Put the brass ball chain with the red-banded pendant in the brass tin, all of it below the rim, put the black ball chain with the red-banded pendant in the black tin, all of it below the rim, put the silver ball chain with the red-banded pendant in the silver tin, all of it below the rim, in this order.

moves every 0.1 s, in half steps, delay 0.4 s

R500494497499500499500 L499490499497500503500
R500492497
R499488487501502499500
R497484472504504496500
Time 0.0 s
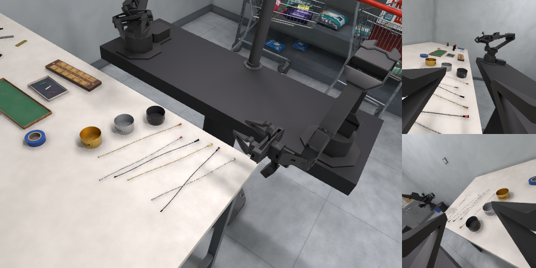C544 R453645515514521403405529493066 L547660425423508563564501577066

R495478448511508491500
R497476421518512490500
R504480397524514487500
R518492374532518487500
R539514358538520487500
R564540350545522491500
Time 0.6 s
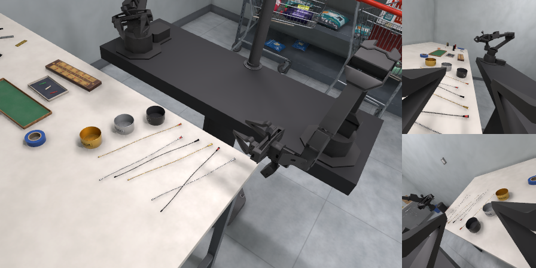C544 R453644512513523404405531495066 L547660425423508563564501577066

R594570351549522495500
R622600365552522501500
R644626389554520505500
R658644420554518511500
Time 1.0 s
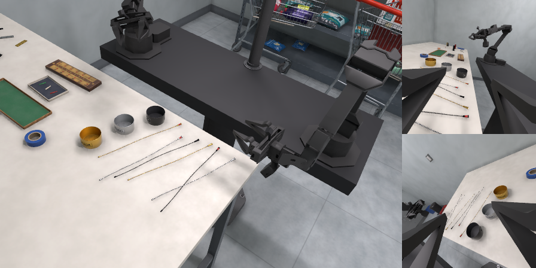C544 R454643495506538408407537509066 L547660425423508563564501577066

R661652454550516515500
R655650482545514517500
R640638503538512518500
R615616515531510517500
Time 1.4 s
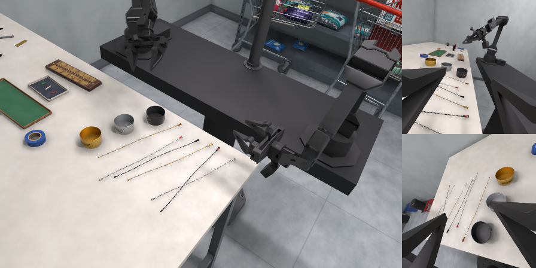C544 R469657474495562422410532531066 L547660425423508563564501577066

R588588519523506514500
R558554515514504508500
R535524507
hold
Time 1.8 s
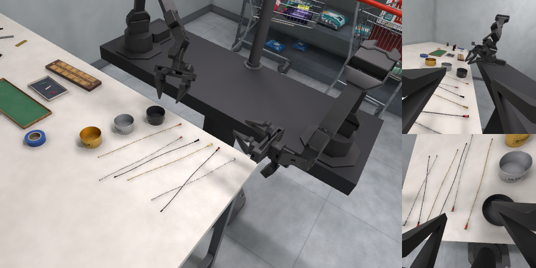C544 R492681469483580442411513544066 L547660425423508563564501577066

hold
hold
R503502483500500497460
R498516470503498494460
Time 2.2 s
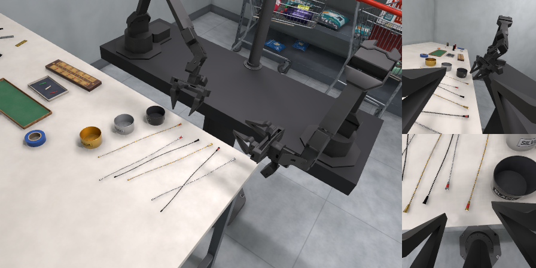C544 R502694473476584452412502548066 L547660425423508563564501577066

R494530460508498491473
R491538458511500491500
R491536466
R494530477
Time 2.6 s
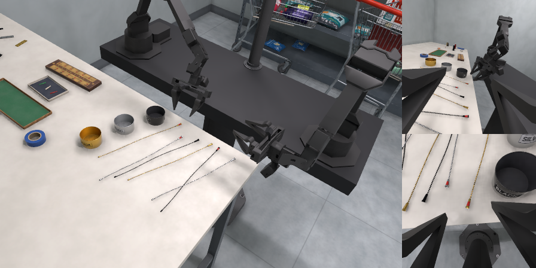C544 R503694473476585452412502548051 L547660425423508563564501577066

R497522486
R501514490500500497500 L499488499
R501510493
R500508494
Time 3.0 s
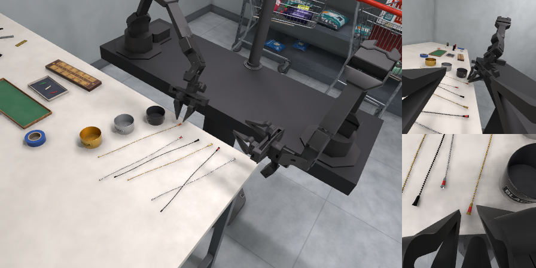C544 R501701468478588458412501547024 L547660425423508563564501577066

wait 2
R500508494499500499494
hold
R500508494499500499494
hold
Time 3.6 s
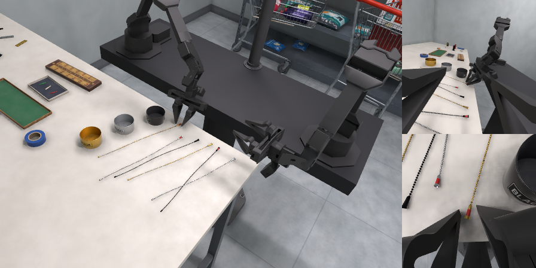C544 R501705468479589459412501547024 L547660425423508563564501577066

R501508496499500499494
hold
R500508497500500500497
hold
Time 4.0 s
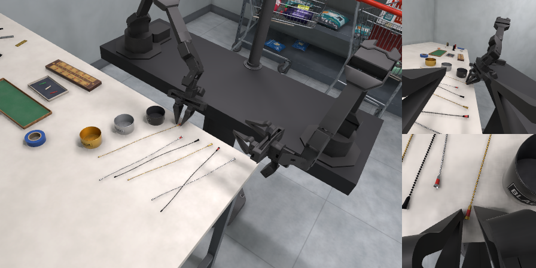C544 R501705468478588459412501548016 L547660425423508563564501577066

R501508499501500499497
hold
hold
hold
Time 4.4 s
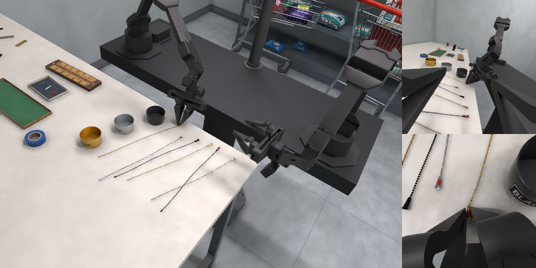C544 R501705467479588458412501547007 L547660425423508563564501577066

R501488496500502497500
R506454491496502496504
R507412487494502494500
R507368487
R510322484487500493500
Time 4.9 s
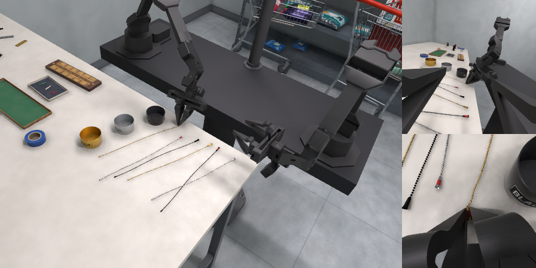C544 R501705467479588458412501547005 L547660425423508563564501577066

R510298487
R510292493484500493500
R508292497486498494500
R508294500486498494500
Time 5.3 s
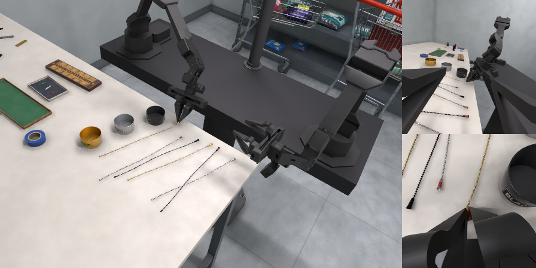C544 R501699468478589460412499547005 L547660425423508563564501577066

R507294501484498496500
R503294503484498496500
R501294504484498496500
R500302503484498496500
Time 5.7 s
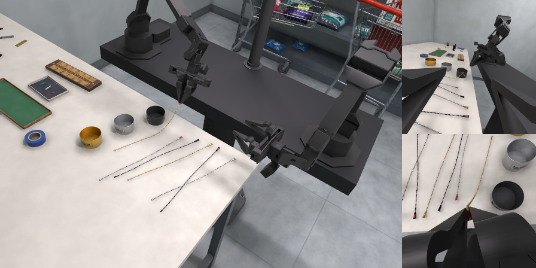C544 R501675467478588458412500547005 L547660425423508563564501577066

R499320501487498499500
R491336497489500500500
R479348493489500500500
R463362489489500500500
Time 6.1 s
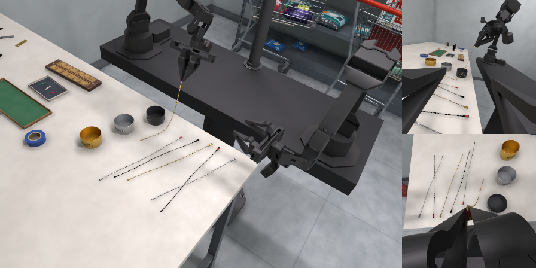C544 R501651467477586455411500546005 L547660425423508563564501577066

R443374486487500499500
R424394481486500497500
R404418475487500499500
R384432470484500499500
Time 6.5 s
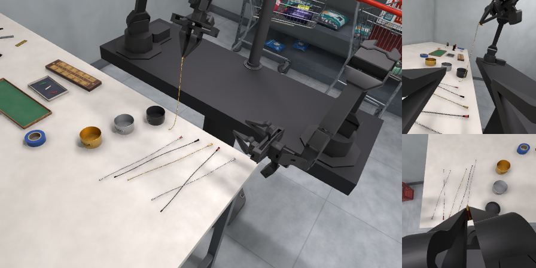C544 R500629467476584452411500545005 L547660425423508563564501577066

R368436465483500497500
R360442463482500499500
R357452463
R357462457484500499500
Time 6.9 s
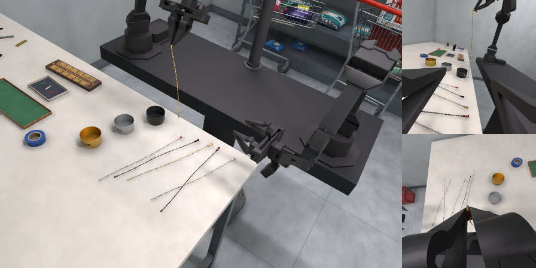C544 R490620463475583450410499544005 L547660425423508563564501577066

R358472450486500500500
R360474449486500500500
R361474450486502500500
R367478450487502501500
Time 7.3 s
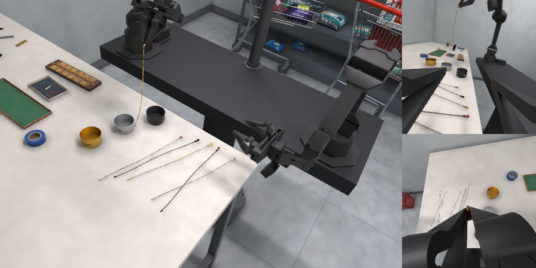C544 R471617455475581447410500543005 L547660425423508563564501577066

R378482453487500501500
R392484458489500503500
R411482465
R431484474
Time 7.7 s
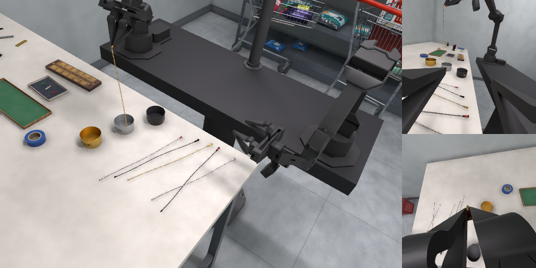C544 R450616446475578443409502542005 L547660425423508563564501577066

R452484483
R469484489
R483484494
hold
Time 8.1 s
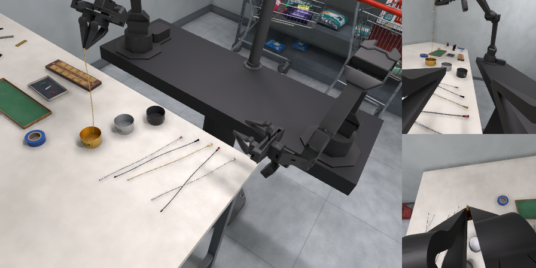C544 R434616440474576441409502542005 L547660425423508563564501577066

hold
hold
hold
hold
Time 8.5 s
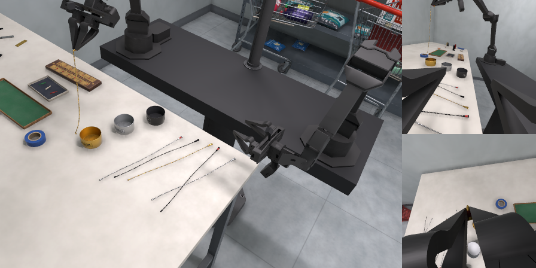C544 R429616438474576440409502542005 L547660425423508563564501577066

hold
hold
hold
hold
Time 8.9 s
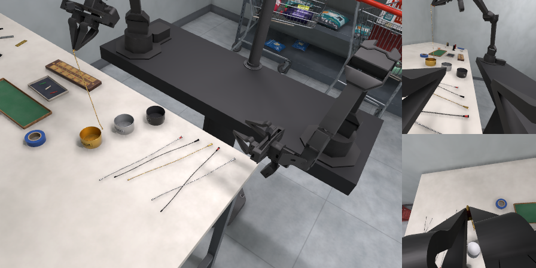C544 R429616438474576440409502542005 L547660425423508563564501577066

hold
hold
hold
hold
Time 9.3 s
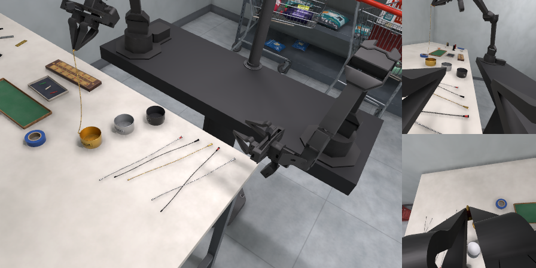C544 R429616438474576440409502542005 L547660425423508563564501577066

hold
hold
hold
hold
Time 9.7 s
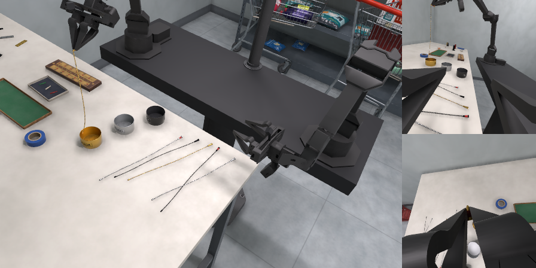C544 R429616438474576440409502542005 L547660425423508563564501577066

hold
hold
hold
hold
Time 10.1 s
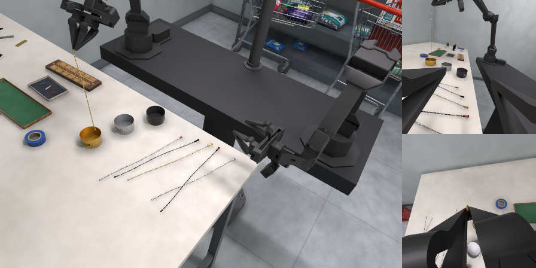C544 R429616438474576440409502542005 L547660425423508563564501577066

hold
hold
hold
hold
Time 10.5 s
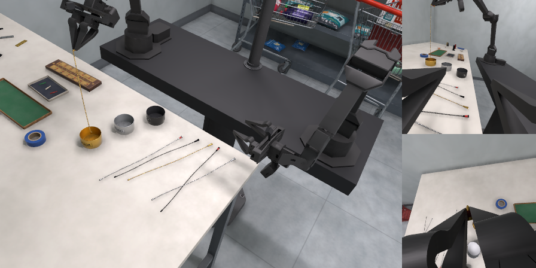C544 R429616438474576440409502542005 L547660425423508563564501577066

hold
hold
hold
hold
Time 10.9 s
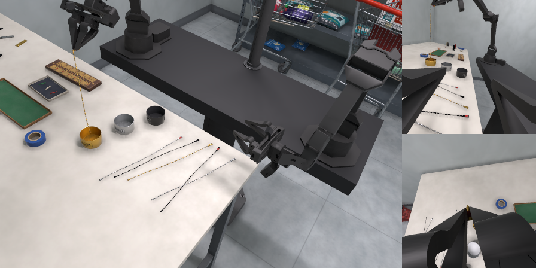C544 R429616438474576440409502542005 L547660425423508563564501577066

hold
hold
hold
hold
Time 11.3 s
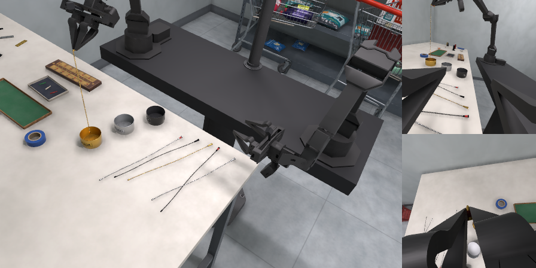C544 R429616438474576440409502542005 L547660425423508563564501577066

hold
hold
hold
hold
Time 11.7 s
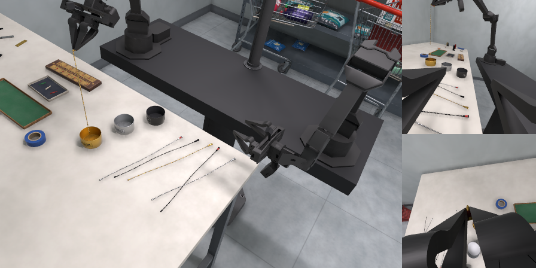C544 R429616438474576440409502542005 L547660425423508563564501577066

hold
hold
hold
hold
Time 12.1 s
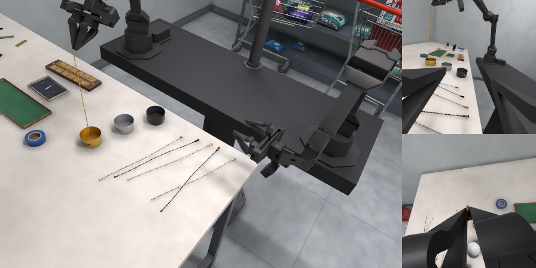C544 R429616438474576440409502542005 L547660425423508563564501577066

R496482507494500500500
R496488516493502501500
R496514518496502499500
R494532520497504497500
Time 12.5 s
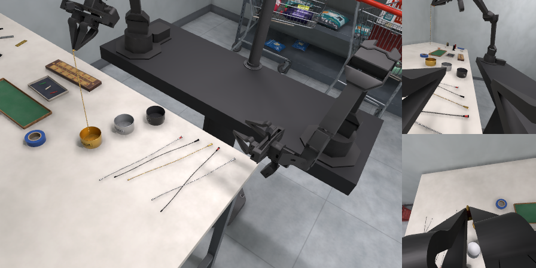C544 R429616438474576440409502542005 L547660425423508563564501577066

R494554517501504496500
R494578511506506494500
R496594510508506491500
R496606507511506491500
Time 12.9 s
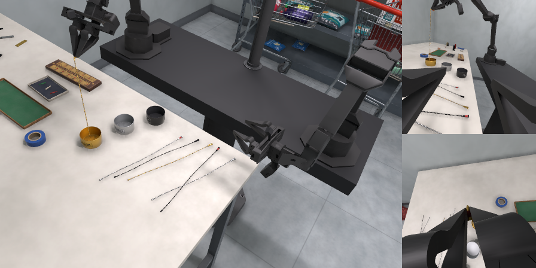C544 R429623438474578442410502543005 L547660425423508563564501577066

R497620503515508490500
R497632500518508490500
R497638497520508489500
R496636493517508489500
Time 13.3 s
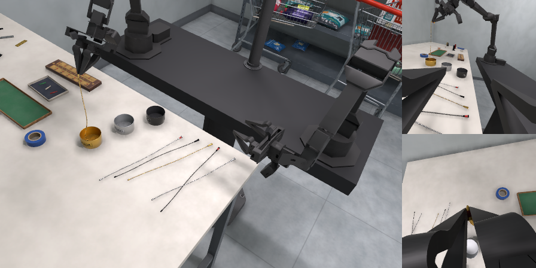C544 R429638440476582448411502545005 L547660425423508563564501577066

R490632485515508490500
R487628476513508490500
R484626473513508490500
R484620470508506491500
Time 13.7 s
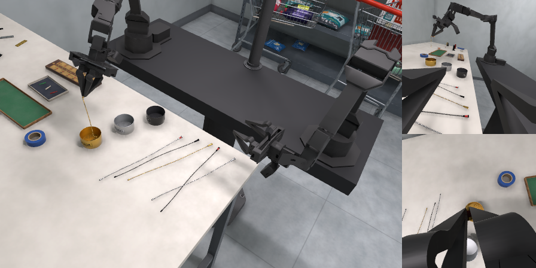C544 R429659440478588457413502549005 L547660425423508563564501577066

R487612479508506494500
R489602489506504497500
R491574494
R494546494
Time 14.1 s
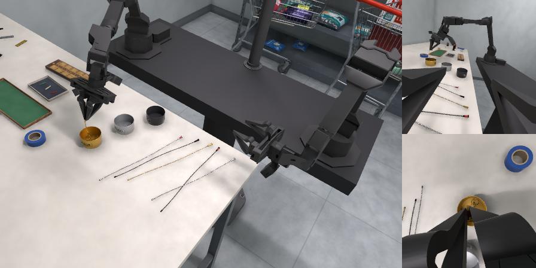C544 R427681437482593467415502552005 L547660425423508563564501577066

R494524497499500501500
hold
hold
hold
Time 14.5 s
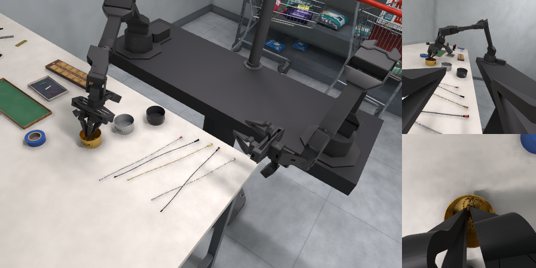C544 R426698436483594471416501554005 L547660425423508563564501577066

R497492497497500500510
R497492497497500500509
hold
hold
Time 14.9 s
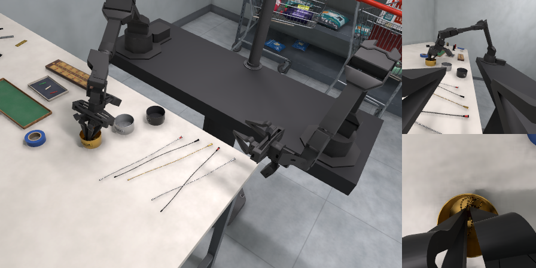C544 R426701436483594472416501554005 L547660425423508563564501577066

R496488496
R496478496
R499460496494500500500
R507426496
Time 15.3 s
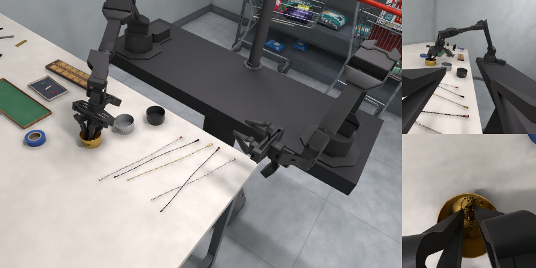C544 R426701436483594472416501554014 L547660425423508563564501577066

R521390498490498501500
R558364501486492500500
R598352501480486500500
R632374506479482499500
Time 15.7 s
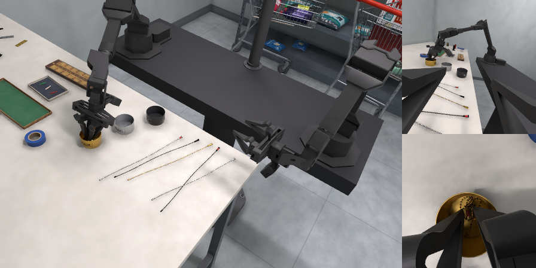C544 R426701437483595473416501554014 L547660425423508563564501577066

R651400509480480497500
R661422510482478499500
R664436510483476497500
R664452507483476497500
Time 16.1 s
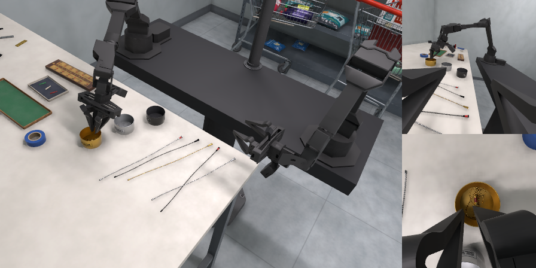C544 R434691438485594471414502551014 L547660425423508563564501577066

R663464506484478496500
R661470502484478496500
R663476500484478496500
R664482499484478496500
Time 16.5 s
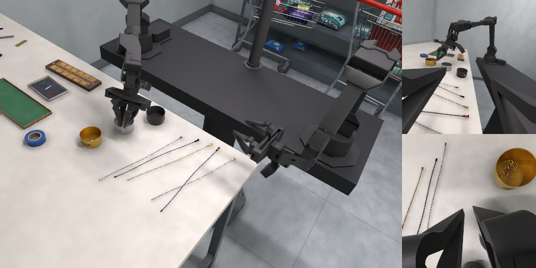C544 R458687441489593466409504541014 L547660425423508563564501577066

R667490499486478497500
R667498502489478497500
R667500505489478497500
R667502507489478497500
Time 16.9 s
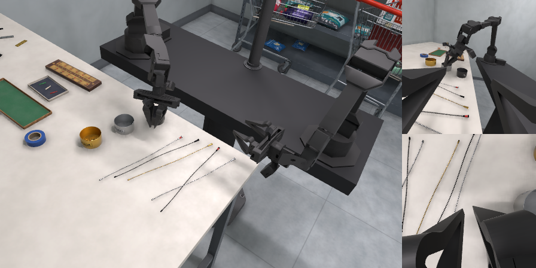C544 R482686443495592461405508530014 L547660425423508563564501577066

R664504507489478497500
R656506508490480496500
R643506506490482496500
R612506504491486497500
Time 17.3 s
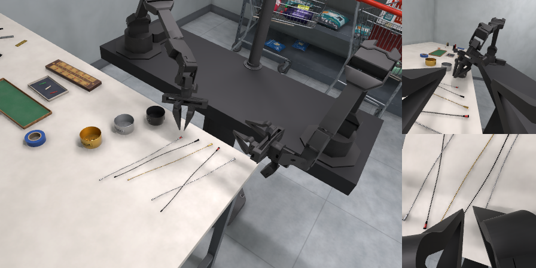C544 R507688444501590456402510519014 L547660425423508563564501577066

R581502501491488497500
R548496497
hold
hold
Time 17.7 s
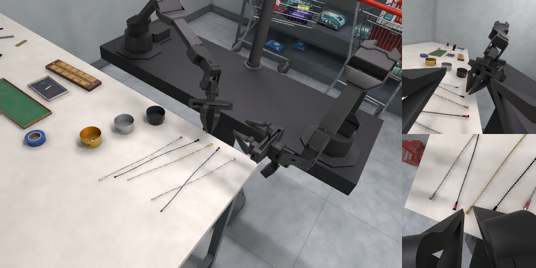C544 R530691446506588453401512509014 L547660425423508563564501577066

hold
R504494479497500497512
R501510465
R498526453497500497500
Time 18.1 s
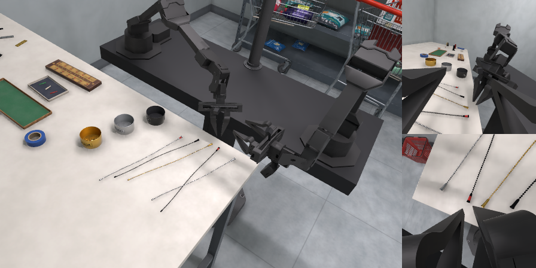C544 R537694447508588453401512505014 L547660425423508563564501577066

R497534449
R497532460
R497526475
R499518487
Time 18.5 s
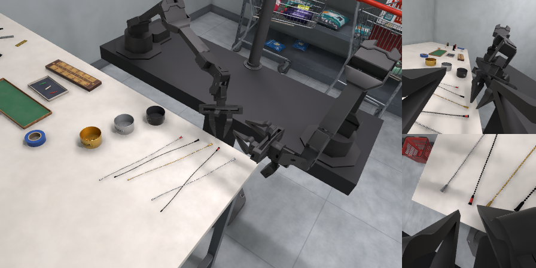C544 R537696445509588453401512504026 L547660425423508563564501577066

R500510492496500499500
R500508494
R497514497
R497514497500500500500
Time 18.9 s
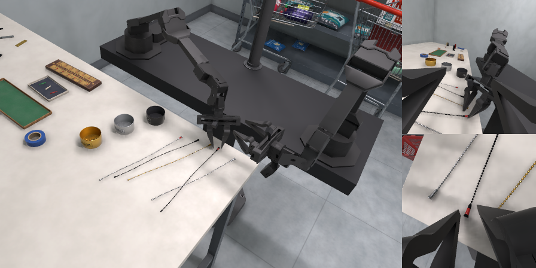C544 R536704440508588453401512505026 L547660425423508563564501577066

hold
hold
R496514499501500501494
hold
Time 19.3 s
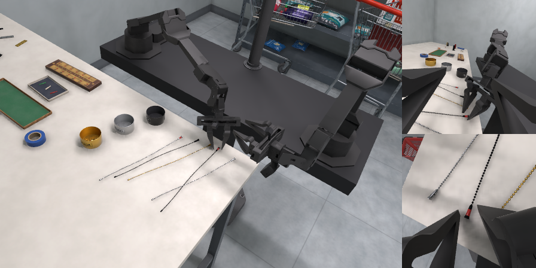C544 R537704440509587451401512504026 L547660425423508563564501577066

R499514499501500499494
hold
R500514500501500499494
hold
hold
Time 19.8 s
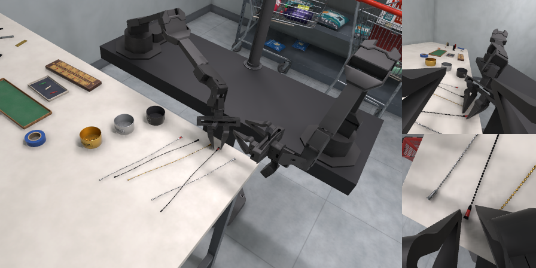C544 R536704440508587452401512504021 L547660425423508563564501577066

R500514500501500499494
hold
hold
hold
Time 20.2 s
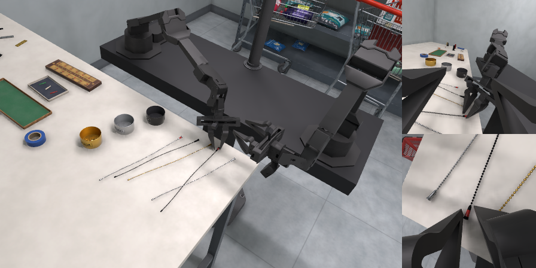C544 R536704440508587452401512504017 L547660425423508563564501577066

R500514500500500500504
hold
hold
hold
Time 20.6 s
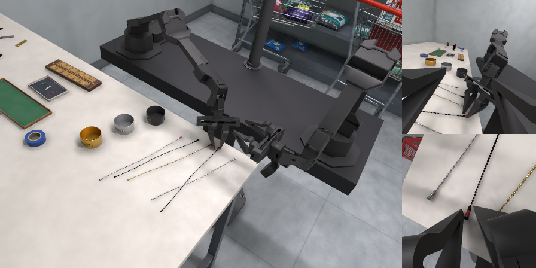C544 R536704440508587452401512504015 L547660425423508563564501577066

hold
R500514500501500499504
hold
R500512500501500499504
hold
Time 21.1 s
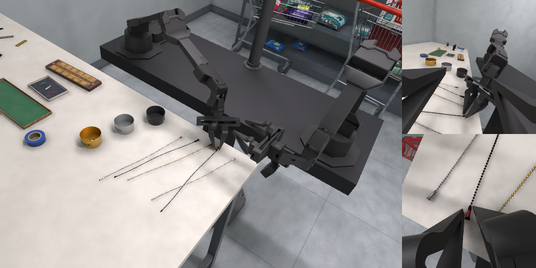C544 R536704440508587452401512504014 L547660425423508563564501577066

hold
hold
hold
R500512500501500499504
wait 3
R500512500500500500504
hold
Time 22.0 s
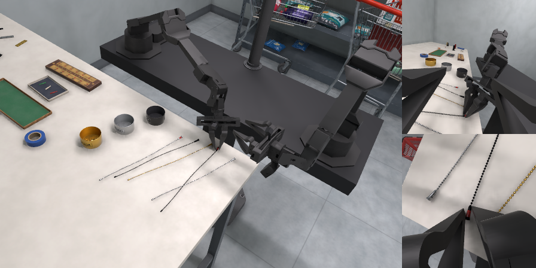C544 R536704440508587452401512504011 L547660425423508563564501577066

R500512500500500500504
hold
hold
hold
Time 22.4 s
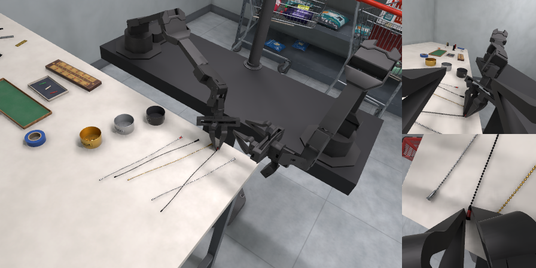C544 R536704440508587452401512504009 L547660425423508563564501577066

hold
hold
hold
R501506499
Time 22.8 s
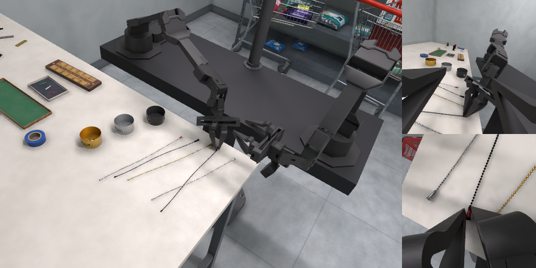C544 R536704440508587452401512504009 L547660425423508563564501577066

R504470493497500497500
R508428489494500494500
R510382487490498493500
R511338489487496493500
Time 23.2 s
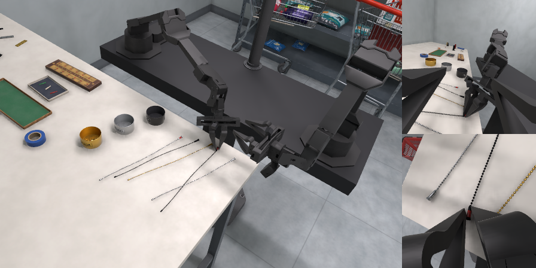C544 R536704440508587452401512504009 L547660425423508563564501577066

R506462491493500496500
R506462491493500496504
hold
hold
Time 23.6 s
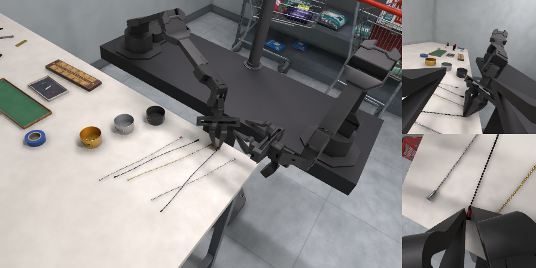C544 R536704440508587452401512504009 L547660425423508563564501577066

hold
hold
R507456490
R510422487490500493504
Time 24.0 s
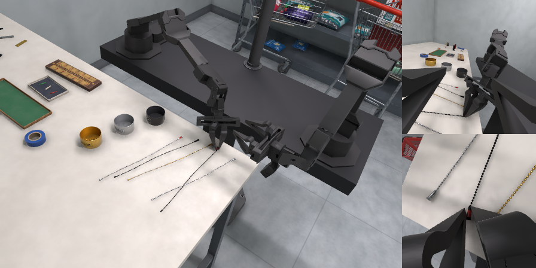C544 R536704440508587452401512504008 L547660425423508563564501577066

R514380483487500490500
R515336484483498489500
R515290487480496489500
R511252494476494493500
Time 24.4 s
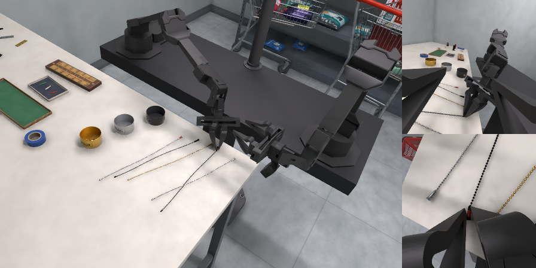C544 R536704440508587452401512504008 L547660425423508563564501577066

R507212501470490493500
R513164496456488488504
R507462490494502494500
R508462486
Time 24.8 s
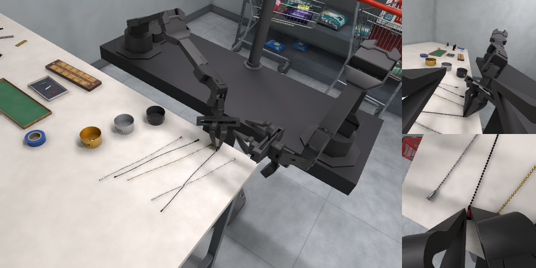C544 R536704440508587452401512504007 L547660425423508563564501577066

hold
hold
hold
hold
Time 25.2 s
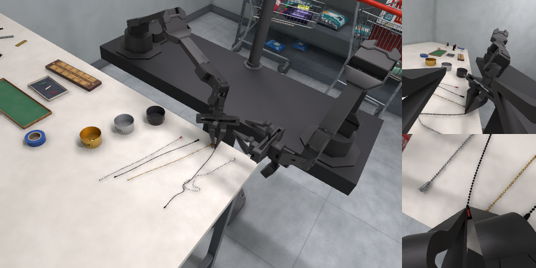C544 R535705443502589454400502499005 L547660425423508563564501577066

R503462489494500497500
R503444489493500496500
R500420483489498494500
R498398479484496493500
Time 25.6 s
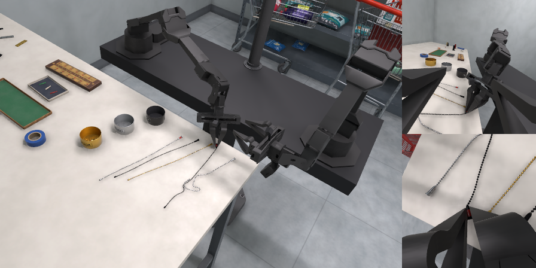C544 R536702442505589454400507502005 L547660425423508563564501577066

R493378473480494492500
R487362468474494492500
R481358465473492493500
R477358466475490495500
R474358466475490495500
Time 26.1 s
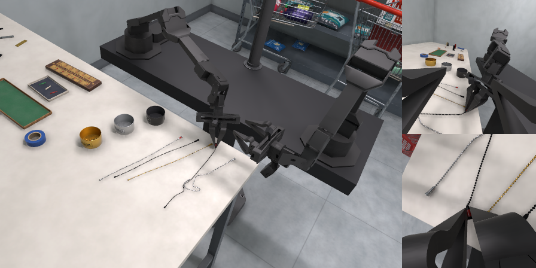C544 R535701442505589454400506501005 L547660425423508563564501577066

R473356468473490496500
R473356468473490496500
R473356470473490496500
R474354472473490493500
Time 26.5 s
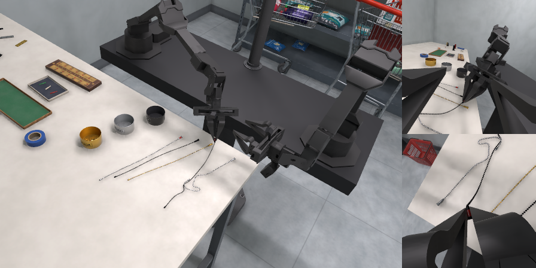C544 R532691438508585448400506496005 L547660425423508563564501577066

R474350472473492493500
R477346475476494493500
R480342477476494493500
R483340483
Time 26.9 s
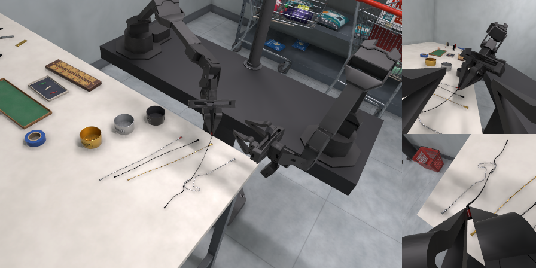C544 R528680435510581442401505489005 L547660425423508563564501577066

R487340487
R490350493
R493364496
R494380500487500493500
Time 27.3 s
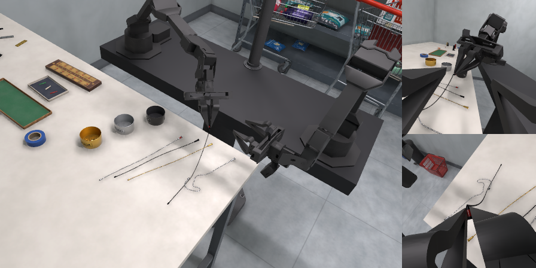C544 R525669432512577437401504485005 L547660425423508563564501577066

R494396500
hold
hold
hold
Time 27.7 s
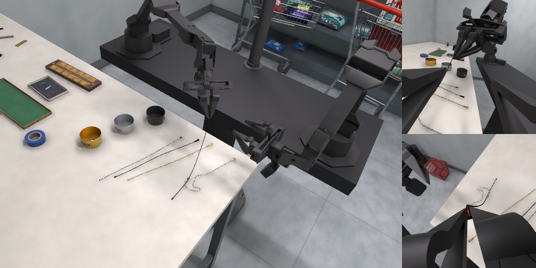C544 R524659430513576436401504484005 L547660425423508563564501577066

hold
hold
hold
hold
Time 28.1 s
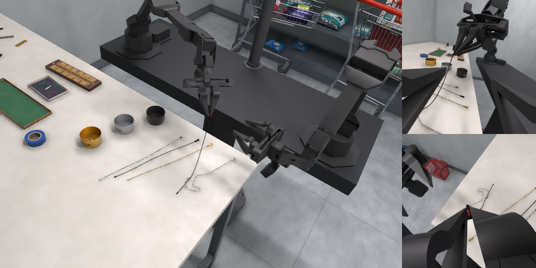C544 R523658431513576436401504484005 L547660425423508563564501577066

hold
hold
R496416499489500494500
R496414499
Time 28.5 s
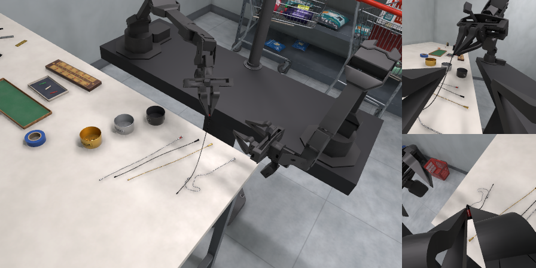C544 R523658431513576436401504484005 L547660425423508563564501577066

R497416500490500496500
R499420499
R500404500490500496500
R501384504487498496500
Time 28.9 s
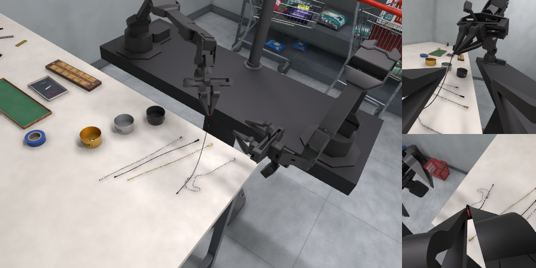C544 R523657431513576436401504484005 L547660425423508563564501577066

R500364508482500493500
R497352511476500493500
R497350514472500492500
R493340518465502490500
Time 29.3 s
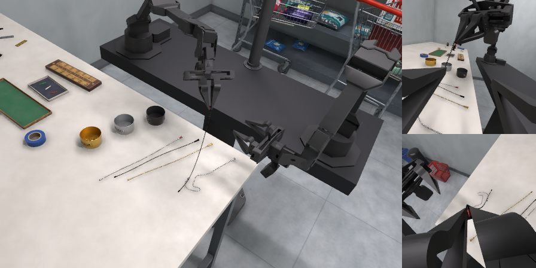C544 R523649430513575435401504484005 L547660425423508563564501577066

R486332526458502489500
R479336533455502489500
R466344540456502490500
R454350550460502492500
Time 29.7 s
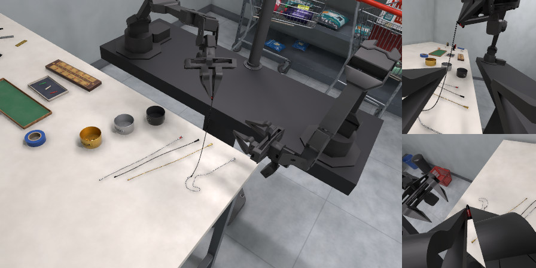C544 R523639431513571431401503484005 L547660425423508563564501577066

R440362564469500492500
R427376580
R410396594489502494500
R396416605500506497500
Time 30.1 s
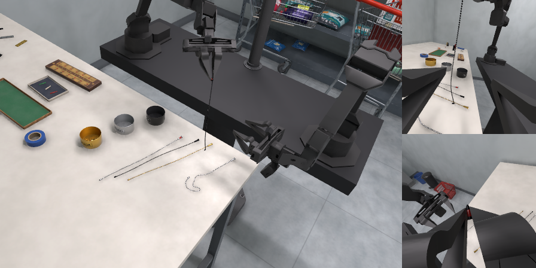C544 R521625433514557419401503485005 L547660425423508563564501577066

R389436612510510499500
R386450615517512497500
R386458615523512497500
R389462612524512498500
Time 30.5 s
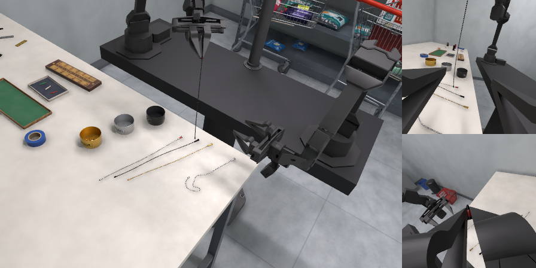C544 R511615443514552416401503485005 L547660425423508563564501577066

R400460604524514498500
R411458592523514497500
R427456580521512496500
R440458567517510497500
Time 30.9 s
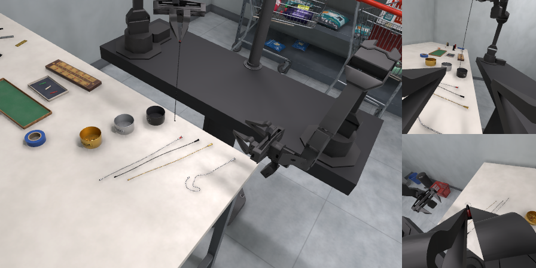C544 R495613458509563423400504491005 L547660425423508563564501577066

R452458551511508497500
R466456537506506497500
R478458526
hold
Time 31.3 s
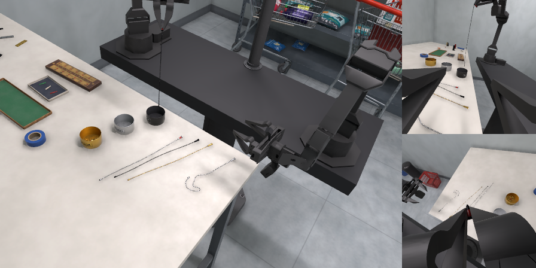C544 R483612471504575434400504499005 L547660425423508563564501577066

hold
hold
hold
hold
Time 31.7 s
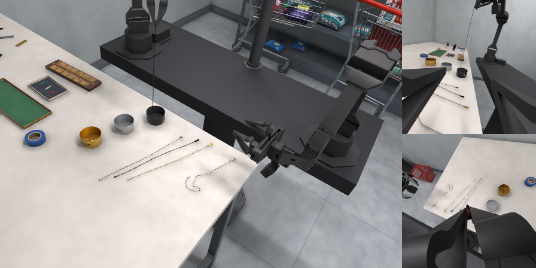C544 R478612475501580440400503502005 L547660425423508563564501577066

hold
hold
R492478511491502497500
R493500510494502497500
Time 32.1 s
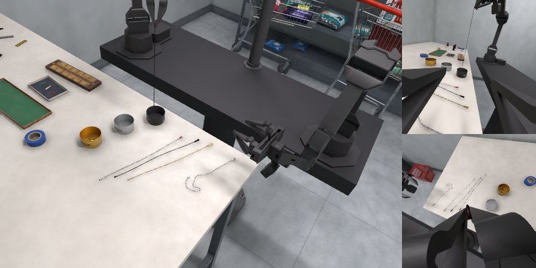C544 R478612475501581441400503502005 L547660425423508563564501577066

R493532507497502497500
R496562504500500497500
R497588500504500499500
R499606499508500500500
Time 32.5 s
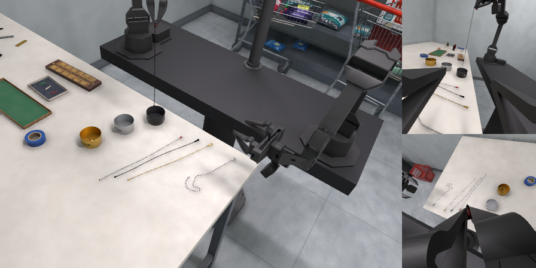C544 R478612475501580441400503502005 L547660425423508563564501577066

R497620497511500500500
R497634497514500500500
R497646497517500500500
R496646499517500500500
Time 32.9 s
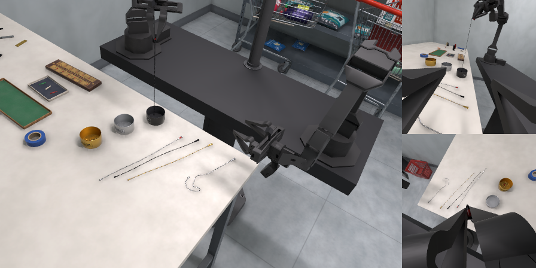C544 R478625475501583444400503502005 L547660425423508563564501577066

R497646497517500500500
R497646494517498500500
R497646489517498500500
R496644482516498501500
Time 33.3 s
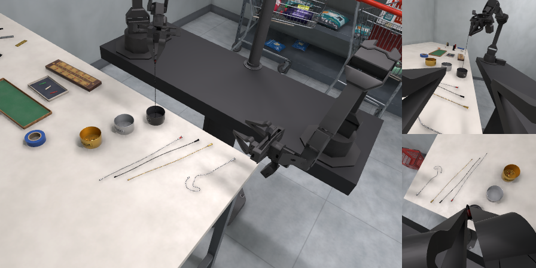C544 R478646475501587450400503502005 L547660425423508563564501577066

R496642476514500500500
R496638476511500500500
R497626480508500500500
R496610487
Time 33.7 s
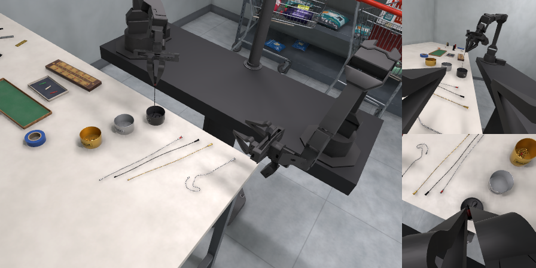C544 R478669474501591459400502501005 L547660425423508563564501577066

R497582492503500500500
R496556496
R497530497
hold
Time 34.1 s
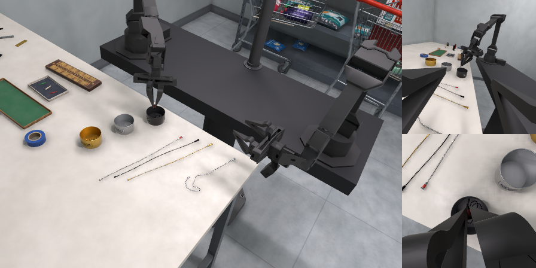C544 R478690470501594465400502501005 L547660425423508563564501577066

hold
hold
R497498497499500501510
R497498497499500501509
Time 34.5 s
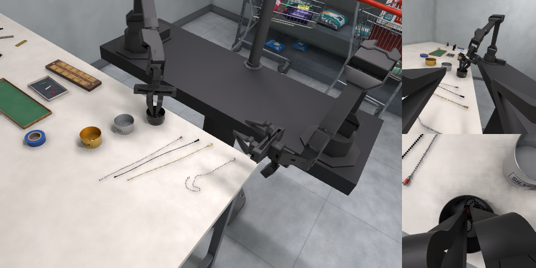C544 R478699470501594466400502501005 L547660425423508563564501577066

hold
hold
R500494497499502499500
R503484497497500497500
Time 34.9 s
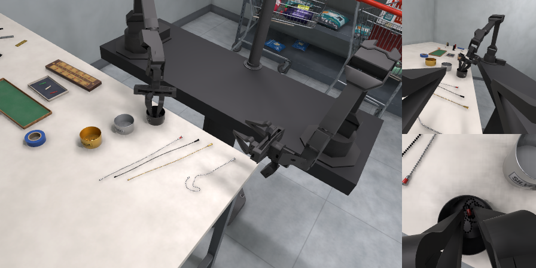C544 R477699470501594466400501501015 L547660425423508563564501577066

R504466496494500497500
R507432493491500497500
R514398489489502497500
R535380479482510499500
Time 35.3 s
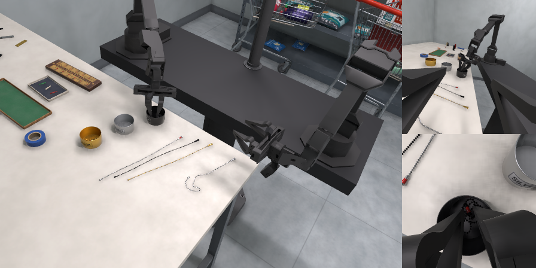C544 R477699470501594466400501501014 L547660425423508563564501577066

R562388463475522500500
R593420446469530503500
R614452430463532503500
R621492426465530504500
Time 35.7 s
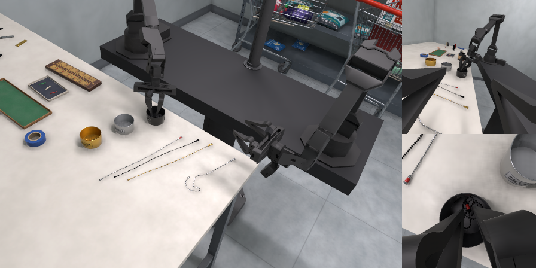C544 R478696471500594467400501502014 L547660425423508563564501577066

R613524431469526506500
R589532447476518504500
R561528461482512504500
R535514476487506501500
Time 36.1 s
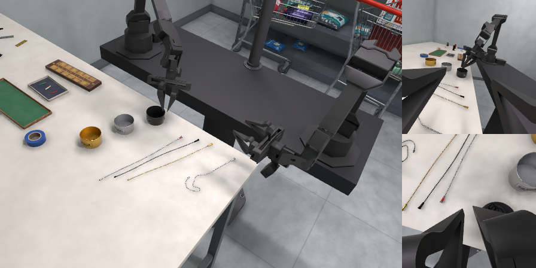C544 R490686463492589455402502520014 L547660425423508563564501577066

hold
hold
hold
hold
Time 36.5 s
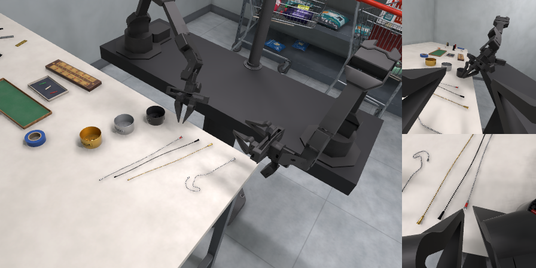C544 R503692456484583446405502531014 L547660425423508563564501577066

hold
hold
hold
hold
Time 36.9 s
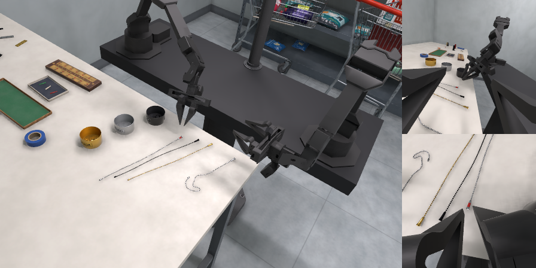C544 R504693456484582445405502532014 L547660425423508563564501577066

hold
hold
hold
hold
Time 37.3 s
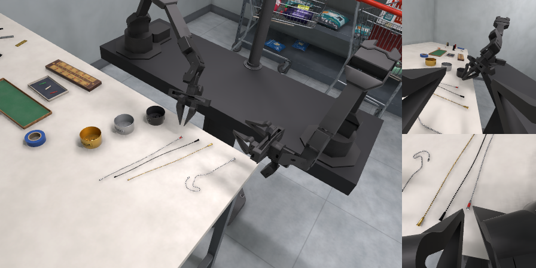C544 R504693456484582445405502532014 L547660425423508563564501577066

hold
hold
hold
hold
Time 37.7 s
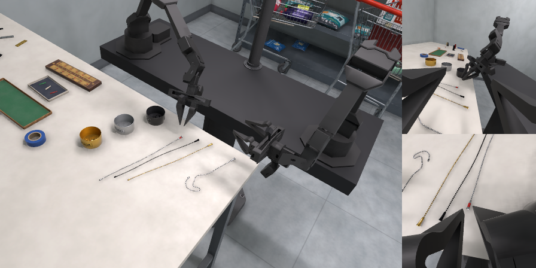C544 R504693456484582445405502532014 L547660425423508563564501577066

hold
hold
hold
hold
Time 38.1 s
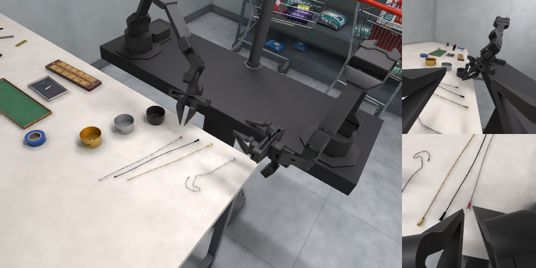C544 R504693456484582445405502532014 L547660425423508563564501577066

hold
hold
hold
hold
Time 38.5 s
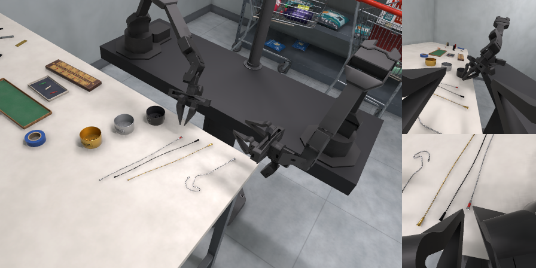C544 R504693456484582445405502532014 L547660425423508563564501577066

hold
hold
R501498482496498499511
R497510469
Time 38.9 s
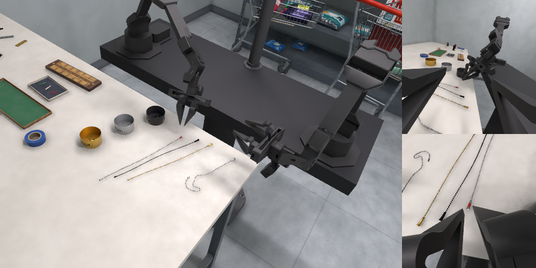C544 R504693456484582445405502532014 L547660425423508563564501577066

R493526459
R488534455
R491534463
R494526475
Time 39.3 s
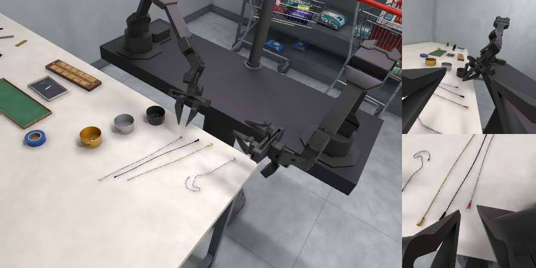C544 R504694455484582445405502531025 L547660425423508563564501577066

R498518482497500497500
R501510487
R501504487
R503500489
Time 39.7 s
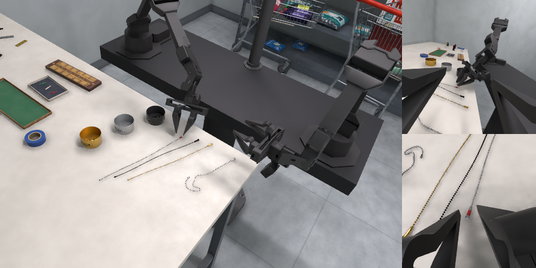C544 R502701451484582445405502531025 L547660425423508563564501577066

hold
R501498490
hold
hold
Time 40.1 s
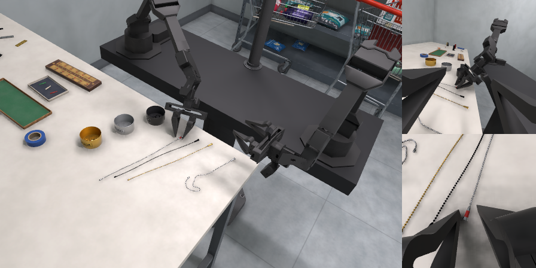C544 R502704450484582445405502531025 L547660425423508563564501577066

R500498492497500500494
hold
R501498493499500499494
hold
R504498493499500499494
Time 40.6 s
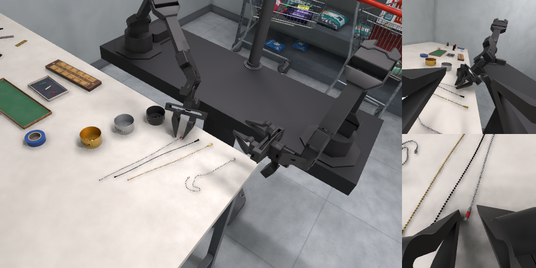C544 R502704450484582445405503531025 L547660425423508563564501577066

hold
R504498493499500499497
hold
R503498494499500499497
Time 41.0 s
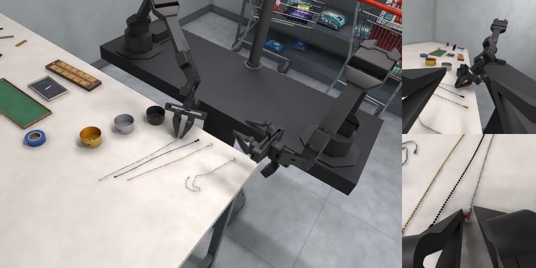C544 R501705450484582445405502531010 L547660425423508563564501577066

hold
R504478493497500497500
R506442489493500496504
R507400487491502494500
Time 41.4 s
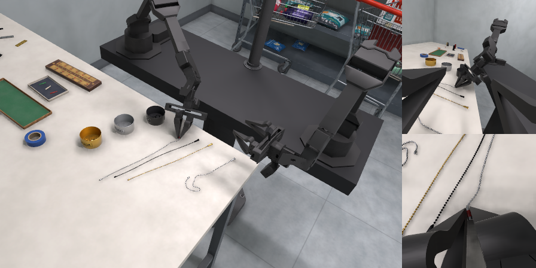C544 R502704450484582445405502531005 L547660425423508563564501577066

R507358487
R508316483
R508292486486500492500
R507288490
R504286493
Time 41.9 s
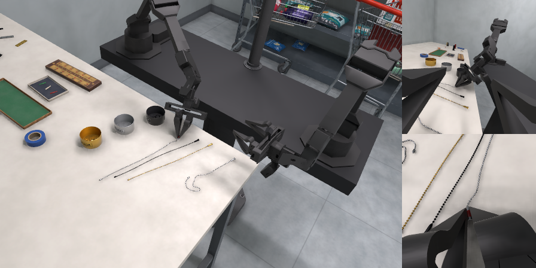C544 R501703450483583446405501531005 L547660425423508563564501577066

R501286496489498492500
R500286497
R497286500487498493500
R497290503
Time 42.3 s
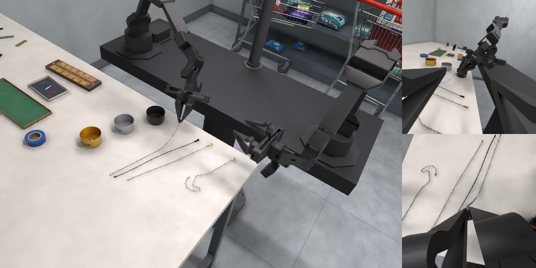C544 R502682450483582446405501531005 L547660425423508563564501577066

R496302504489500494500
R494322503493498496500
R487330507
R473332513491498494500
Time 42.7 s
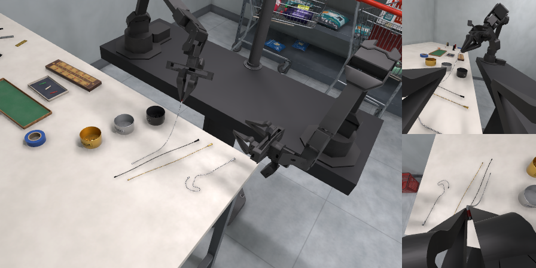C544 R502658450484582445404501529005 L547660425423508563564501577066

R452344517490500493500
R431356524490500496500
R405364530
R384370535487500496500
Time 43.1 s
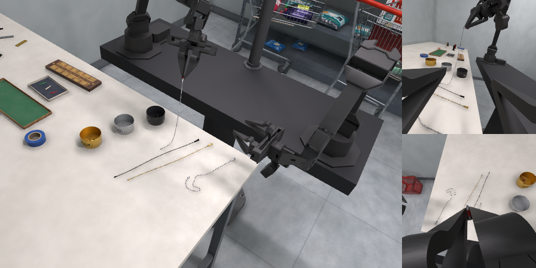C544 R502637450485582445404501528005 L547660425423508563564501577066

R370386538486500494500
R362410540
R362430540
R364444540489500497500
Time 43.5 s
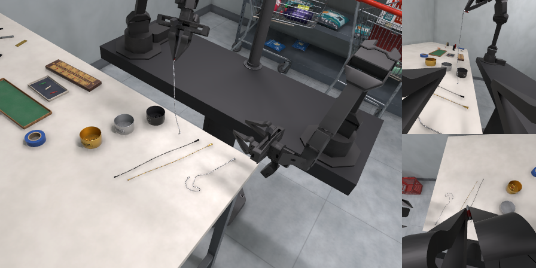C544 R493623452485582445404501527005 L547660425423508563564501577066

R374452539
R387458537
R408460533490500499500
R431460527
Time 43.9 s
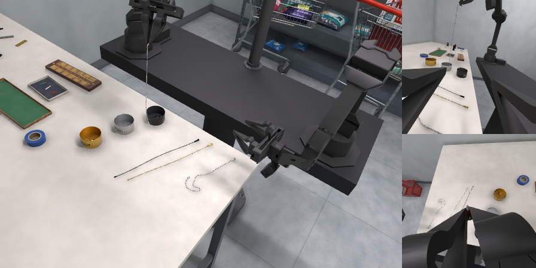C544 R473616455486582444404502526005 L547660425423508563564501577066

R456460521
R475462517
R487462516
hold
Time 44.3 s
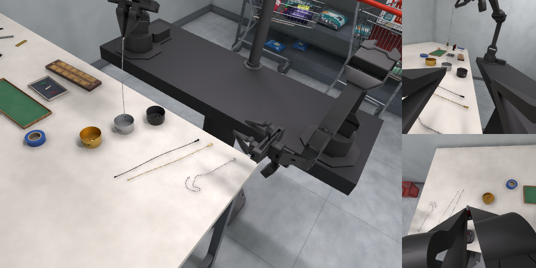C544 R457615459486581444403502526005 L547660425423508563564501577066

hold
hold
hold
hold
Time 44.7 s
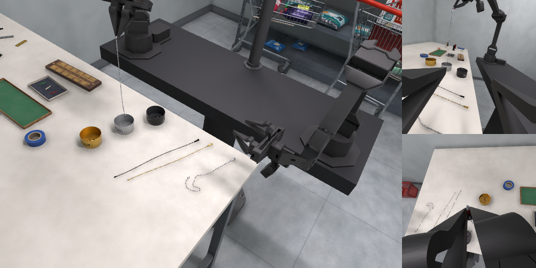C544 R453615459486582444403502526005 L547660425423508563564501577066

hold
hold
hold
hold
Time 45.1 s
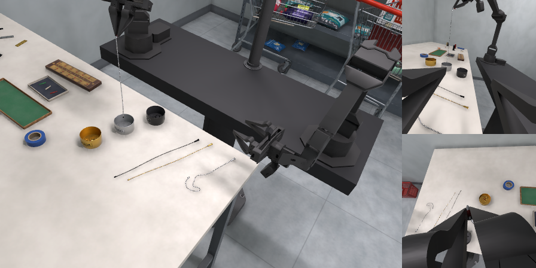C544 R453615459486582444403502526005 L547660425423508563564501577066

hold
hold
hold
hold
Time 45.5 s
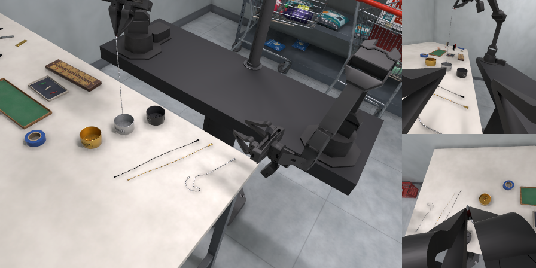C544 R453615459486582444403502526005 L547660425423508563564501577066

hold
hold
hold
hold
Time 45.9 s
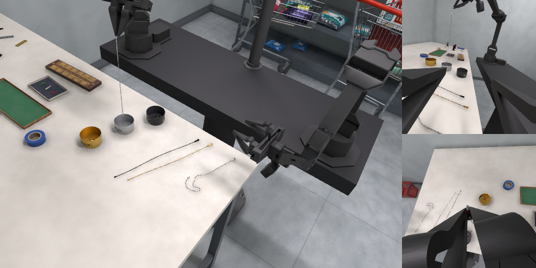C544 R453615459486582444403502526005 L547660425423508563564501577066

hold
hold
hold
hold
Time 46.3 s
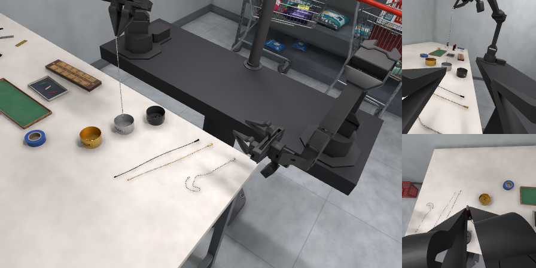C544 R453615459486582444403502526005 L547660425423508563564501577066

hold
R494474514
R493488513491502497500
R494516511494502497500
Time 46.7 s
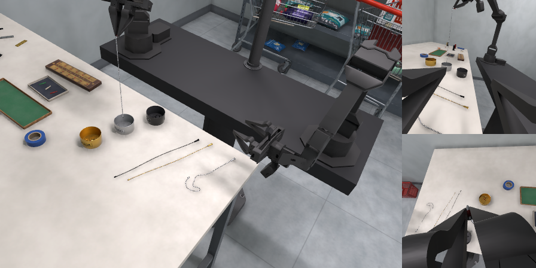C544 R453615459486582444403502526005 L547660425423508563564501577066

R494542509497502497500
R496574504501502496500
R497596500506502497500
R497610500510504496500
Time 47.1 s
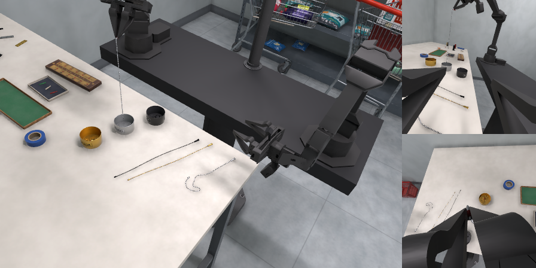C544 R453617459486582444404502526005 L547660425423508563564501577066

R497624500513504496500
R496640499514504494500
R496644499514504494500
R496644499514504494500
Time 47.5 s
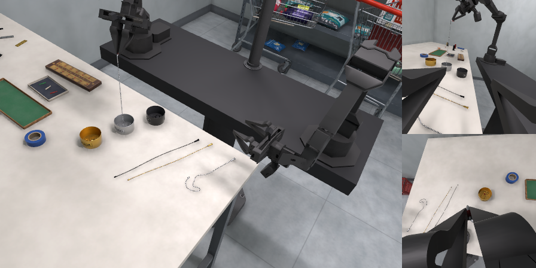C544 R452631459487584447404502527005 L547660425423508563564501577066

R494642494516502496500
R493640487516502496500
R491636477513502496500
R490632470510502496500
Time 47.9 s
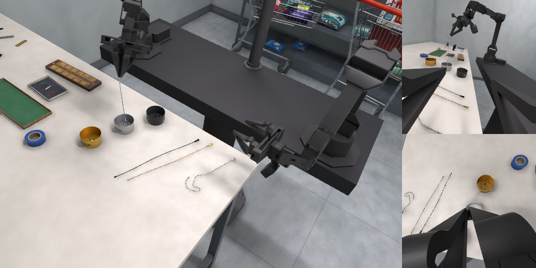C544 R452652459488588454404502529005 L547660425423508563564501577066

R490628470507502496500
R490620479506502497500
R491606492506502500500
R494582497
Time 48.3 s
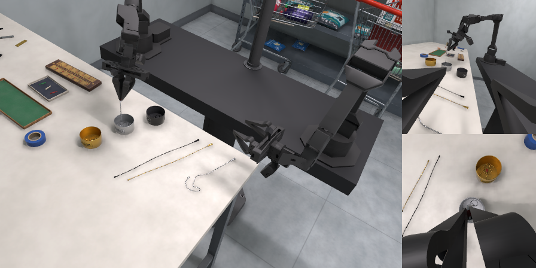C544 R452674457490592462405502530005 L547660425423508563564501577066

R496556501
R497530500500500500500
hold
hold
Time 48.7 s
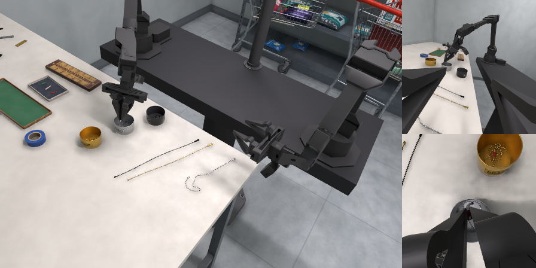C544 R451693455491594466405502531005 L547660425423508563564501577066

hold
hold
hold
hold
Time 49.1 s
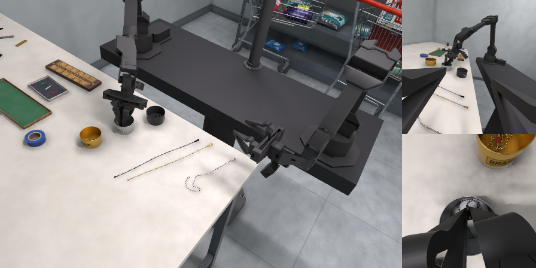C544 R451699455491594467405501531005 L547660425423508563564501577066

hold
hold
hold
hold
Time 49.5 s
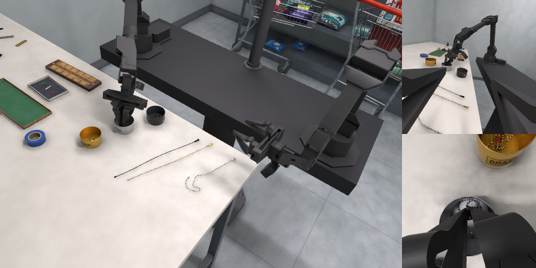C544 R451699455491594467405501531005 L547660425423508563564501577066

R497496497499500499510
R497496497499500499509
hold
hold
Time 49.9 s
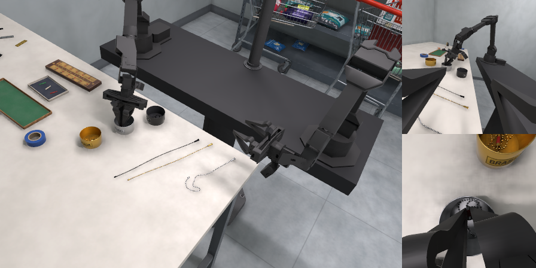C544 R451699455491594467405501531005 L547660425423508563564501577066

R499488496497500500500
R497472494494500500500
R500444494492500500500
R500406497487498501500
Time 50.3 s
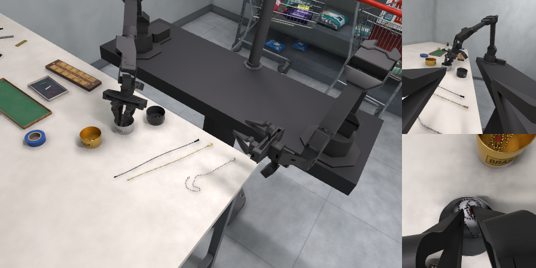C544 R451699455491594468405502531014 L547660425423508563564501577066

R501364504480498503500
R501326513469496506500
R500316531462496507500
R500320554458496509500
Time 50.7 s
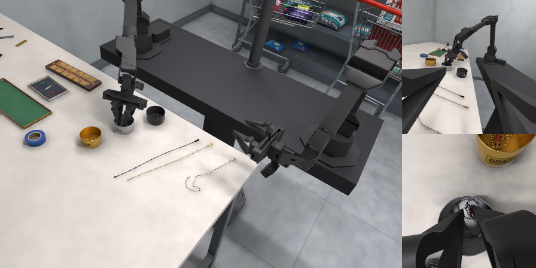C544 R450699455491594468405502531014 L547660425423508563564501577066

R500342568459496507500
R502376569465496507500
R502412558473496504500
R503442537
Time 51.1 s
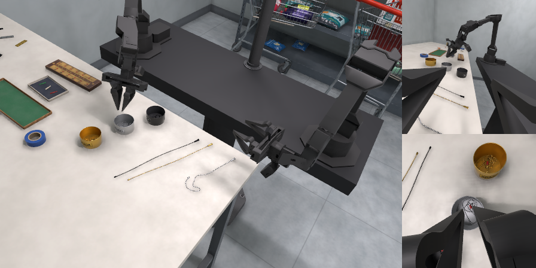C544 R450680459489590458405502530014 L547660425423508563564501577066

hold
hold
hold
R503468500492498500540
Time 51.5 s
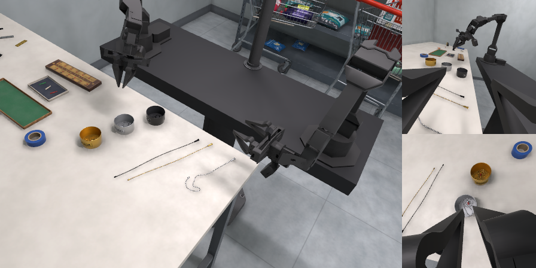C544 R450666469486583446404503528014 L547660425423508563564501577066

R503468500492498500540
R503468500492498500537
hold
hold
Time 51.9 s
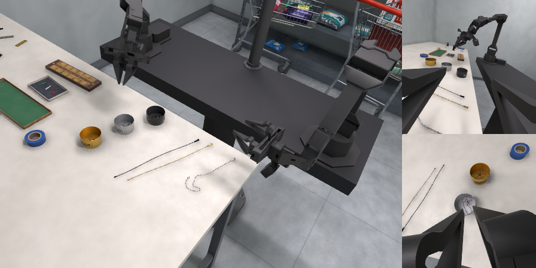C544 R450666470486583445404503528015 L547660425423508563564501577066

hold
hold
hold
L499490499
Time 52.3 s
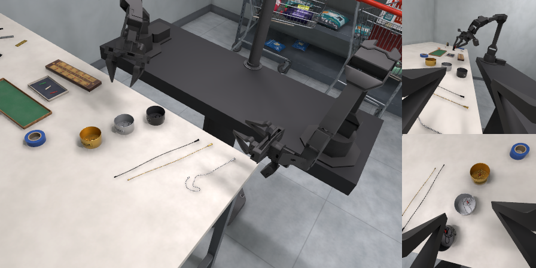C544 R450665470486583445404503528066 L547660425423508563564501577066

L493492496499498501500
L483498492496494499500
L465506485493488493500
L446516475491480489500
L429522467489474483500
L415532458487466479500
L405536451489460475500
L398540444489452472500
L396540440490446470500
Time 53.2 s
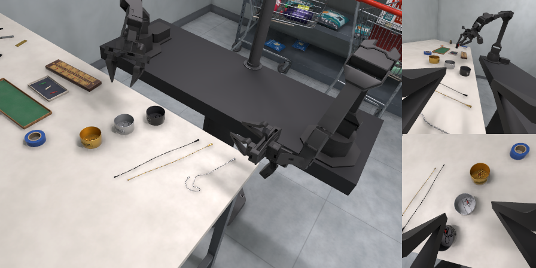C544 R450665470486583445404503528066 L544662424421512559560500580066

L399540437493440468500
L403540438496436468500
L413538443498434465500
L426536450500432466500
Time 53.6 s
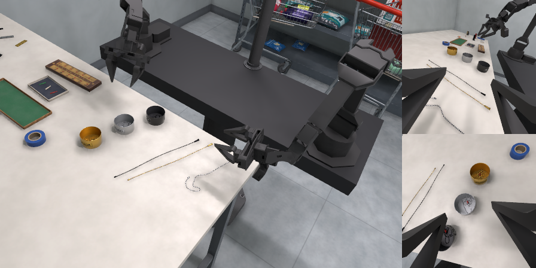C544 R450665470486583445404503528066 L531669417413527542543497590066

L440532461503430466500
L456530473505430466500
L472528489508432469500
L486524503508436469500
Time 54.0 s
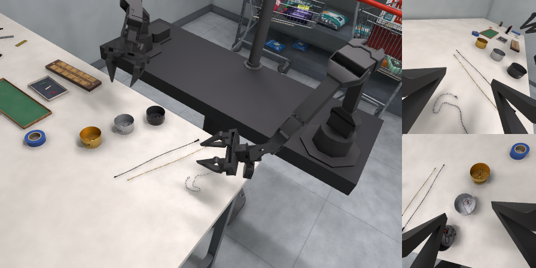C544 R450665470486583445404503528066 L517677408411545511510495599066

L496522516508442472500
L506516523508446472500
L510512530508452474500
L514508534508458477500
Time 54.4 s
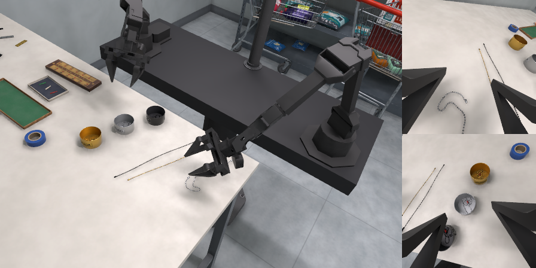C544 R450665470486583445404503528066 L510684402424562481471493596066

L514504534507466482500
L511500528506474486500
L506494520503482491500
L499492513501488496500
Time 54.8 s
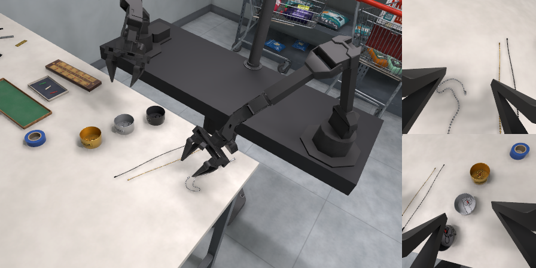C544 R450665470486583445404503528066 L512689405444575464443497582066

hold
L492488503
hold
hold
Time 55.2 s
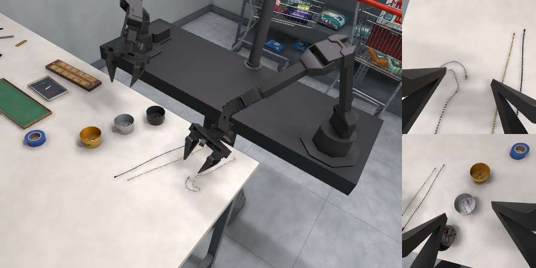C544 R450665470486583445404503528066 L515691409459581459430501572066

L484502493500500506460
L479518485500500506460
L473536479503498506468
L470546476503498506500
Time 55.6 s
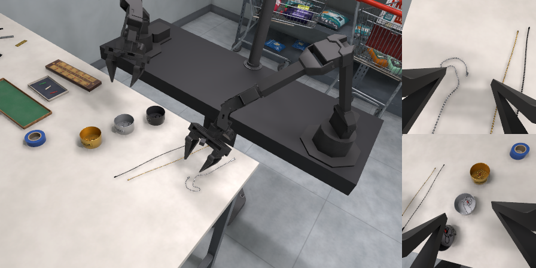C544 R450665470486583445404503528066 L516691410461582458429502570066

L476544482
L483536489
L487522493501500504500
L489514494
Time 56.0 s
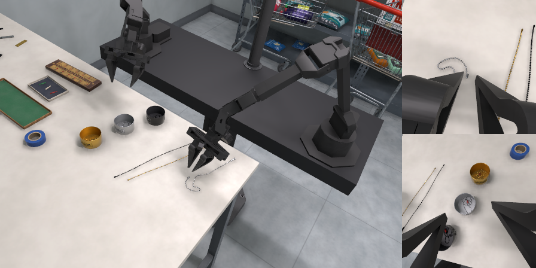C544 R450665470486583445404503528066 L515696409461583459428501570016

L490508496500500503500
L490504496
hold
hold
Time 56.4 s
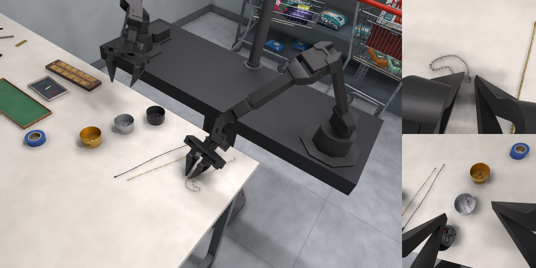C544 R450665471486583445404503528066 L513703407461583460428500569016

L491504497500500503497
hold
hold
L493504499501502501497
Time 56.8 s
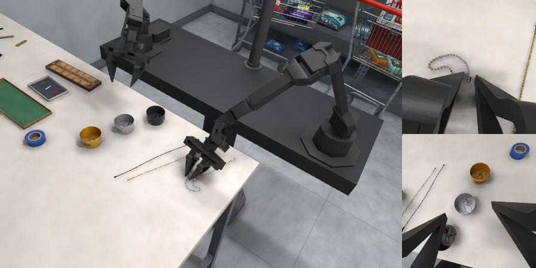C544 R450665471486583445404503528066 L513704407461583459428500569017

hold
L493504499501502501497
hold
L492504500500500503497
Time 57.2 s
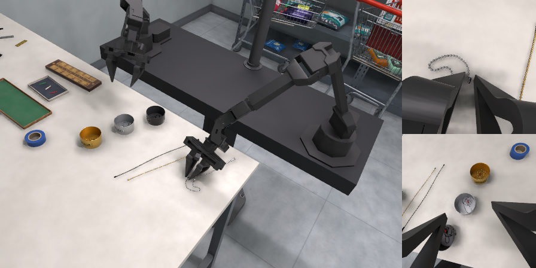C544 R450665471486583445404503528066 L513704407461582459427499569012

hold
L492504503
L494504503501502501497
L494504503
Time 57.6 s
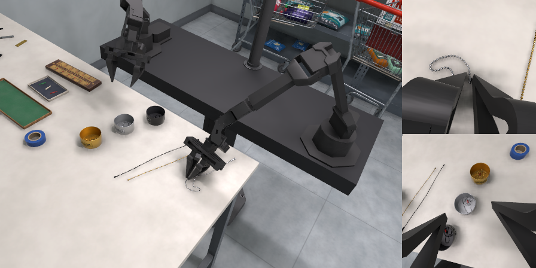C544 R450665471486583445404503528066 L513704407461583459427500569005

L494500503
L492478500500500503507
L487454499500500506500
L484436496499498507500
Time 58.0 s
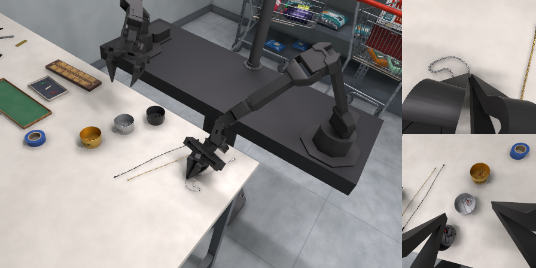C544 R450665471486583445404503528066 L513704407460582459427499569003

L477428492
L466438480497500509500
L452454469497504509500
L442464457
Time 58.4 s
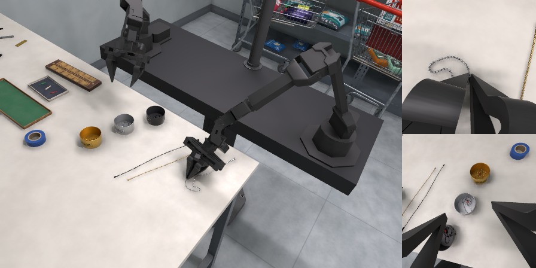C544 R450665471486583445404503528066 L513704407461583460428500569003

L437480449497504506500
L436488445499504504500
L432488444497504506500
L432488444497504506500
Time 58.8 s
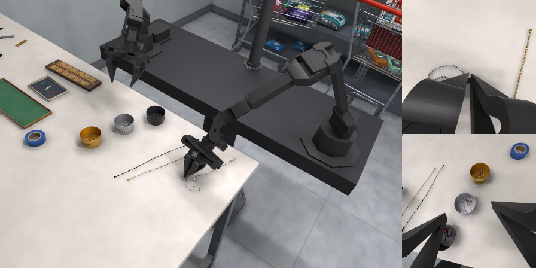C544 R450665471486583445404503528066 L510700405460582460429500570003

L433490445497504506500
L439494451497504506500
L447500456
L457502466
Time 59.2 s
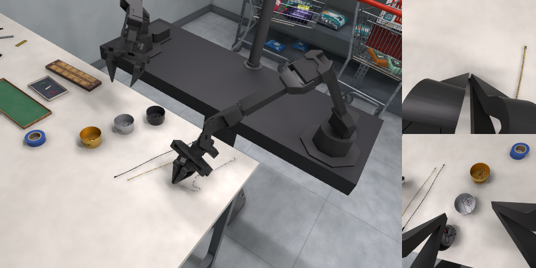C544 R450665471486583445404503528066 L501700397459582460431500572003

L466504475499500507500
L474500483
hold
L484488493
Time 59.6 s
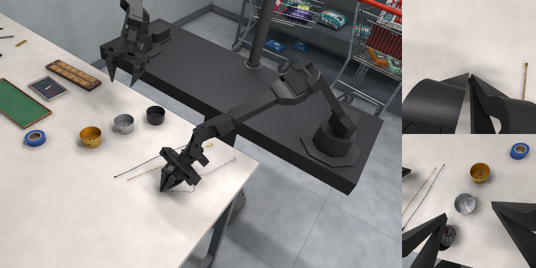C544 R450665471486583445404503528066 L493702390457581460433501574003

hold
hold
hold
L490472496497500506540
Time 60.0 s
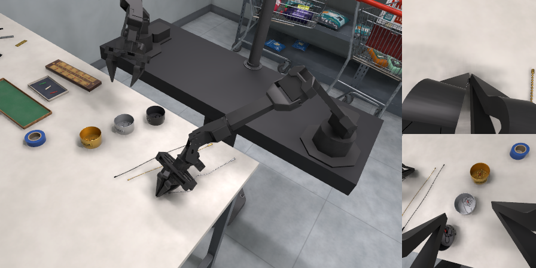C544 R450665471486583445404503528066 L491704388456581460433500574003

L493454496497500506540
L504424501497500506540
L521392510499500504523
L545356522
L562330531500500508500
L584326538500502508500
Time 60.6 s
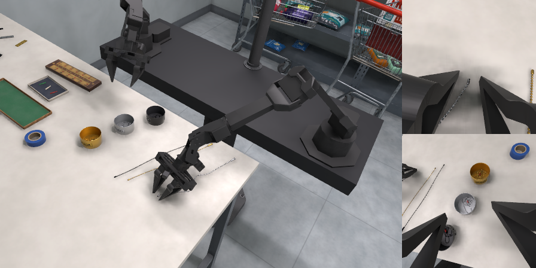C544 R450665471486583445404503528066 L490704388456581460433500574043

L598336540
L606354543499500507500
L606372543499500507500
L589396538
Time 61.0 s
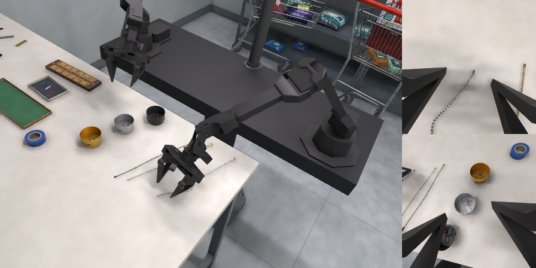C544 R450665471486583445404503528066 L497695391459582461432501574066

L565418528499500507500
L540438517
hold
hold
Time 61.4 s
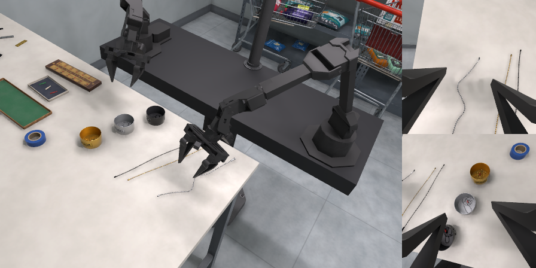C544 R450665471486583445404503528066 L513678397459583462433501574066

hold
hold
hold
hold
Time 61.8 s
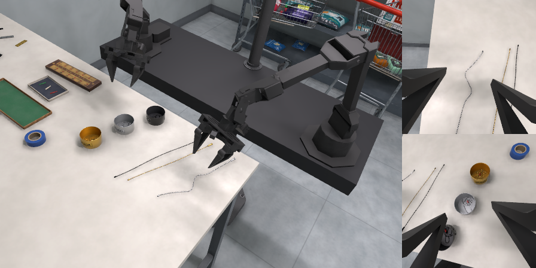C544 R450665471486583445404503528066 L521673400459583462433501574066

hold
hold
hold
hold
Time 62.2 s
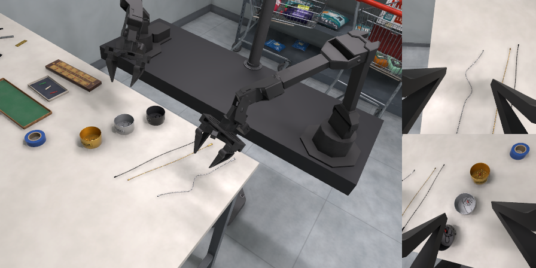C544 R450665471486582445404503528066 L522673400459583462433501574066

hold
hold
hold
hold
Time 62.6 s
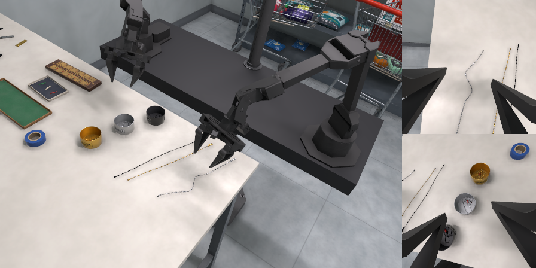C544 R450665471486582445404503528066 L522673400459583462433501574066

hold
hold
R500470497492500500500
done
